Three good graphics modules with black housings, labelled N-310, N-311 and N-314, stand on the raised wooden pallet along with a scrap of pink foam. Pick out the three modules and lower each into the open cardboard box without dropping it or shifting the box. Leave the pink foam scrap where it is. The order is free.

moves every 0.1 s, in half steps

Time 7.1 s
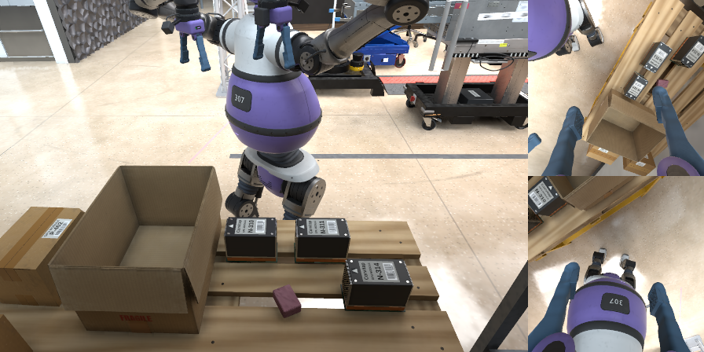C535 R447576505500600500433500574100e400539567 L505564467500600500567500426100e583528468

hold
L508512488500498500500
L520530470500494500500
L533544454500486500500
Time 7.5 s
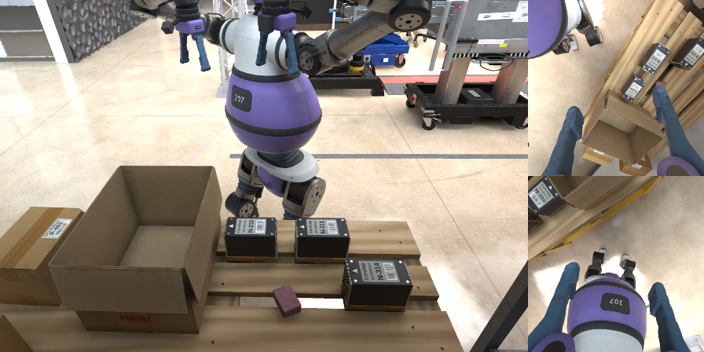C535 R447576505500600500433500574100e400539567 L508568462500600500570500428100e585532466

L538552447500474500500
L537552448500466500500
L531546454500464500500
L529540460499464498500e522534501
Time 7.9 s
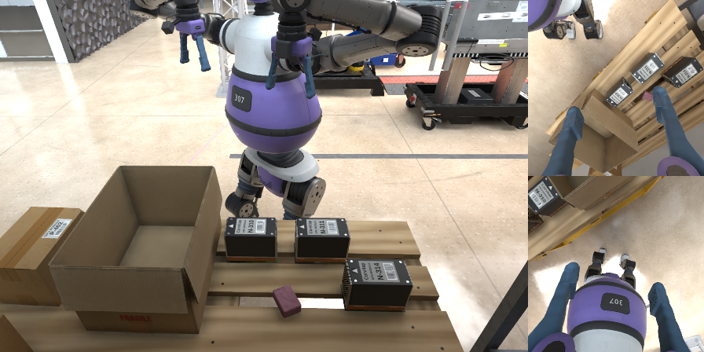C535 R447576505500600500433500574100e400539567 L516579451499600501585501448100e591546462

L529538460497462499500e523516512
L527536460497462499500e524510516
L528538462499464498500e521500519
L529540460499464498500e519488525
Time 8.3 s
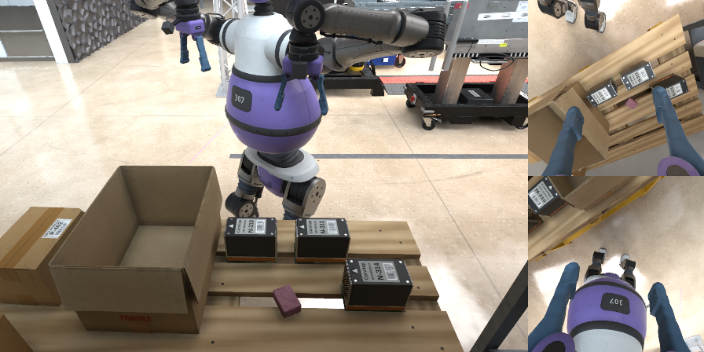C535 R447576505500600500433500574100e400539567 L522588443500600500597500474100e596549466

L529538460498464501500e517494521
L528536462500464500500
L527538460500464500500
L528540458499464498500
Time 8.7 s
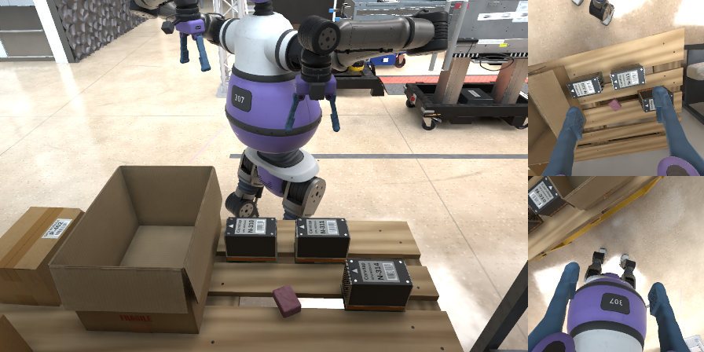C535 R447576505500600500433500574100e400539567 L528596434500600501600500502100e600549469

L529538460499464498500
L528538462498462501500
L528538462498462501500
L529538460499464498500
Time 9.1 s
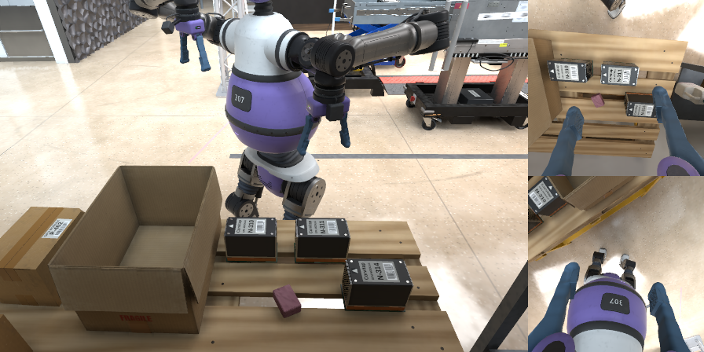C535 R447576505500600500433500574100e400539567 L535605425500600500595500531100e601549470

L527538460499464498500
L527540460498464501500
L527538460498464501500
L527538460500464500500
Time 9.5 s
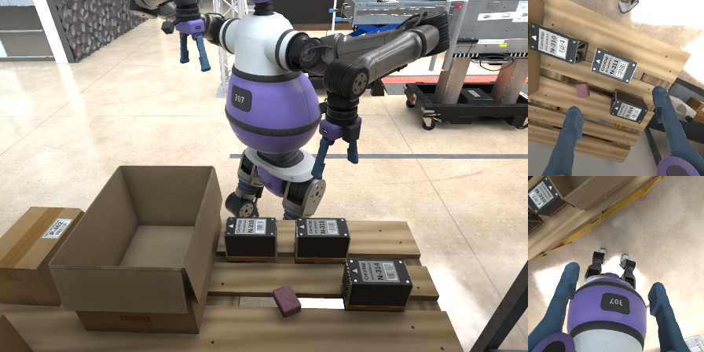C535 R447576505500600500433500574100e400539567 L541614416500600500583500556100e600550470

L527540460500464500500
L529538460499464498500
L528538462499464498500
L528540462498464501500
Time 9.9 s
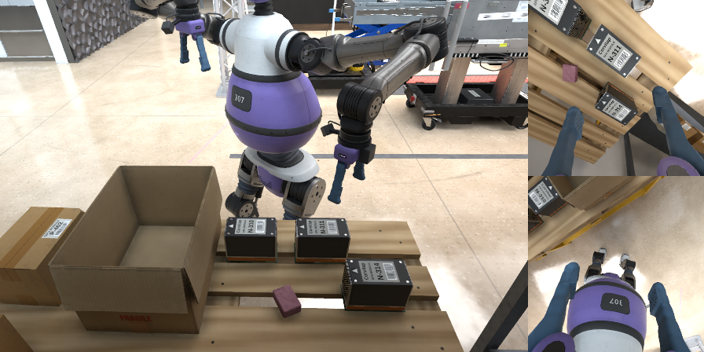C535 R447576505500600500433500574100e400539567 L547623408500600501564500577100e599552467

L527538460498464501500
L527538460500464500500
L527540460500464500500
L527540460499464498500
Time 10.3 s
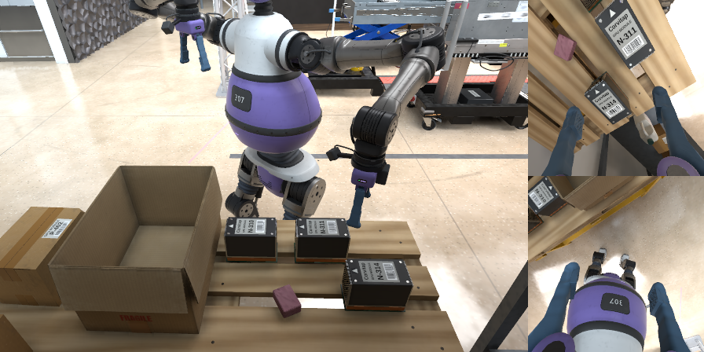C535 R447576505500600500433500574100e400539567 L553630400499600501543500590100e598558463

L528540462499464498500
L529544460498464501500
L529550455498464501500
L531556454499470498500
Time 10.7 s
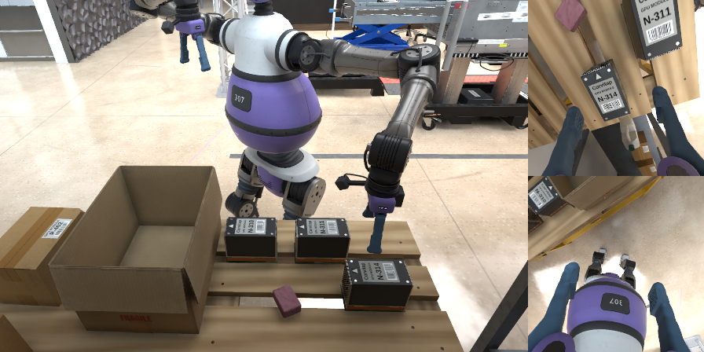C535 R447576505500600500433500574100e400539567 L560642389500600501513499599100e596567459

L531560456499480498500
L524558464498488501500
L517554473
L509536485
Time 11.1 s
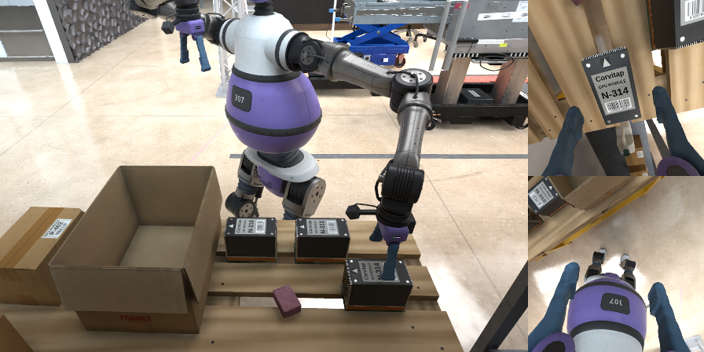C535 R447576505500600500433500574100e400539567 L565654382499600501505499600100e592581456

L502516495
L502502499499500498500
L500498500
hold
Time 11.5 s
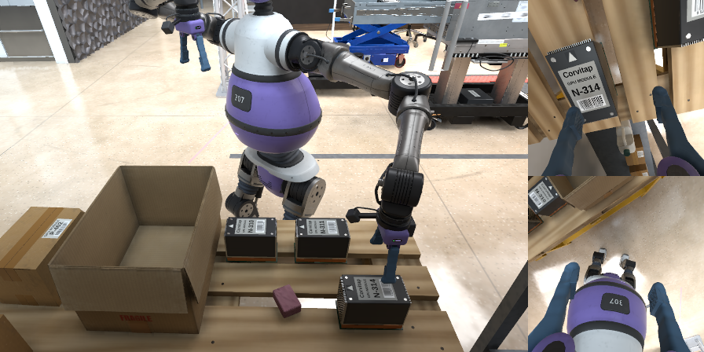C535 R447576505500600500433500574100e400539567 L565655382500600500505500600100e592583456

hold
hold
L491502478
L481506454
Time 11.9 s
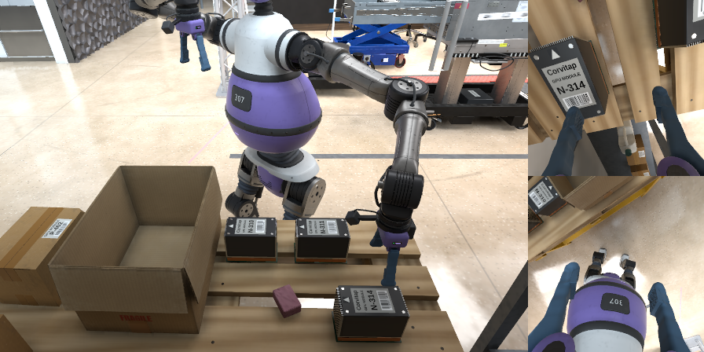C535 R447576506500600500433500574100e400539567 L564655379500600500505500600100e590586455

L470518439500498500500
L467528438
L474542459499498498500
L488554481
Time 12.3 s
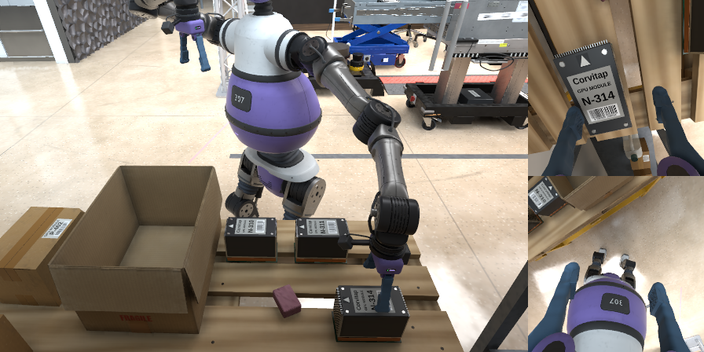C535 R447576505500600500433500574100e400539567 L558663368499600501503499600100e571598447

L498558494
L502500499500500500500
L498504501
hold
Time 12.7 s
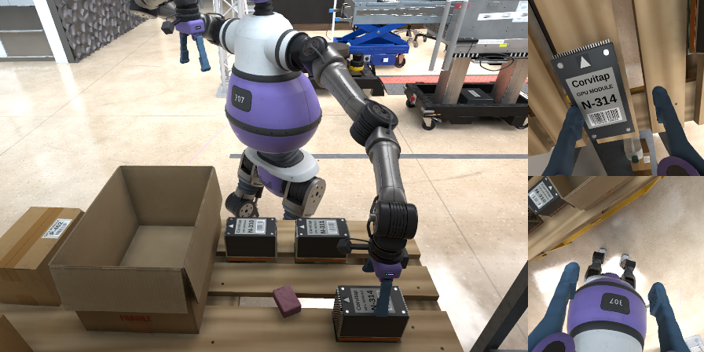C535 R447576505500600500433500574100e400539567 L558664368499600500503500600100e569599447

hold
hold
L499486498
L498470494
L494464485499500498500
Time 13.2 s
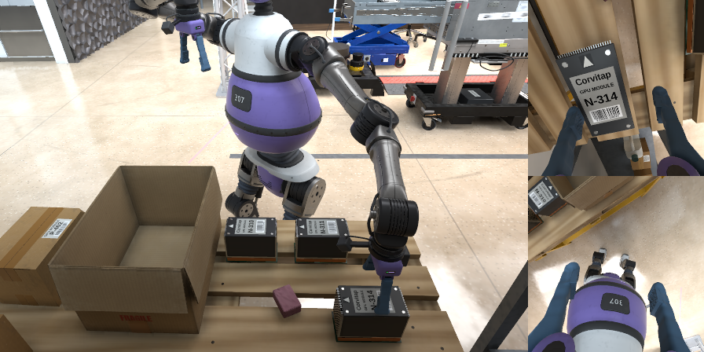C535 R447576505500600500433500574100e400539567 L558661367499600500503500600100e569598446

L490470476
L488480477
L490488482
L496494491
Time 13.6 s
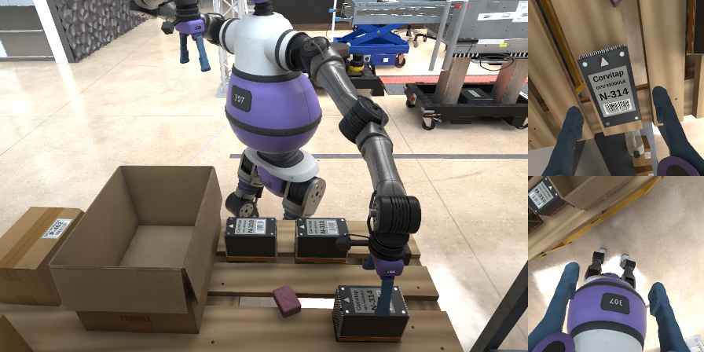C535 R447576505500600500433500574100e400539567 L556656363500600500503500600100e560594443

hold
hold
hold
R500504500 L500498500
R500508500e500508500 Le504506500
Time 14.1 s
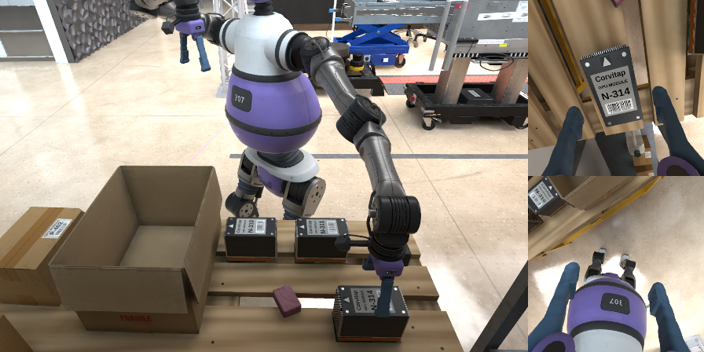C535 R447576505500600500433500574100e400539567 L556655363500600500503500600100e559594442

R500514500e500516500 Le506512500
R500520500e500522500 Le509516501
R500526500e500526500 Le509518501
R500532500e500532500 Le508522499
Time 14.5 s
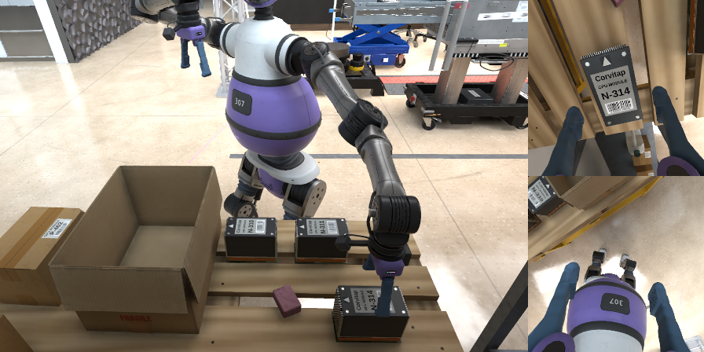C535 R447580505500600500433500574100e400544567 L556655363500600500503500600100e561597443

R500534500e500536500 L500498500e508524499
R500536500e500538500 Le506524500
R500540500e500538500 Le504524498
R500542500e500538500 Le504524498
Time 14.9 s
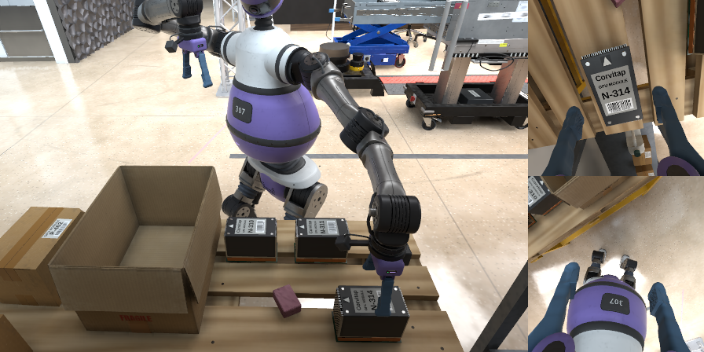C535 R447588505500600500433500574100e400552567 L556655363500600500503500600100e562603442

R500540500e500540500 Le504524498
R500538500e500540500 Le501524497
R500538500e500538500 Le499524498
R500536500e500536500 L500500500e497522497
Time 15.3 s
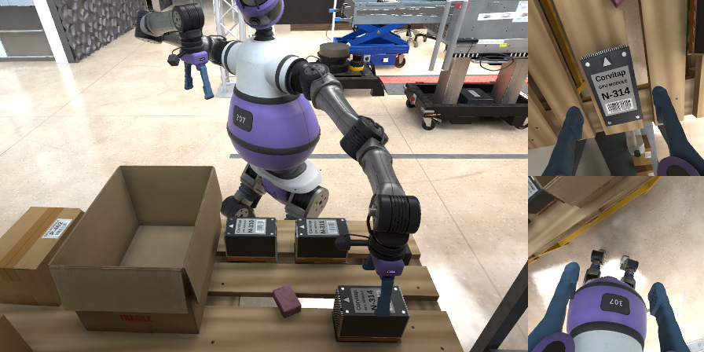C535 R447598505500600500433500574100e400561567 L556655363500600500503500600100e563608442

R500532500e503534501 Le497522497
R500528500e503530501 L500502500e497518497
R500522500e500524500 Le497514499
R500516500e500516500
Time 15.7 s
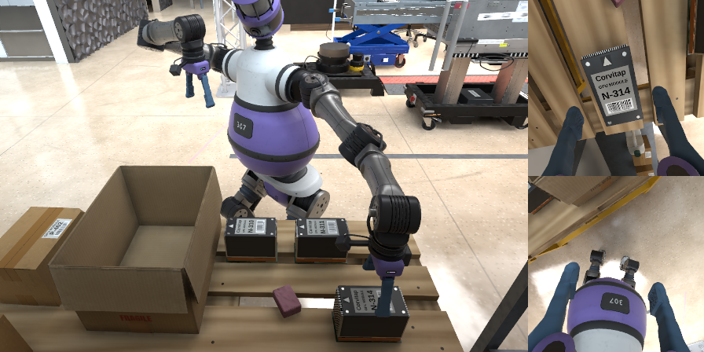C535 R447604505500600500433500574100e400568567 L556655363500600500503500600100e562612442

R500512500e500510500 L498502501
Re498506501
hold
hold
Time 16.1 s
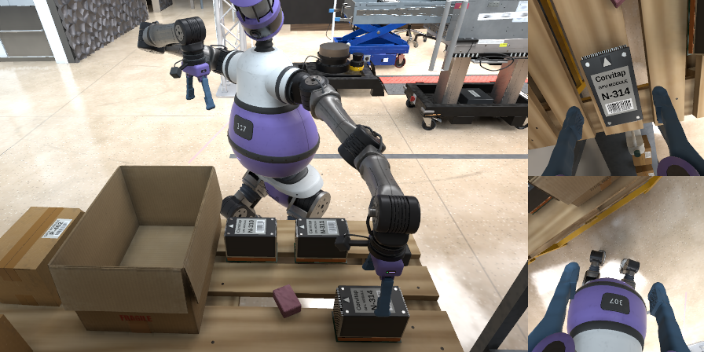C535 R447606505500600500433500574100e400569567 L556655363500600500503500600100e562613441

L500522500
L500544500
L500554500
L500554500
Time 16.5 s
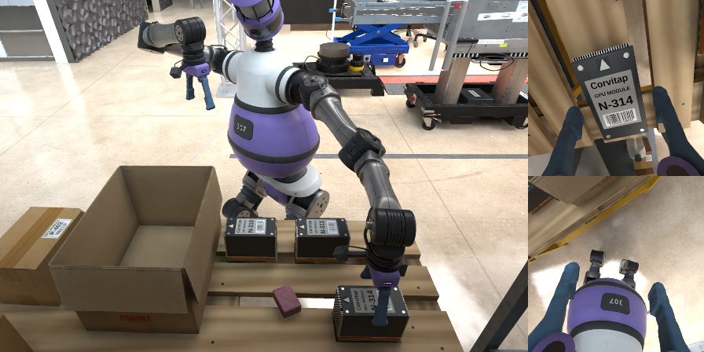C535 R447606505500600500433500574100e400569567 L556665363500600500503500600100e563616442

L500548500
L500542500
L500534500
L500526500
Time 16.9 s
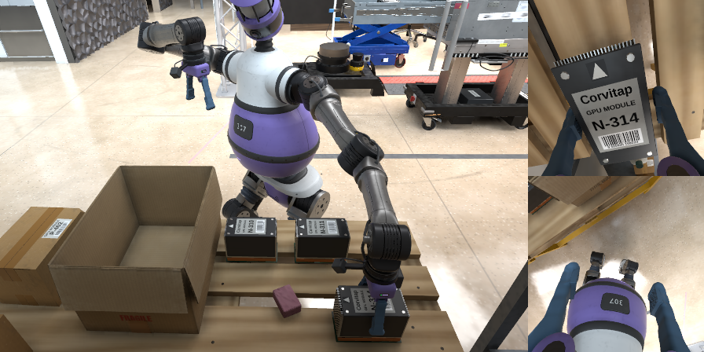C535 R447606505500600500433500574100e400569567 L556673363500600500503500600100e562620442

L500514500
hold
hold
L500500500500500500460
L500500500500500500460
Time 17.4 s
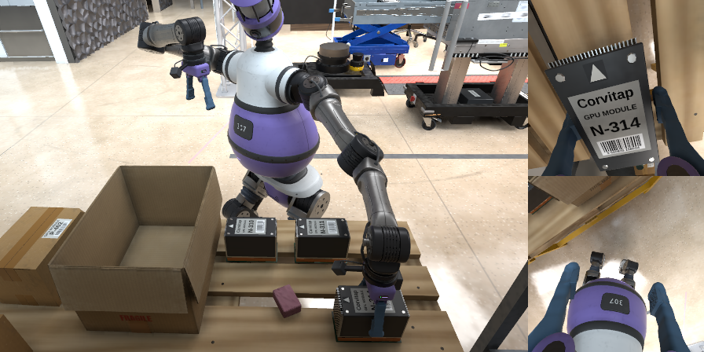C535 R447606505500600500433500574100e400569567 L556674363500600500503500600100e562621443

L500500500500500500460
L500500500500500500460
L500500500500500500490
L500500500500500500490
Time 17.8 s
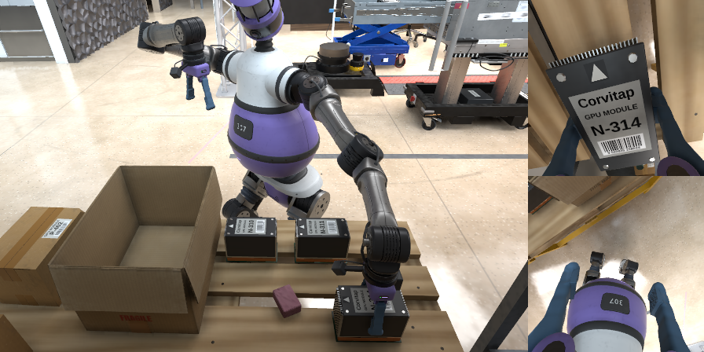C535 R447606505500600500433500574100e400569567 L556674363500600500503500600089e562621443

L500500500500500500490
hold
hold
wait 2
L496470502
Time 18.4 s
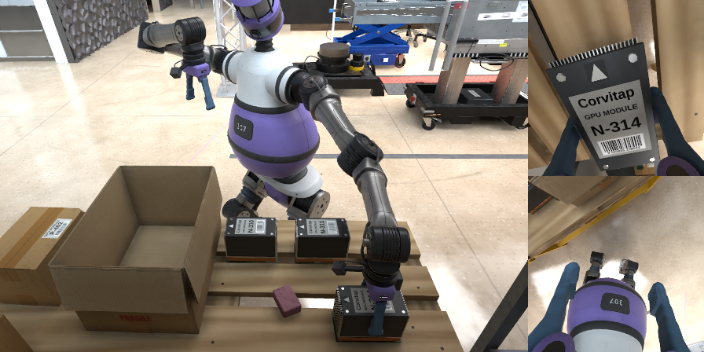C535 R447606505500600500433500574100e400569567 L556674363500600500503500600089e562621442

L492438506
L479404513
L468384522
L452390529499494503500
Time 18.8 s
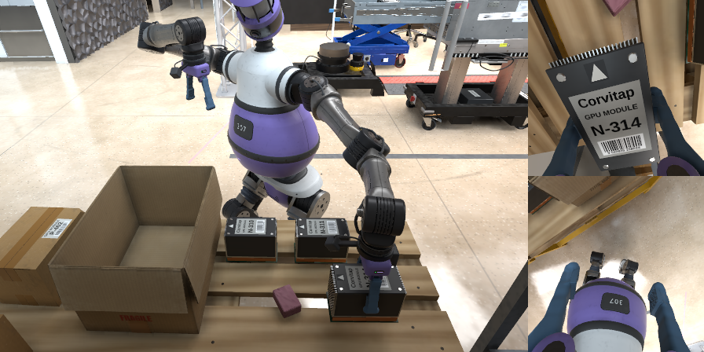C535 R447606505500600500433500574100e400569567 L551655366501600500503500600089e566616443

L441404536501488502500
L432416540500478500500
L425422545498470501500
L423428548499466503500e491484495
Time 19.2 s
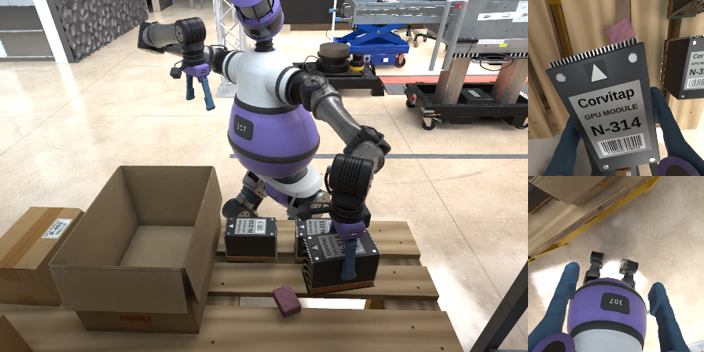C535 R447606505500600500433500574100e400569567 L535639375501600500484500599089e566614443

L422432546501464502500e491464495
L424434545501462502500e494454496
Re500502500 L424434547498462501500e494450496
L424432547498462501500e484446498
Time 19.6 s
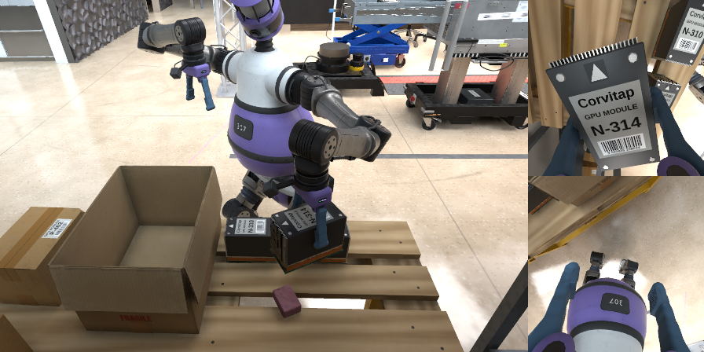C535 R447606505500600500433500574100e400569567 L519627384501600500456500590089e564606442

L423432548501462502500e474442496
L421432549501464502500e469446498
L419436549498464501500e465450500
L417444550498462501500e461458501
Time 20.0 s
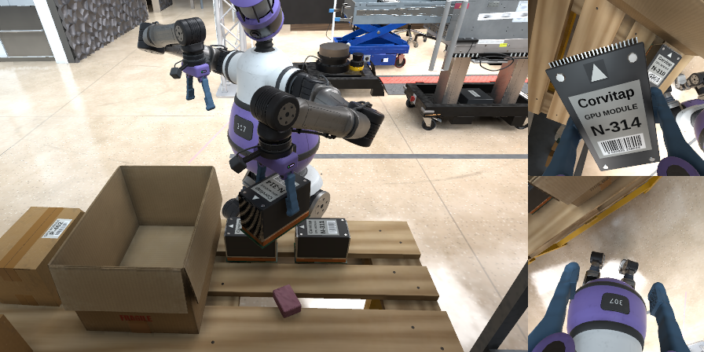C535 R447606505500600500433500574100e400569567 L501615395501600500432500573089e558595441

L415450551499464503500e457460501
L413458552499464503500e456456503
L413464552500464500500e451450508
L412472554500464500500e451448512
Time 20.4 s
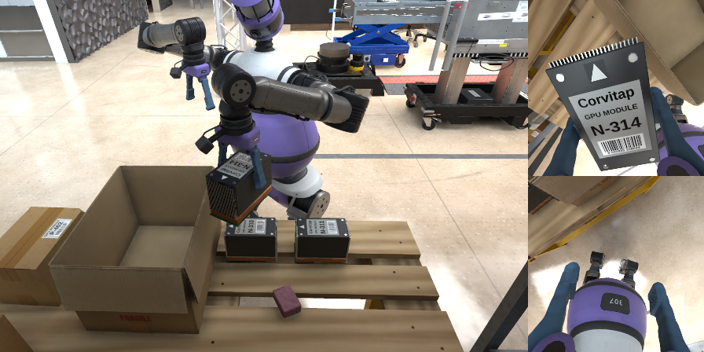C535 R447606505500600500433500574100e400569567 L485609404500600501416500554089e548585441

L410480555498462501500e450448515
L412486554498462501500e445462513
L412490554500464500500e436476512
L410494555500466500500e432486514
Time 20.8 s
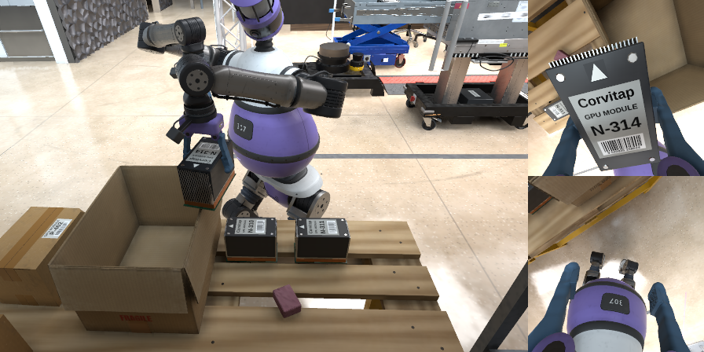C535 R447606505500600500433500574100e400569567 L465608416500600501404500527089e535577444

L412494554500468500500e433488517
L419494549498474501500e437486520
L428492546498482501500e439488521
L440492538501490502500e448492520
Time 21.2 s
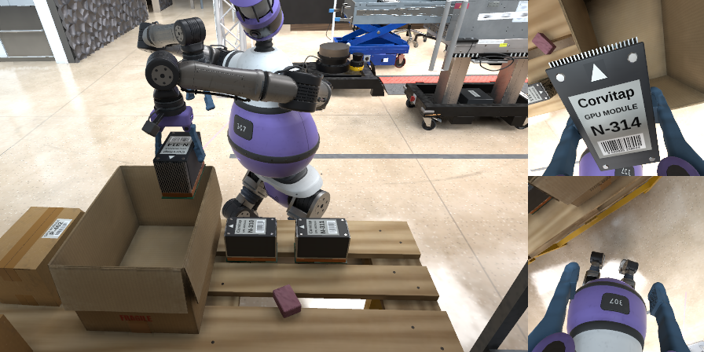C535 R447606505500600500433500574100e400569567 L445609428500600500400500506089e520575448

L452492531e459494517
L475494517e476496510
L492492506e492496506
hold
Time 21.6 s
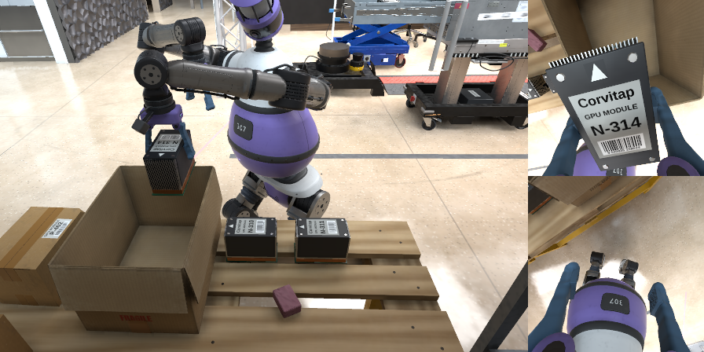C535 R447606505500600500433500574100e400569567 L439609430500600501400500506089e514575450

L503490501
L503496503
L502524504
L502560504
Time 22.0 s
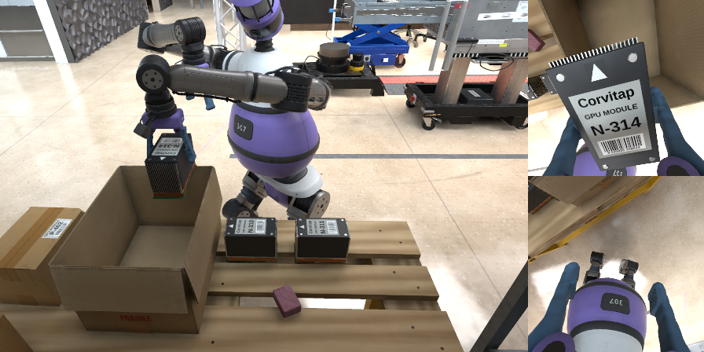C535 R447606505500600500433500574100e400569567 L439614431500600501400499506089e515576449

L501586502
L500596500
L500598504
L502598504
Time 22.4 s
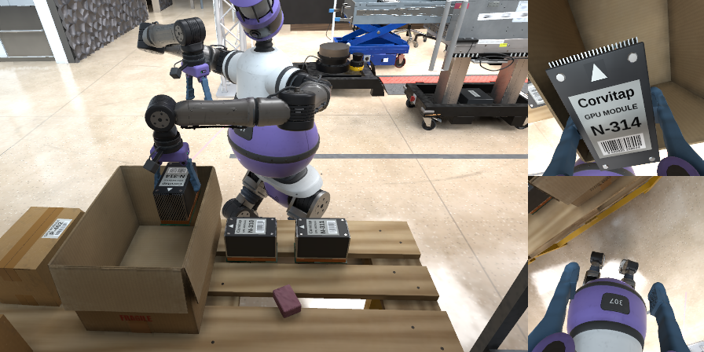C535 R447606505500600500433500574100e400569567 L439638431500600501400500506089e518586445

L501598502
L503596501
L501586502e498536494
L501574502e497528497
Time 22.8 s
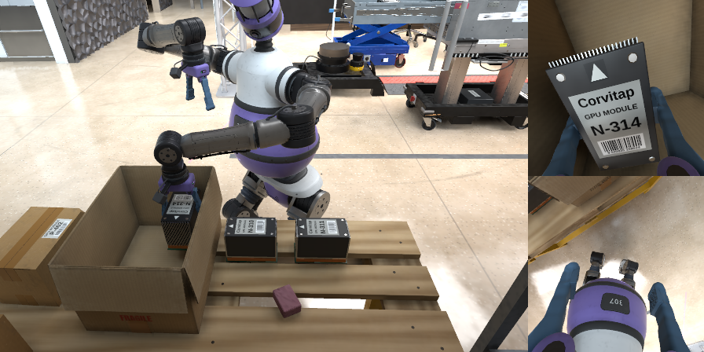C535 R447606505500600500433500574100e400569567 L439658431500600501400500506089e519596442

L501558502e493522499
L501546502e496518500
L499534503
L499528503498500501510
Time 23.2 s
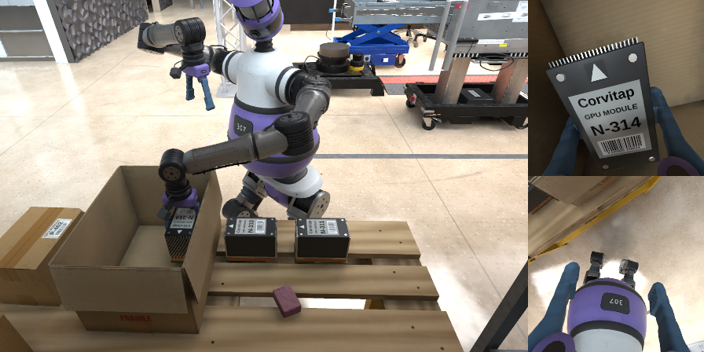C535 R447606505500600500433500574100e400569567 L439672431500600501400500506089e517601442

L501514502
hold
hold
hold
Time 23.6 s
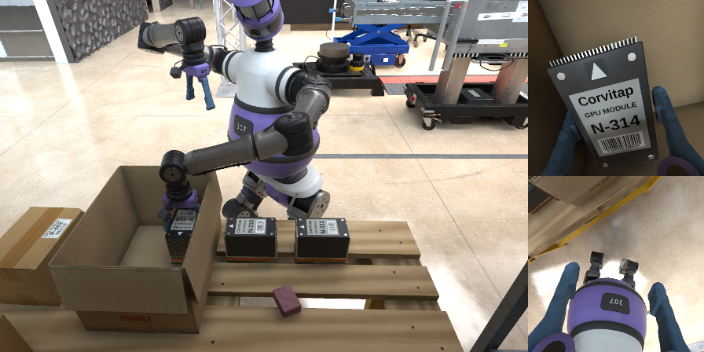C535 R447606505500600500433500574100e400569567 L439672431499600500400499506099e517602442

hold
hold
L502470499
L502436499
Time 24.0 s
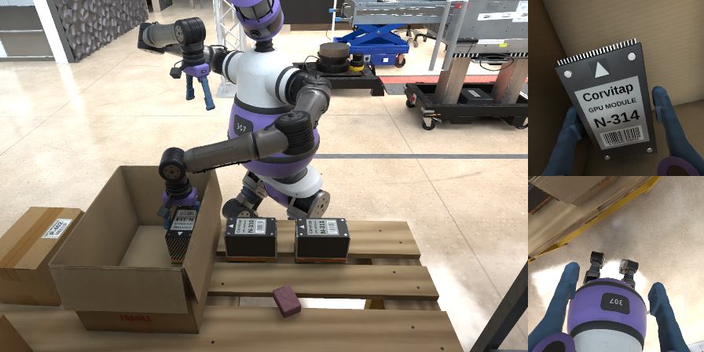C535 R447606505500600500433500574100e400569567 L439668431499600500400499506099e518601442

L500410500
L498398501
L500392500
L500392500
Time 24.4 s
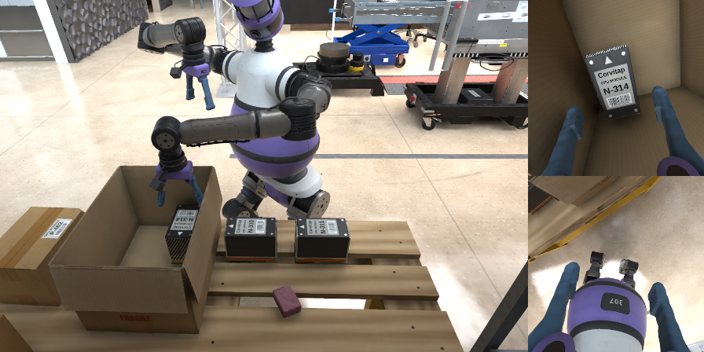C535 R447606505500600500433500574100e400569567 L439645431499600500400499505099e519591443

L500392500
L504392500501498497500
L526400495498488496500e511450511
L550414494496478495500
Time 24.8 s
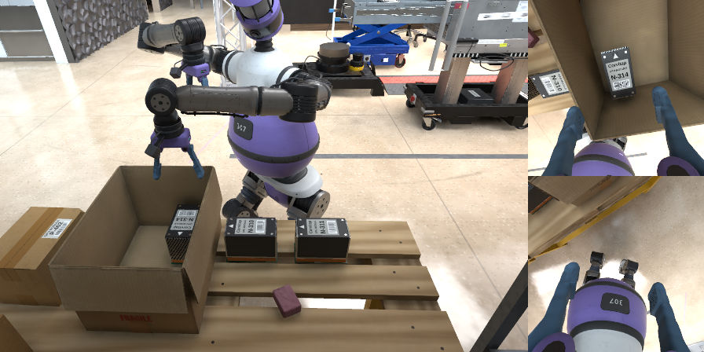C535 R447606505500600500433500574100e400569567 L443622431501600499400501499099e520581446

L568444491492472492500
L576476490492466492500
L579496491492464492500
L579504491492464491500
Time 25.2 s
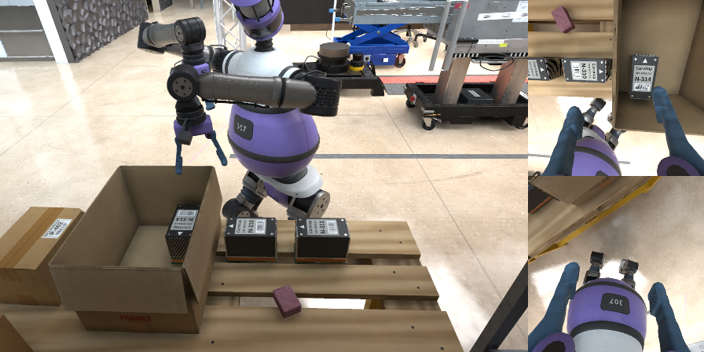C535 R447606505500600500433500574100e400569567 L460617429507600494404505474099e532577444

L579510491492464491500
L579516491492464492500
L579520491492464492500
L577524491492464491500
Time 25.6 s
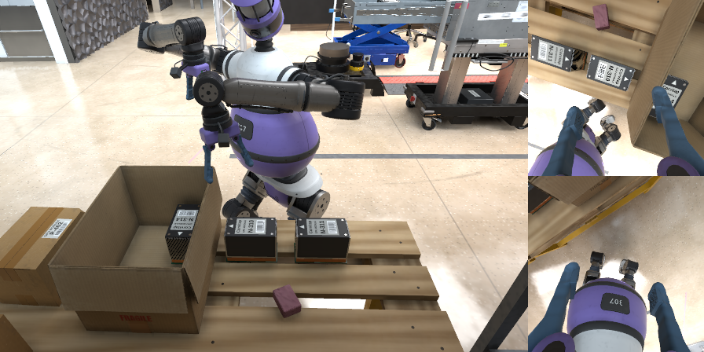C535 R447606505500600500433500574100e400569567 L478621427515598490415508447099e546579443

L575524492492464491500
L574526490492464492500
L573530493494464492500e550512505
L573532493493464490500
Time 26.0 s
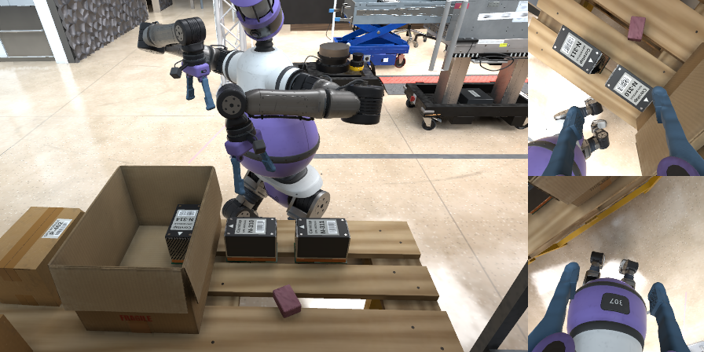C535 R447606505500600500433500574100e400569567 L494628425524597490434509425099e558583444

L573530493492464491500
L575530492492464492500
L572530491492464492500
L572530491492464491500
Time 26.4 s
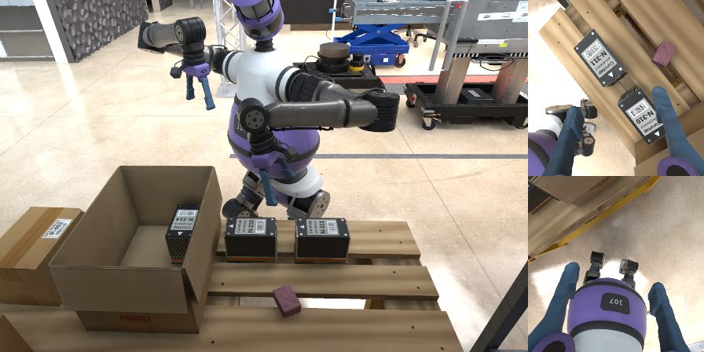C535 R447606505500600500433500574100e400569567 L511634424532594492458507410099e570589445

L573532493492466491500
L573532493492466492500
L578532493492464492500
L578536493492466492500e549524523
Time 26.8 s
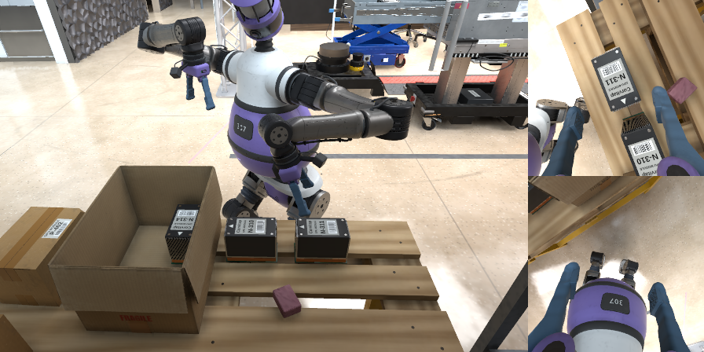C535 R447606505500600500433500574100e400569567 L528642422539592496484503401099e581596449

L573542493493474494500
L564546492496484495500
L546552496
L527548497499498498500
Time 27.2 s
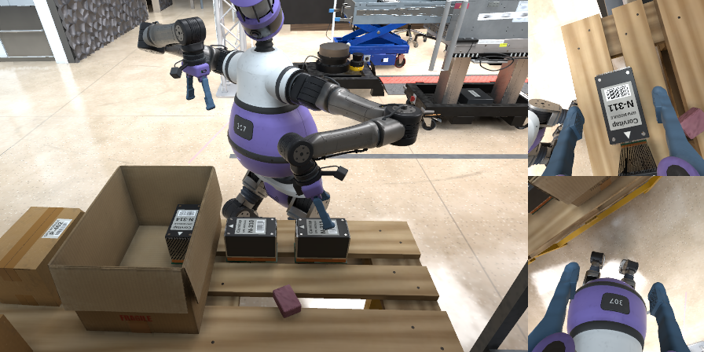C535 R447606505500600500433500574100e400569567 L540653421542591498495501400099e590603454

L511528500
L503508501
hold
hold
L499522498
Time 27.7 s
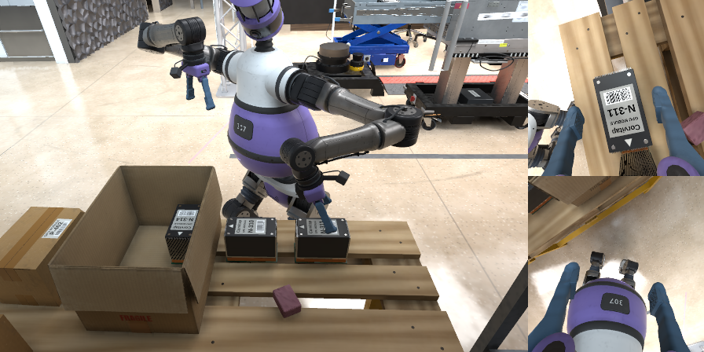C535 R447606505500600500433500574100e400569567 L541655421542591498495500400099e591604455

L499544498
L500554500
L500554500
L500548500
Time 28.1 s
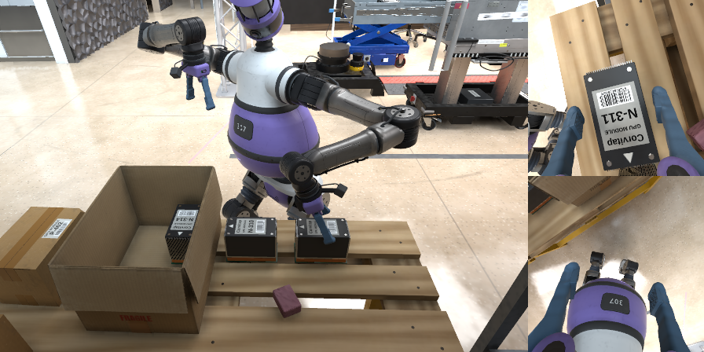C535 R447606505500600500433500574100e400569567 L541666421543590498495500400099e590605454

L500540500
L500532500
L500526500
L500514500
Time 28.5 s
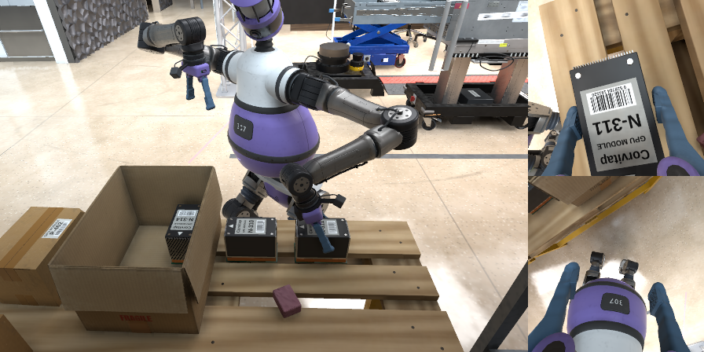C535 R447606505500600500433500574100e400569567 L541673421543590498495500400099e589605453

hold
hold
L500500500500500500460
L500500500500500500460
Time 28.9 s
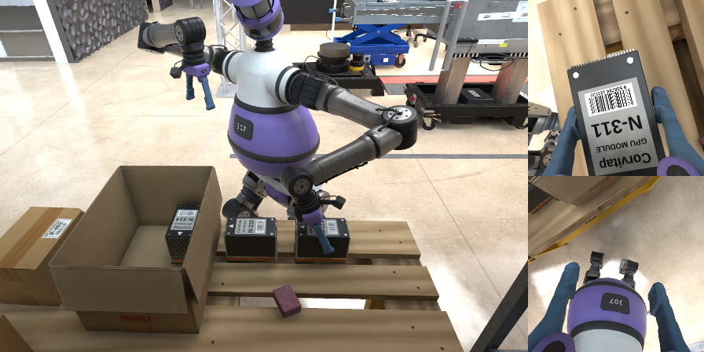C535 R447606505500600500433500574100e400569567 L541674421542591498495500400097e589605453

L500500500500500500460
L500500500500500500490
L500500500500500500490
L500500500500500500490
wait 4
L500470500
L498436501500502500500
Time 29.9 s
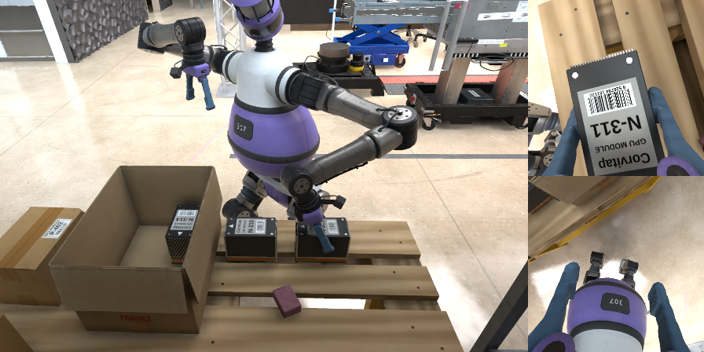C535 R447606505500600500433500574100e400569567 L541674421543590498495500400089e589605454

L493404499501508502500
L488386498498514501500
L485406495498516501500
L483436496500516500500
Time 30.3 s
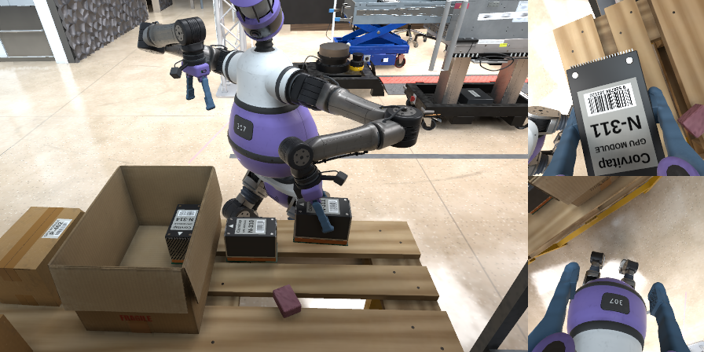C535 R447606505500600500433500574100e400569567 L539653421542591494486500401089e590604455

L482450494500516500500
L482450494498516501500e490480498
L474440494498522501500e487466495
L459426489500530500500e476452489
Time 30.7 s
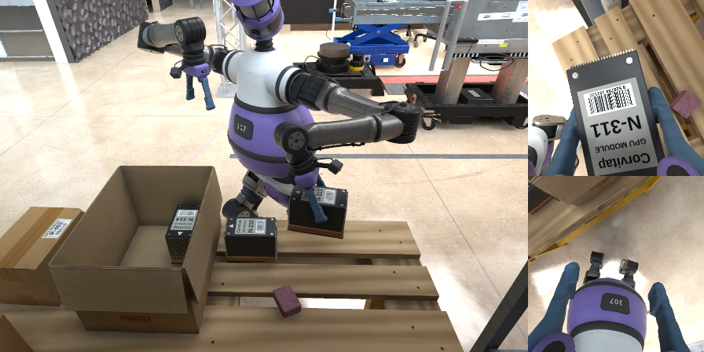C535 R447606505500600500433500574100e400569567 L535643419541591488471500404089e588599453

L441420484500534500500e463448483
L429424480499536503500e452442483
L424434480499536503500e448444485
L421440477498536501500e443444487
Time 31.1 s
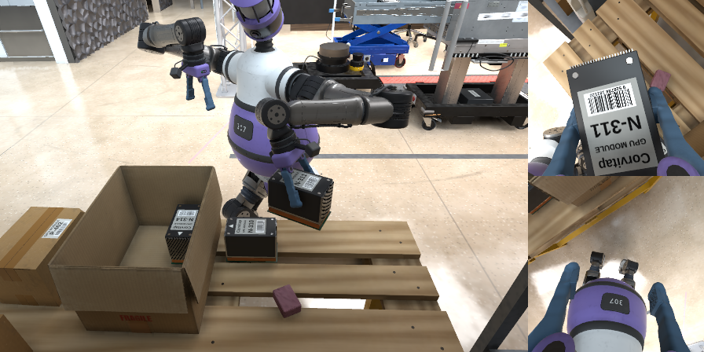C535 R447606505500600500433500574100e400569567 L521628414536591478447500415089e578587449

L416444477500538500500e440444491
L414444478500538500500e440454493
L415446478499538503500e439460495
L414450478499536503500e441462499
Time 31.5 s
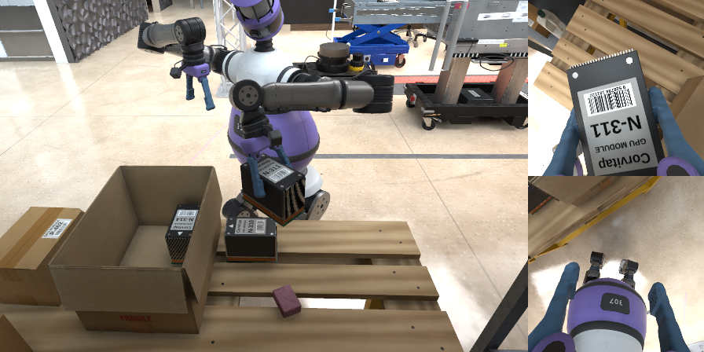C535 R447606505500600500433500574100e400569567 L503617409528591469424501435089e564577447

L412454476499536503500e437466500
L410458477498538501500e435472501
L407464476498538501500e434478502
L407470476499536503500e432482503
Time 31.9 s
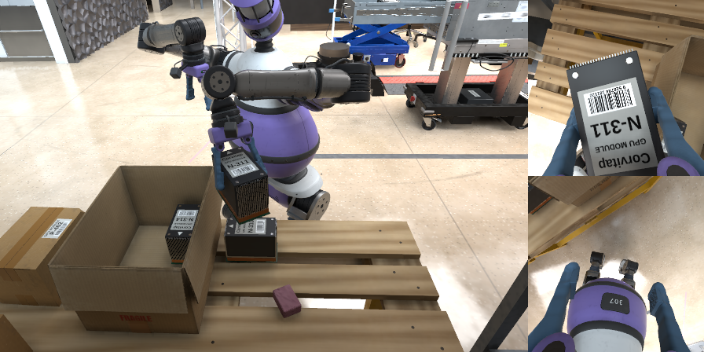C535 R447606505500600500433500574100e400569567 L483610403518591462409501459089e549571447

L407476474499536503500e432488503
L405482475499538503500e429500502
L405488475499536503500
L405492475498534501500
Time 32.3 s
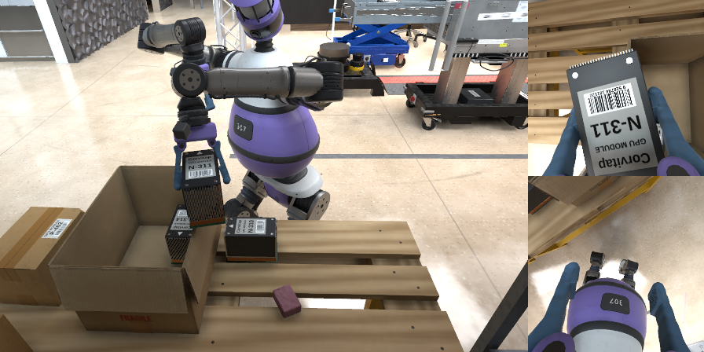C535 R447606505500600500433500574100e400569567 L461608397506591459401500486089e532570447

L409494475498530501500
L414494478499524503500
L426494479499514503500
L438492483499506503500
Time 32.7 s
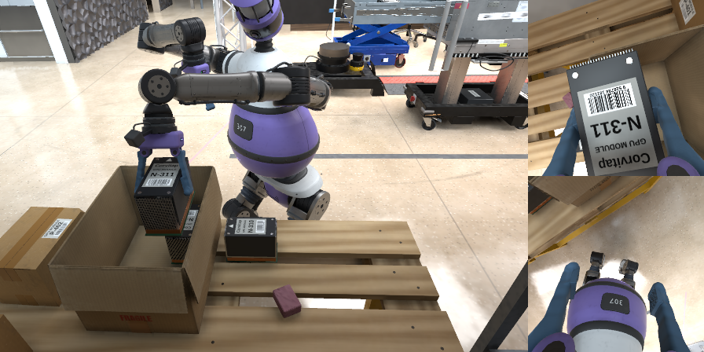C535 R447606505500600500433500574100e400569567 L444609392499591458400500504089e513574451

L459492489498502501500
L485490495
hold
hold
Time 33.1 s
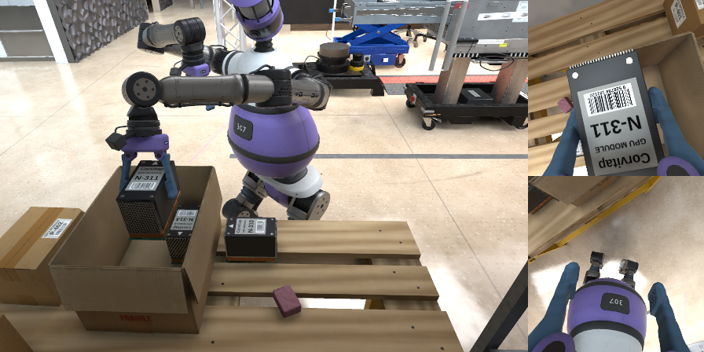C535 R447606505500600500433500574100e400569567 L436609389498591458400500506089e505575454

hold
hold
hold
L504486505
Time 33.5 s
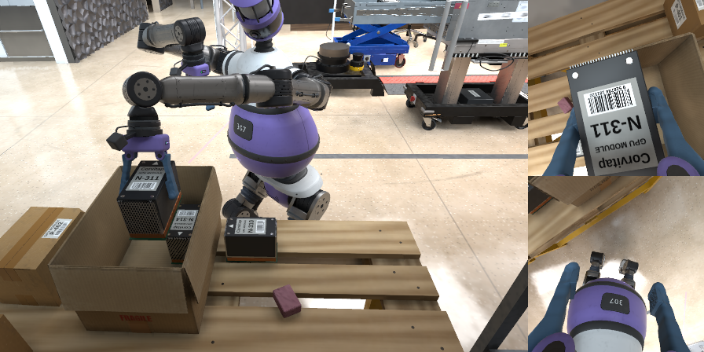C535 R447606505500600500433500574100e400569567 L437609389498591458400500506089e505575454

hold
hold
hold
L500520500
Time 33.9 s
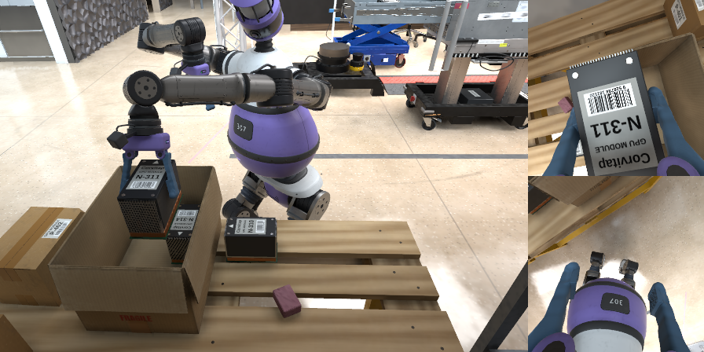C535 R447606505500600500433500574100e400569567 L437608389498591458400500506089e505575454

L501552497
L501576493
L501582493
L500584496
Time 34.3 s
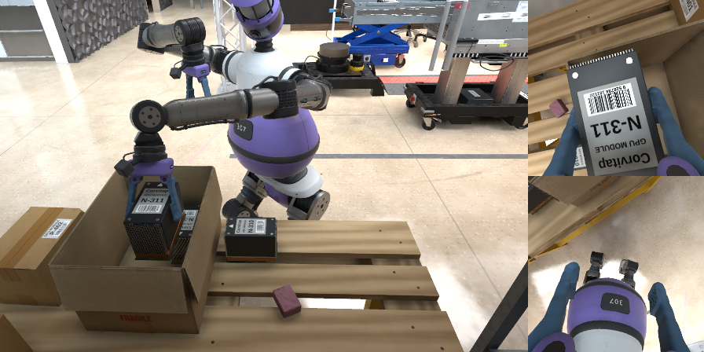C535 R447606505500600500433500574100e400569567 L437625387498590457400500505089e508582450

L500584496
L500586494
L501586493503500501500
L500580496
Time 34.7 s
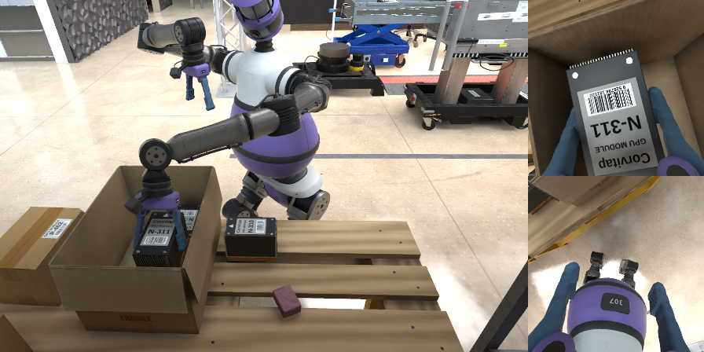C535 R447606505500600500433500574100e400569567 L437647385498591458400500506089e508591447

L502574499
L501566502
L501556502
L501544502
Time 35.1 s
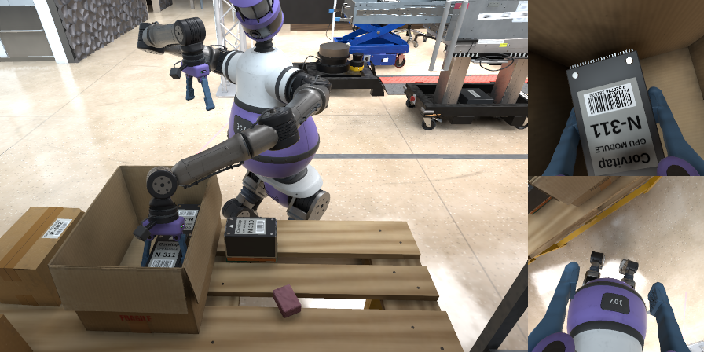C535 R447606505500600500433500574100e400569567 L437662384497591458400500506089e507600446

L502536504e494510502
L502526504e494506502
L499520503500500500510
L499510503
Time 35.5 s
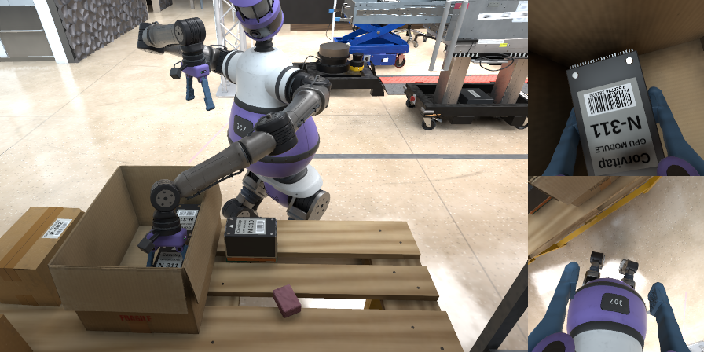C535 R447606505500600500433500574100e400569567 L437672384497591458400500505089e506603447

hold
hold
L503506501
hold
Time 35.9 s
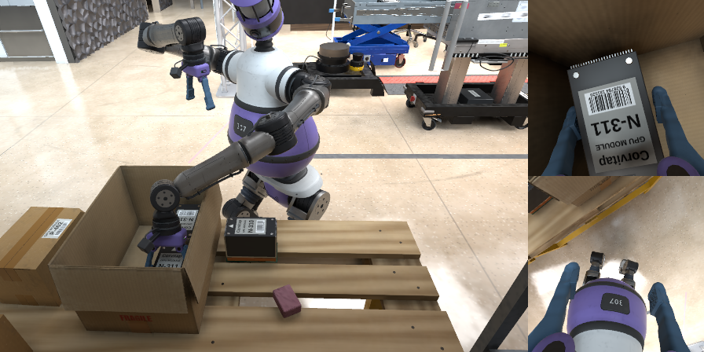C535 R447606505500600500433500574100e400569567 L437672385497591458400500505099e506603447

hold
hold
R500500500
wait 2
L500502500
hold
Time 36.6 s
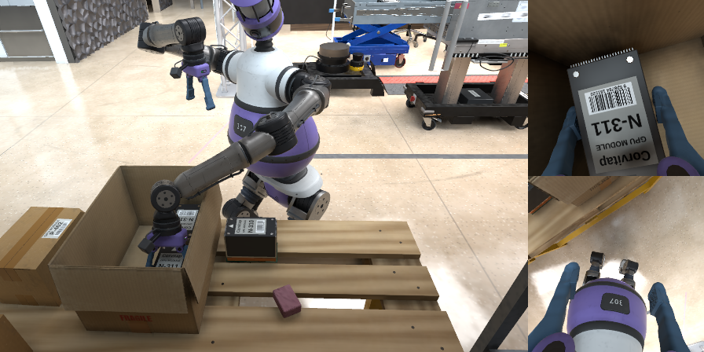C535 R447606505500600500433500574100e400569567 L437672385497591458400500505099e506603447

L498502501
hold
hold
hold
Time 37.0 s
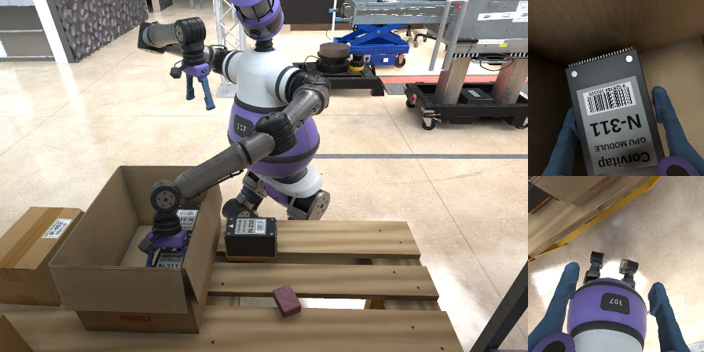C535 R447606505500600500433500574100e400569567 L437673385497591458400500505099e505604447

L499470498
L500438500
L502414504
L501402508
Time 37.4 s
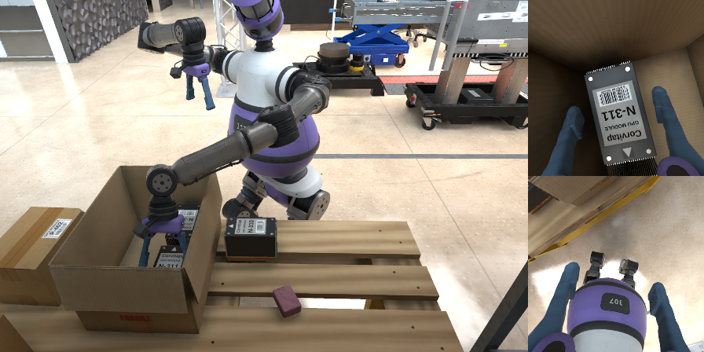C535 R447606505500600500433500574100e400569567 L437658385497591458400499506099e507598446

L501396513
L501398519499502498500
L502400521501510497500
L505402522502520499500
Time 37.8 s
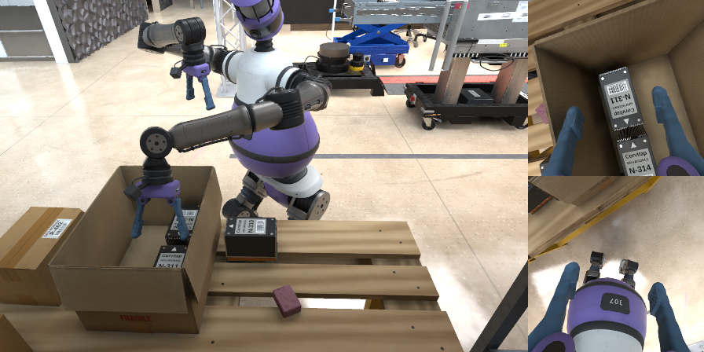C535 R447606505500600500433500574100e400569567 L437635389495591458401500511099e511586447

L509414520502528499500
L511428521501534497500
L516438522501536497500
L523442523504536498500
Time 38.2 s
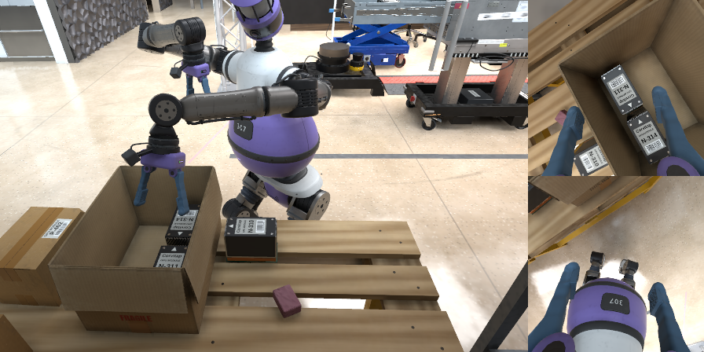C535 R447606505500600500433500574100e400569567 L440619394486591461407501537099e520579446

L532448524504536498500
L541456526502536499500
L551470528501536497500
L557486528503536497500e576498494
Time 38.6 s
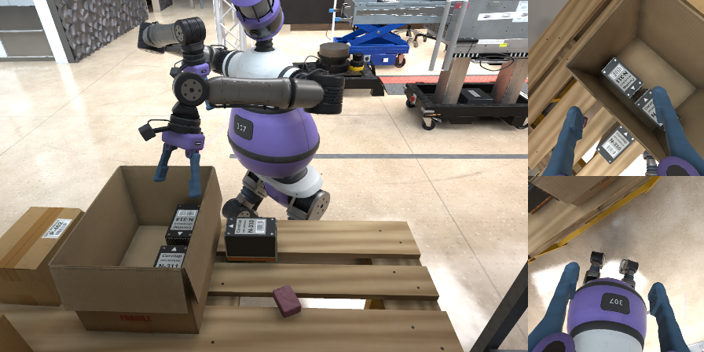C535 R447606505500600500433500574100e400569567 L450611400477592467421502561099e535576444

L557502528504536498500
L556516529504536498500
L554530529503536497500
L549538529501536497500
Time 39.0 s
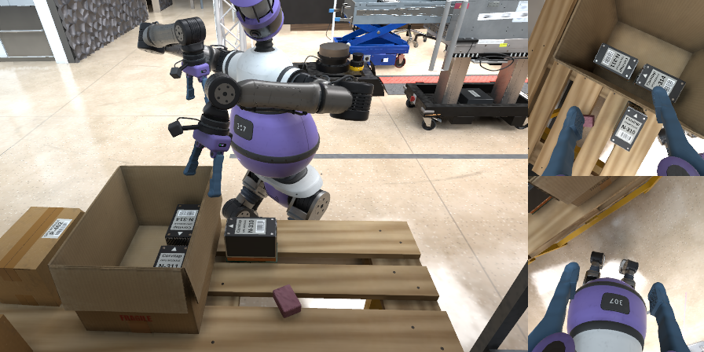C535 R447606505500600500433500574100e400569567 L462615407470592476441502581099e551580443

L543544530504536498500
L540548529504536498500
L538552528503536497500
L535552526503536497500
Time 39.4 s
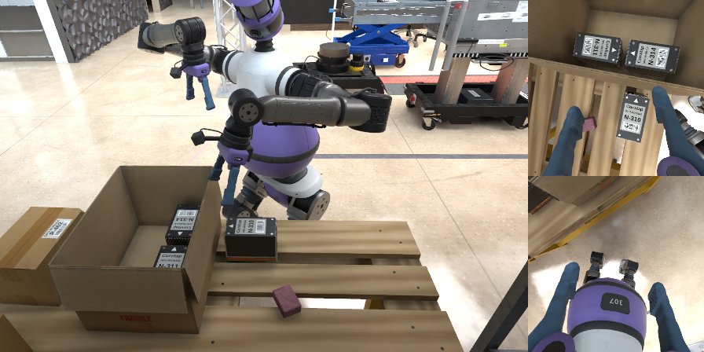C535 R447606505500600500433500574100e400569567 L471626414467593486466502594099e564588444

L533554527504536498500
L533556527502536499500
L535556526501534497500
L533558527503534497500
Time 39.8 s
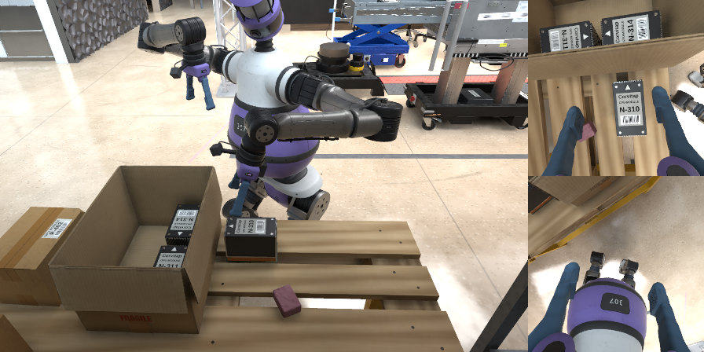C535 R447606505500600500433500574100e400569567 L478638420466594497493501600099e572595445

L530564524502528499500
L528568521502518499500
L520562516502510499500e521512509
L510552509e510506504
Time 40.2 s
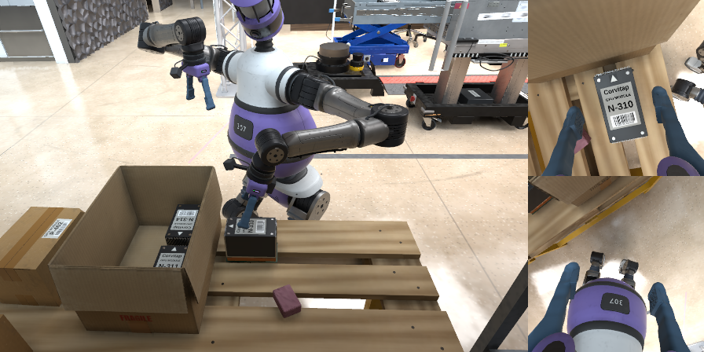C535 R447606505500600500433500574100e400569567 L483651424466594502505500600099e578599447

L504530505
hold
hold
hold
hold
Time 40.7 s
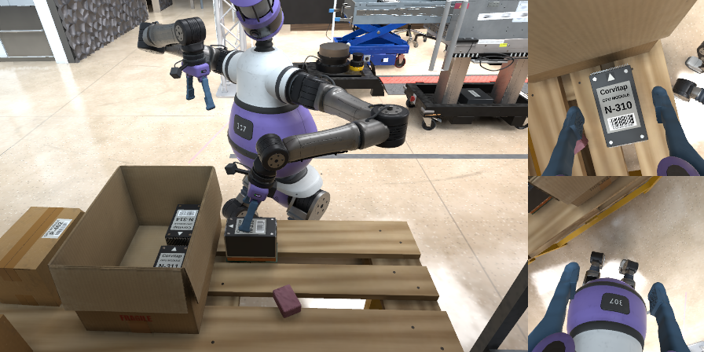C535 R447606505500600500433500574100e400569567 L484655424466594502505500600099e579600448

L500522500
L502544499
L502554499
L500552500
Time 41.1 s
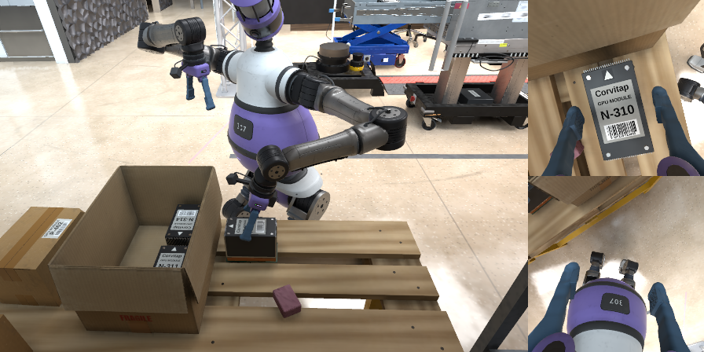C535 R447606505500600500433500574100e400569567 L484664424466594502505499600099e579602447

L500548500
L500542500
L500534500
L500526500
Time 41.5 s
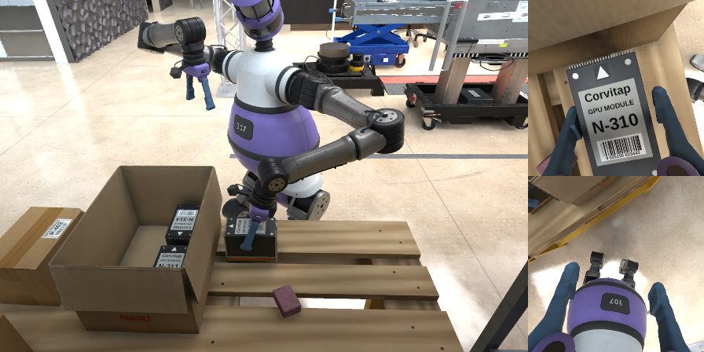C535 R447606505500600500433500574100e400569567 L484673424466594502505499600099e577603447

L502514499
hold
hold
L500498500500500500460
L498500501500500500460
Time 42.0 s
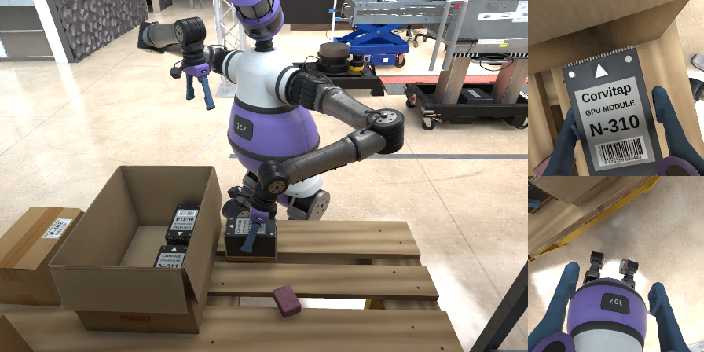C535 R447606505500600500433500574100e400569567 L484674424466594502505500600099e577604447

L498500501500500500460
L501500502500500500460
L501500502500500500490
L501500502500500500490
L501500502500500500490
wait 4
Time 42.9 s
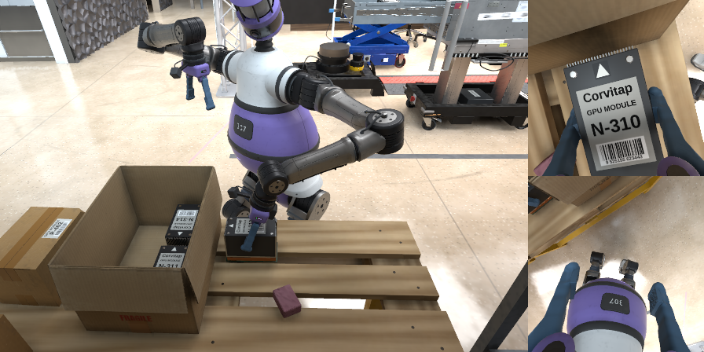C535 R447606505500600500433500574100e400569567 L484674424466594502505500600089e577604447

L500472500
L500440500
L499404498
L506382500e512480508
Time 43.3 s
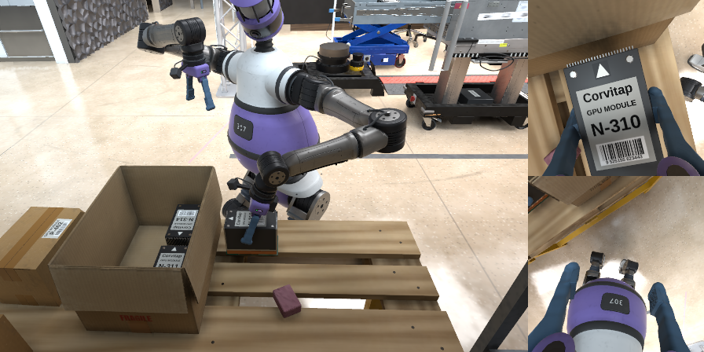C535 R447606505500600500433500574100e400569567 L485664424466594502505499600089e579603448

L506376500e509476507
L506382498e504476505
L506384498498492501500
L507384497498482501500
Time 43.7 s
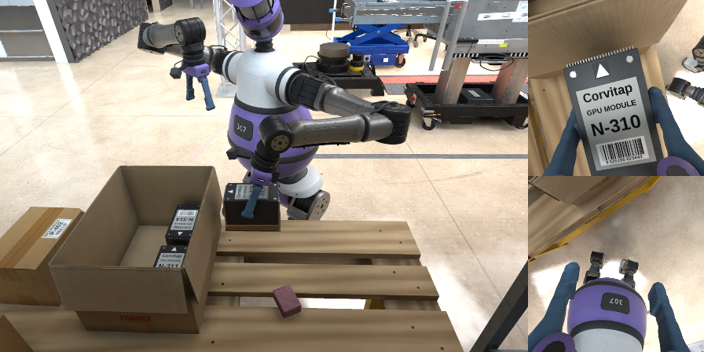C535 R447606505500600500433500574100e400570567 L486643424466594502504499600089e580598449

L506392500499474503500
L506402500499468503500
L504408498500464500500
L499410498500464500500
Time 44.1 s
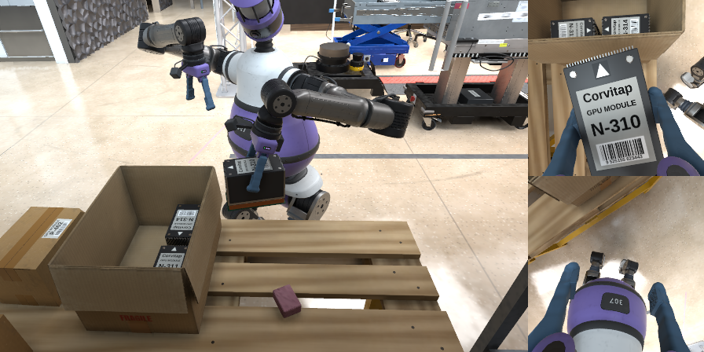C535 R447606505500600500433500574100e400569567 L488622423466594495482499598089e579594449

L487416501498464501500
L471424504498464501500
L448446507498464501500e448452489
L431468507498464501500e440452491
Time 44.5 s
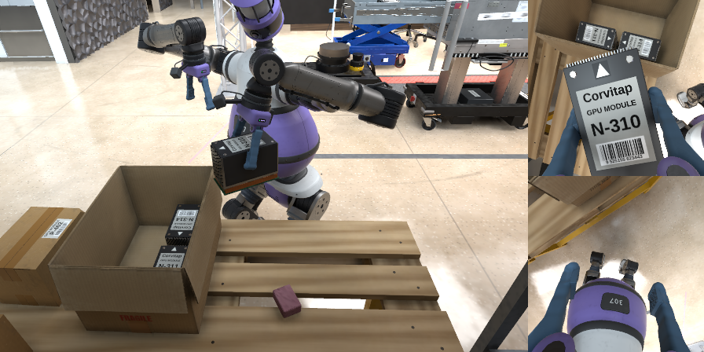C535 R447606505500600500433500574100e400569567 L481606424470594484452500588089e570585447

L425482508500466500500e431456492
L425488508500466500500e426462494
L425490508500464500500e423464498
L426492510498464501500e423466502
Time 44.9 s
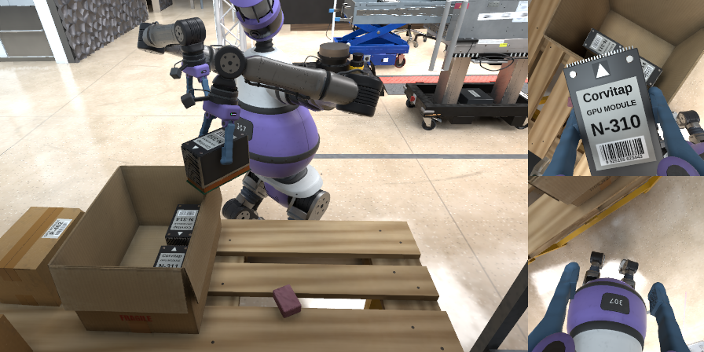C535 R447606505500600500433500574100e400569567 L464605425476594477430500571089e554577445

L426492510498466501500e420468506
L426494510500466500500e415470510
L426494510500464500500e413474515
L426496510500464500500e409478521
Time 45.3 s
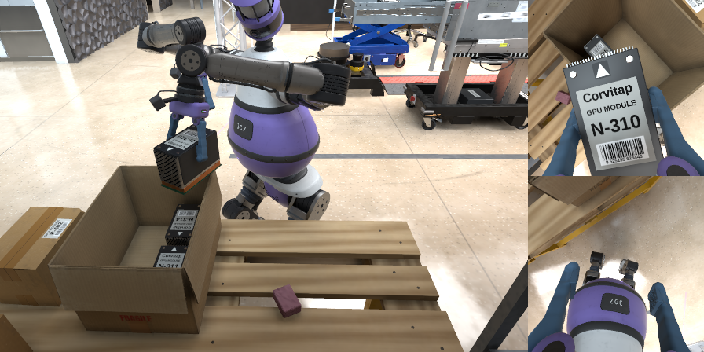C535 R447606505500600500433500574100e400569567 L447605426483594471413500549089e535570447

L426496510500466500500e409484526
L426496510498466501500e408488530
L428496509498466501500e406494535
L428496509500466500500e406500544
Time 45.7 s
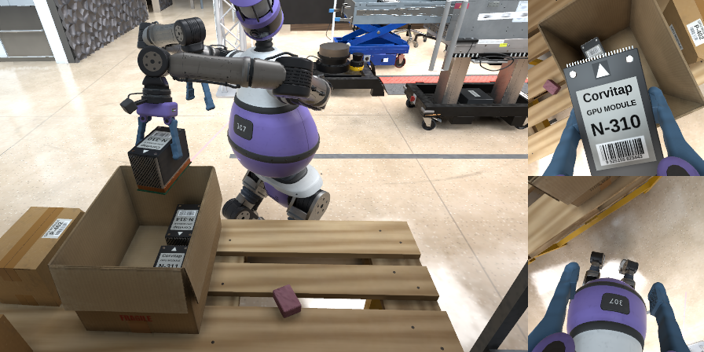C535 R447606505500600500433500574100e400569567 L430607427492594467403500524089e514568453

L428498509500470500500e406506550
L428498509498478501500e407514552
L436498508498488501500e418518552
L448496507500494500500e434520550
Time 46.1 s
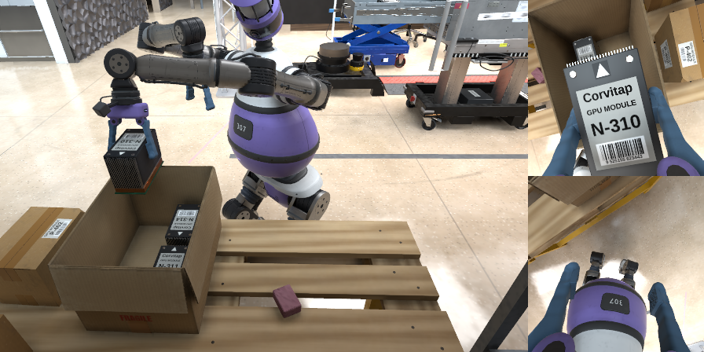C535 R447606505500600500433500574100e400569567 L414608429498594466400500506089e493572464

L474494505e463512531
Le491500510
hold
hold
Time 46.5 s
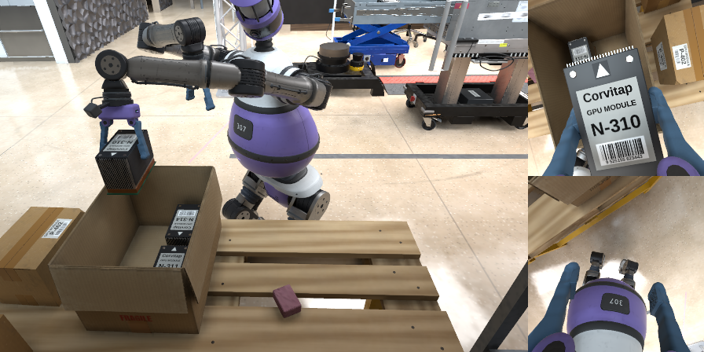C535 R447606505500600500433500574100e400569567 L411609429498594466400500505089e488573468

hold
L501490502
L502506499
L502534495
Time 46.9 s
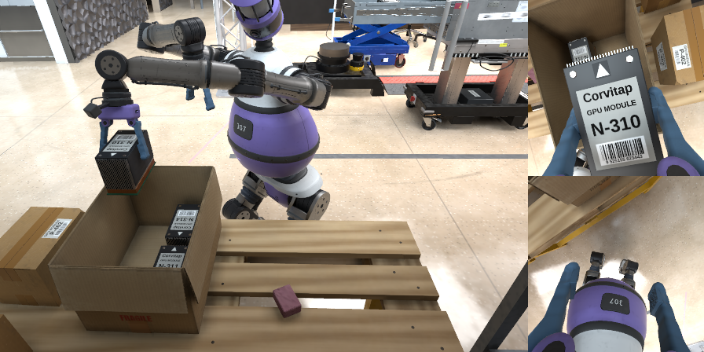C535 R447606505500600500433500574100e400569567 L411610429498594466400500505089e488574467

L502562490
L501578487
L499584487
L501584487
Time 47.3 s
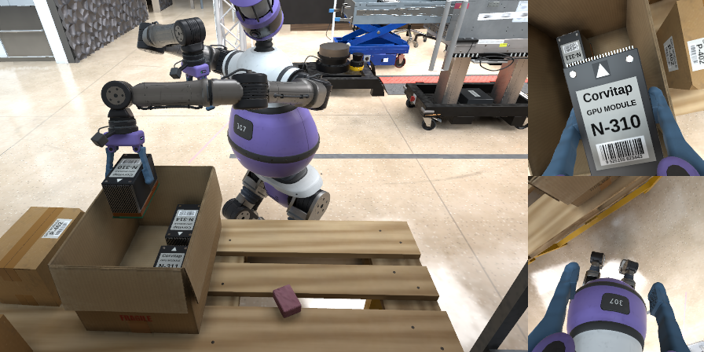C535 R447606505500600500433500574100e400569567 L410628426498594466400500505089e490581462

L502586488
L502586488
L501582491
L500578494
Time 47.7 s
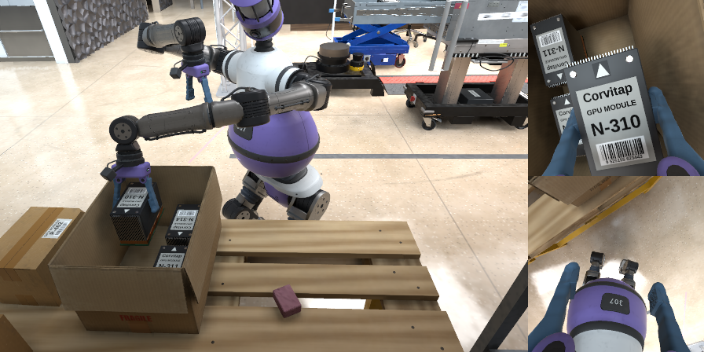C535 R447606505500600500433500574100e400569567 L410647423498594466400500505089e490591459

L500570496e493534499
L500562500e494528500
L501550502e498522501
L502540504
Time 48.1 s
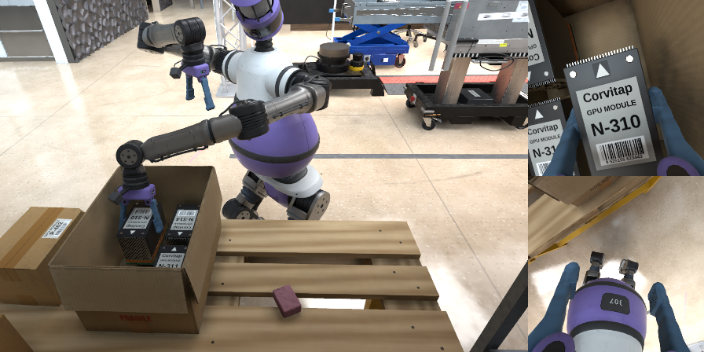C535 R447606505500600500433500574100e400569567 L410666421498594466400500505089e488599459

L502530504
L502522504
L501510502
hold
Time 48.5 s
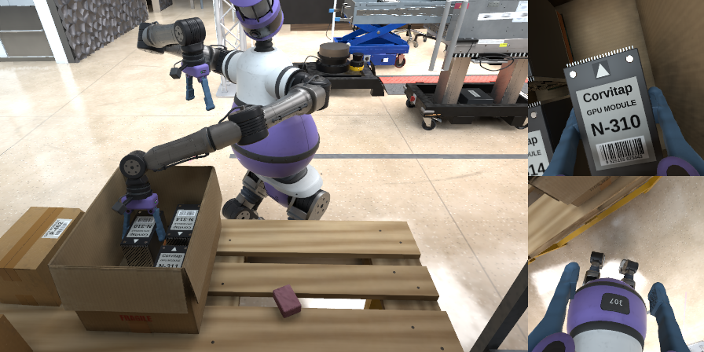C535 R447606505500600500433500574100e400569567 L410672422498594466400500505089e487603459

hold
hold
L501500502500500500510
hold
hold
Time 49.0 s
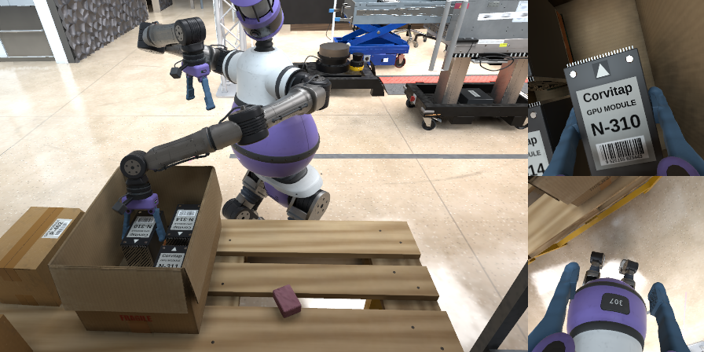C535 R447606505500600500433500574100e400569567 L410672422498594466400500505090e487603459

hold
L502488499
L500458500
L499426503
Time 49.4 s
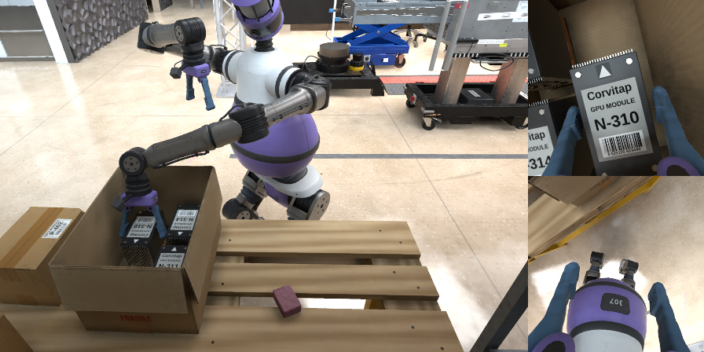C535 R447606505500600500433500574100e400569567 L410670422498594466400500505099e488600458

L502404504
L502394506
L499392509
L500392511
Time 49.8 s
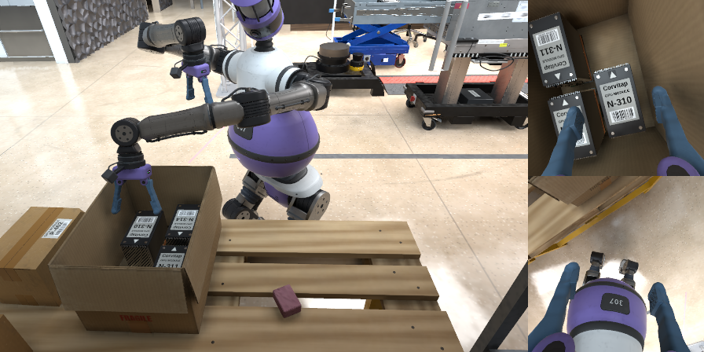C535 R447606505500600500433500574100e400569567 L410645423498594466400500505099e490589459

L501394513
L500400511
L500408511
L501422508
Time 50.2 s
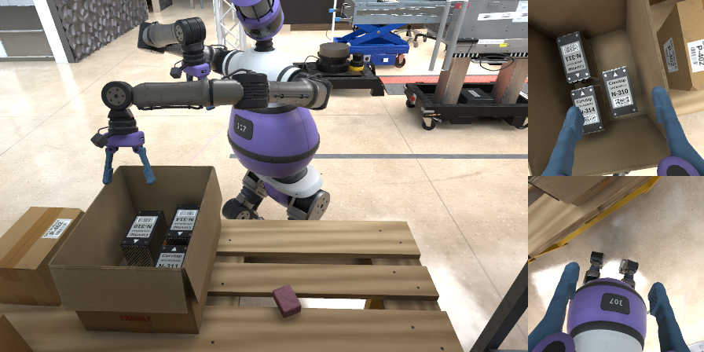C535 R447606505500600500433500574100e400569567 L411623426498594466400500505099e489579463

L500434506
L500456504
L499480503
hold
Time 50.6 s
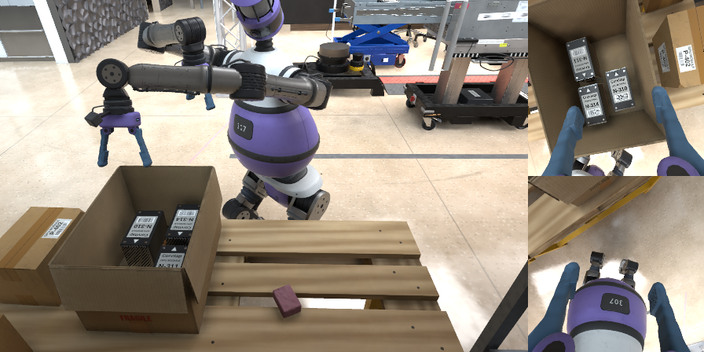C535 R447606505500600500433500574100e400569567 L411613427498594466400500505099e488576466

hold
hold
hold
hold
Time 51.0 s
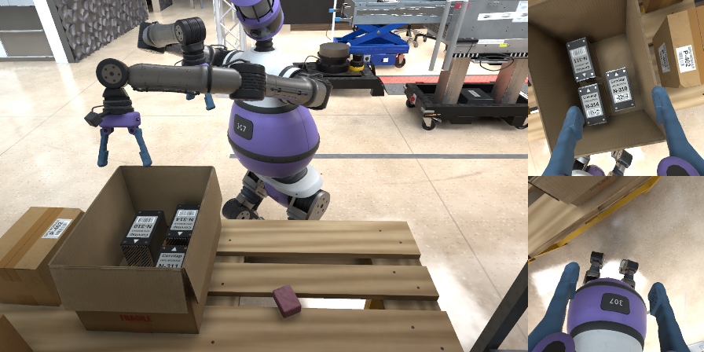C535 R447606505500600500433500574100e400569567 L411613427498594466400500505099e488576466

hold
hold
hold
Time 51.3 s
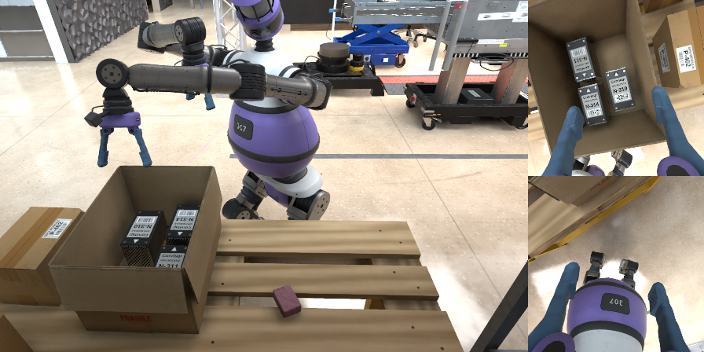C535 R447606505500600500433500574100e400569567 L411613427498594466400500505099e488576466

hold
hold
hold
hold
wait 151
done
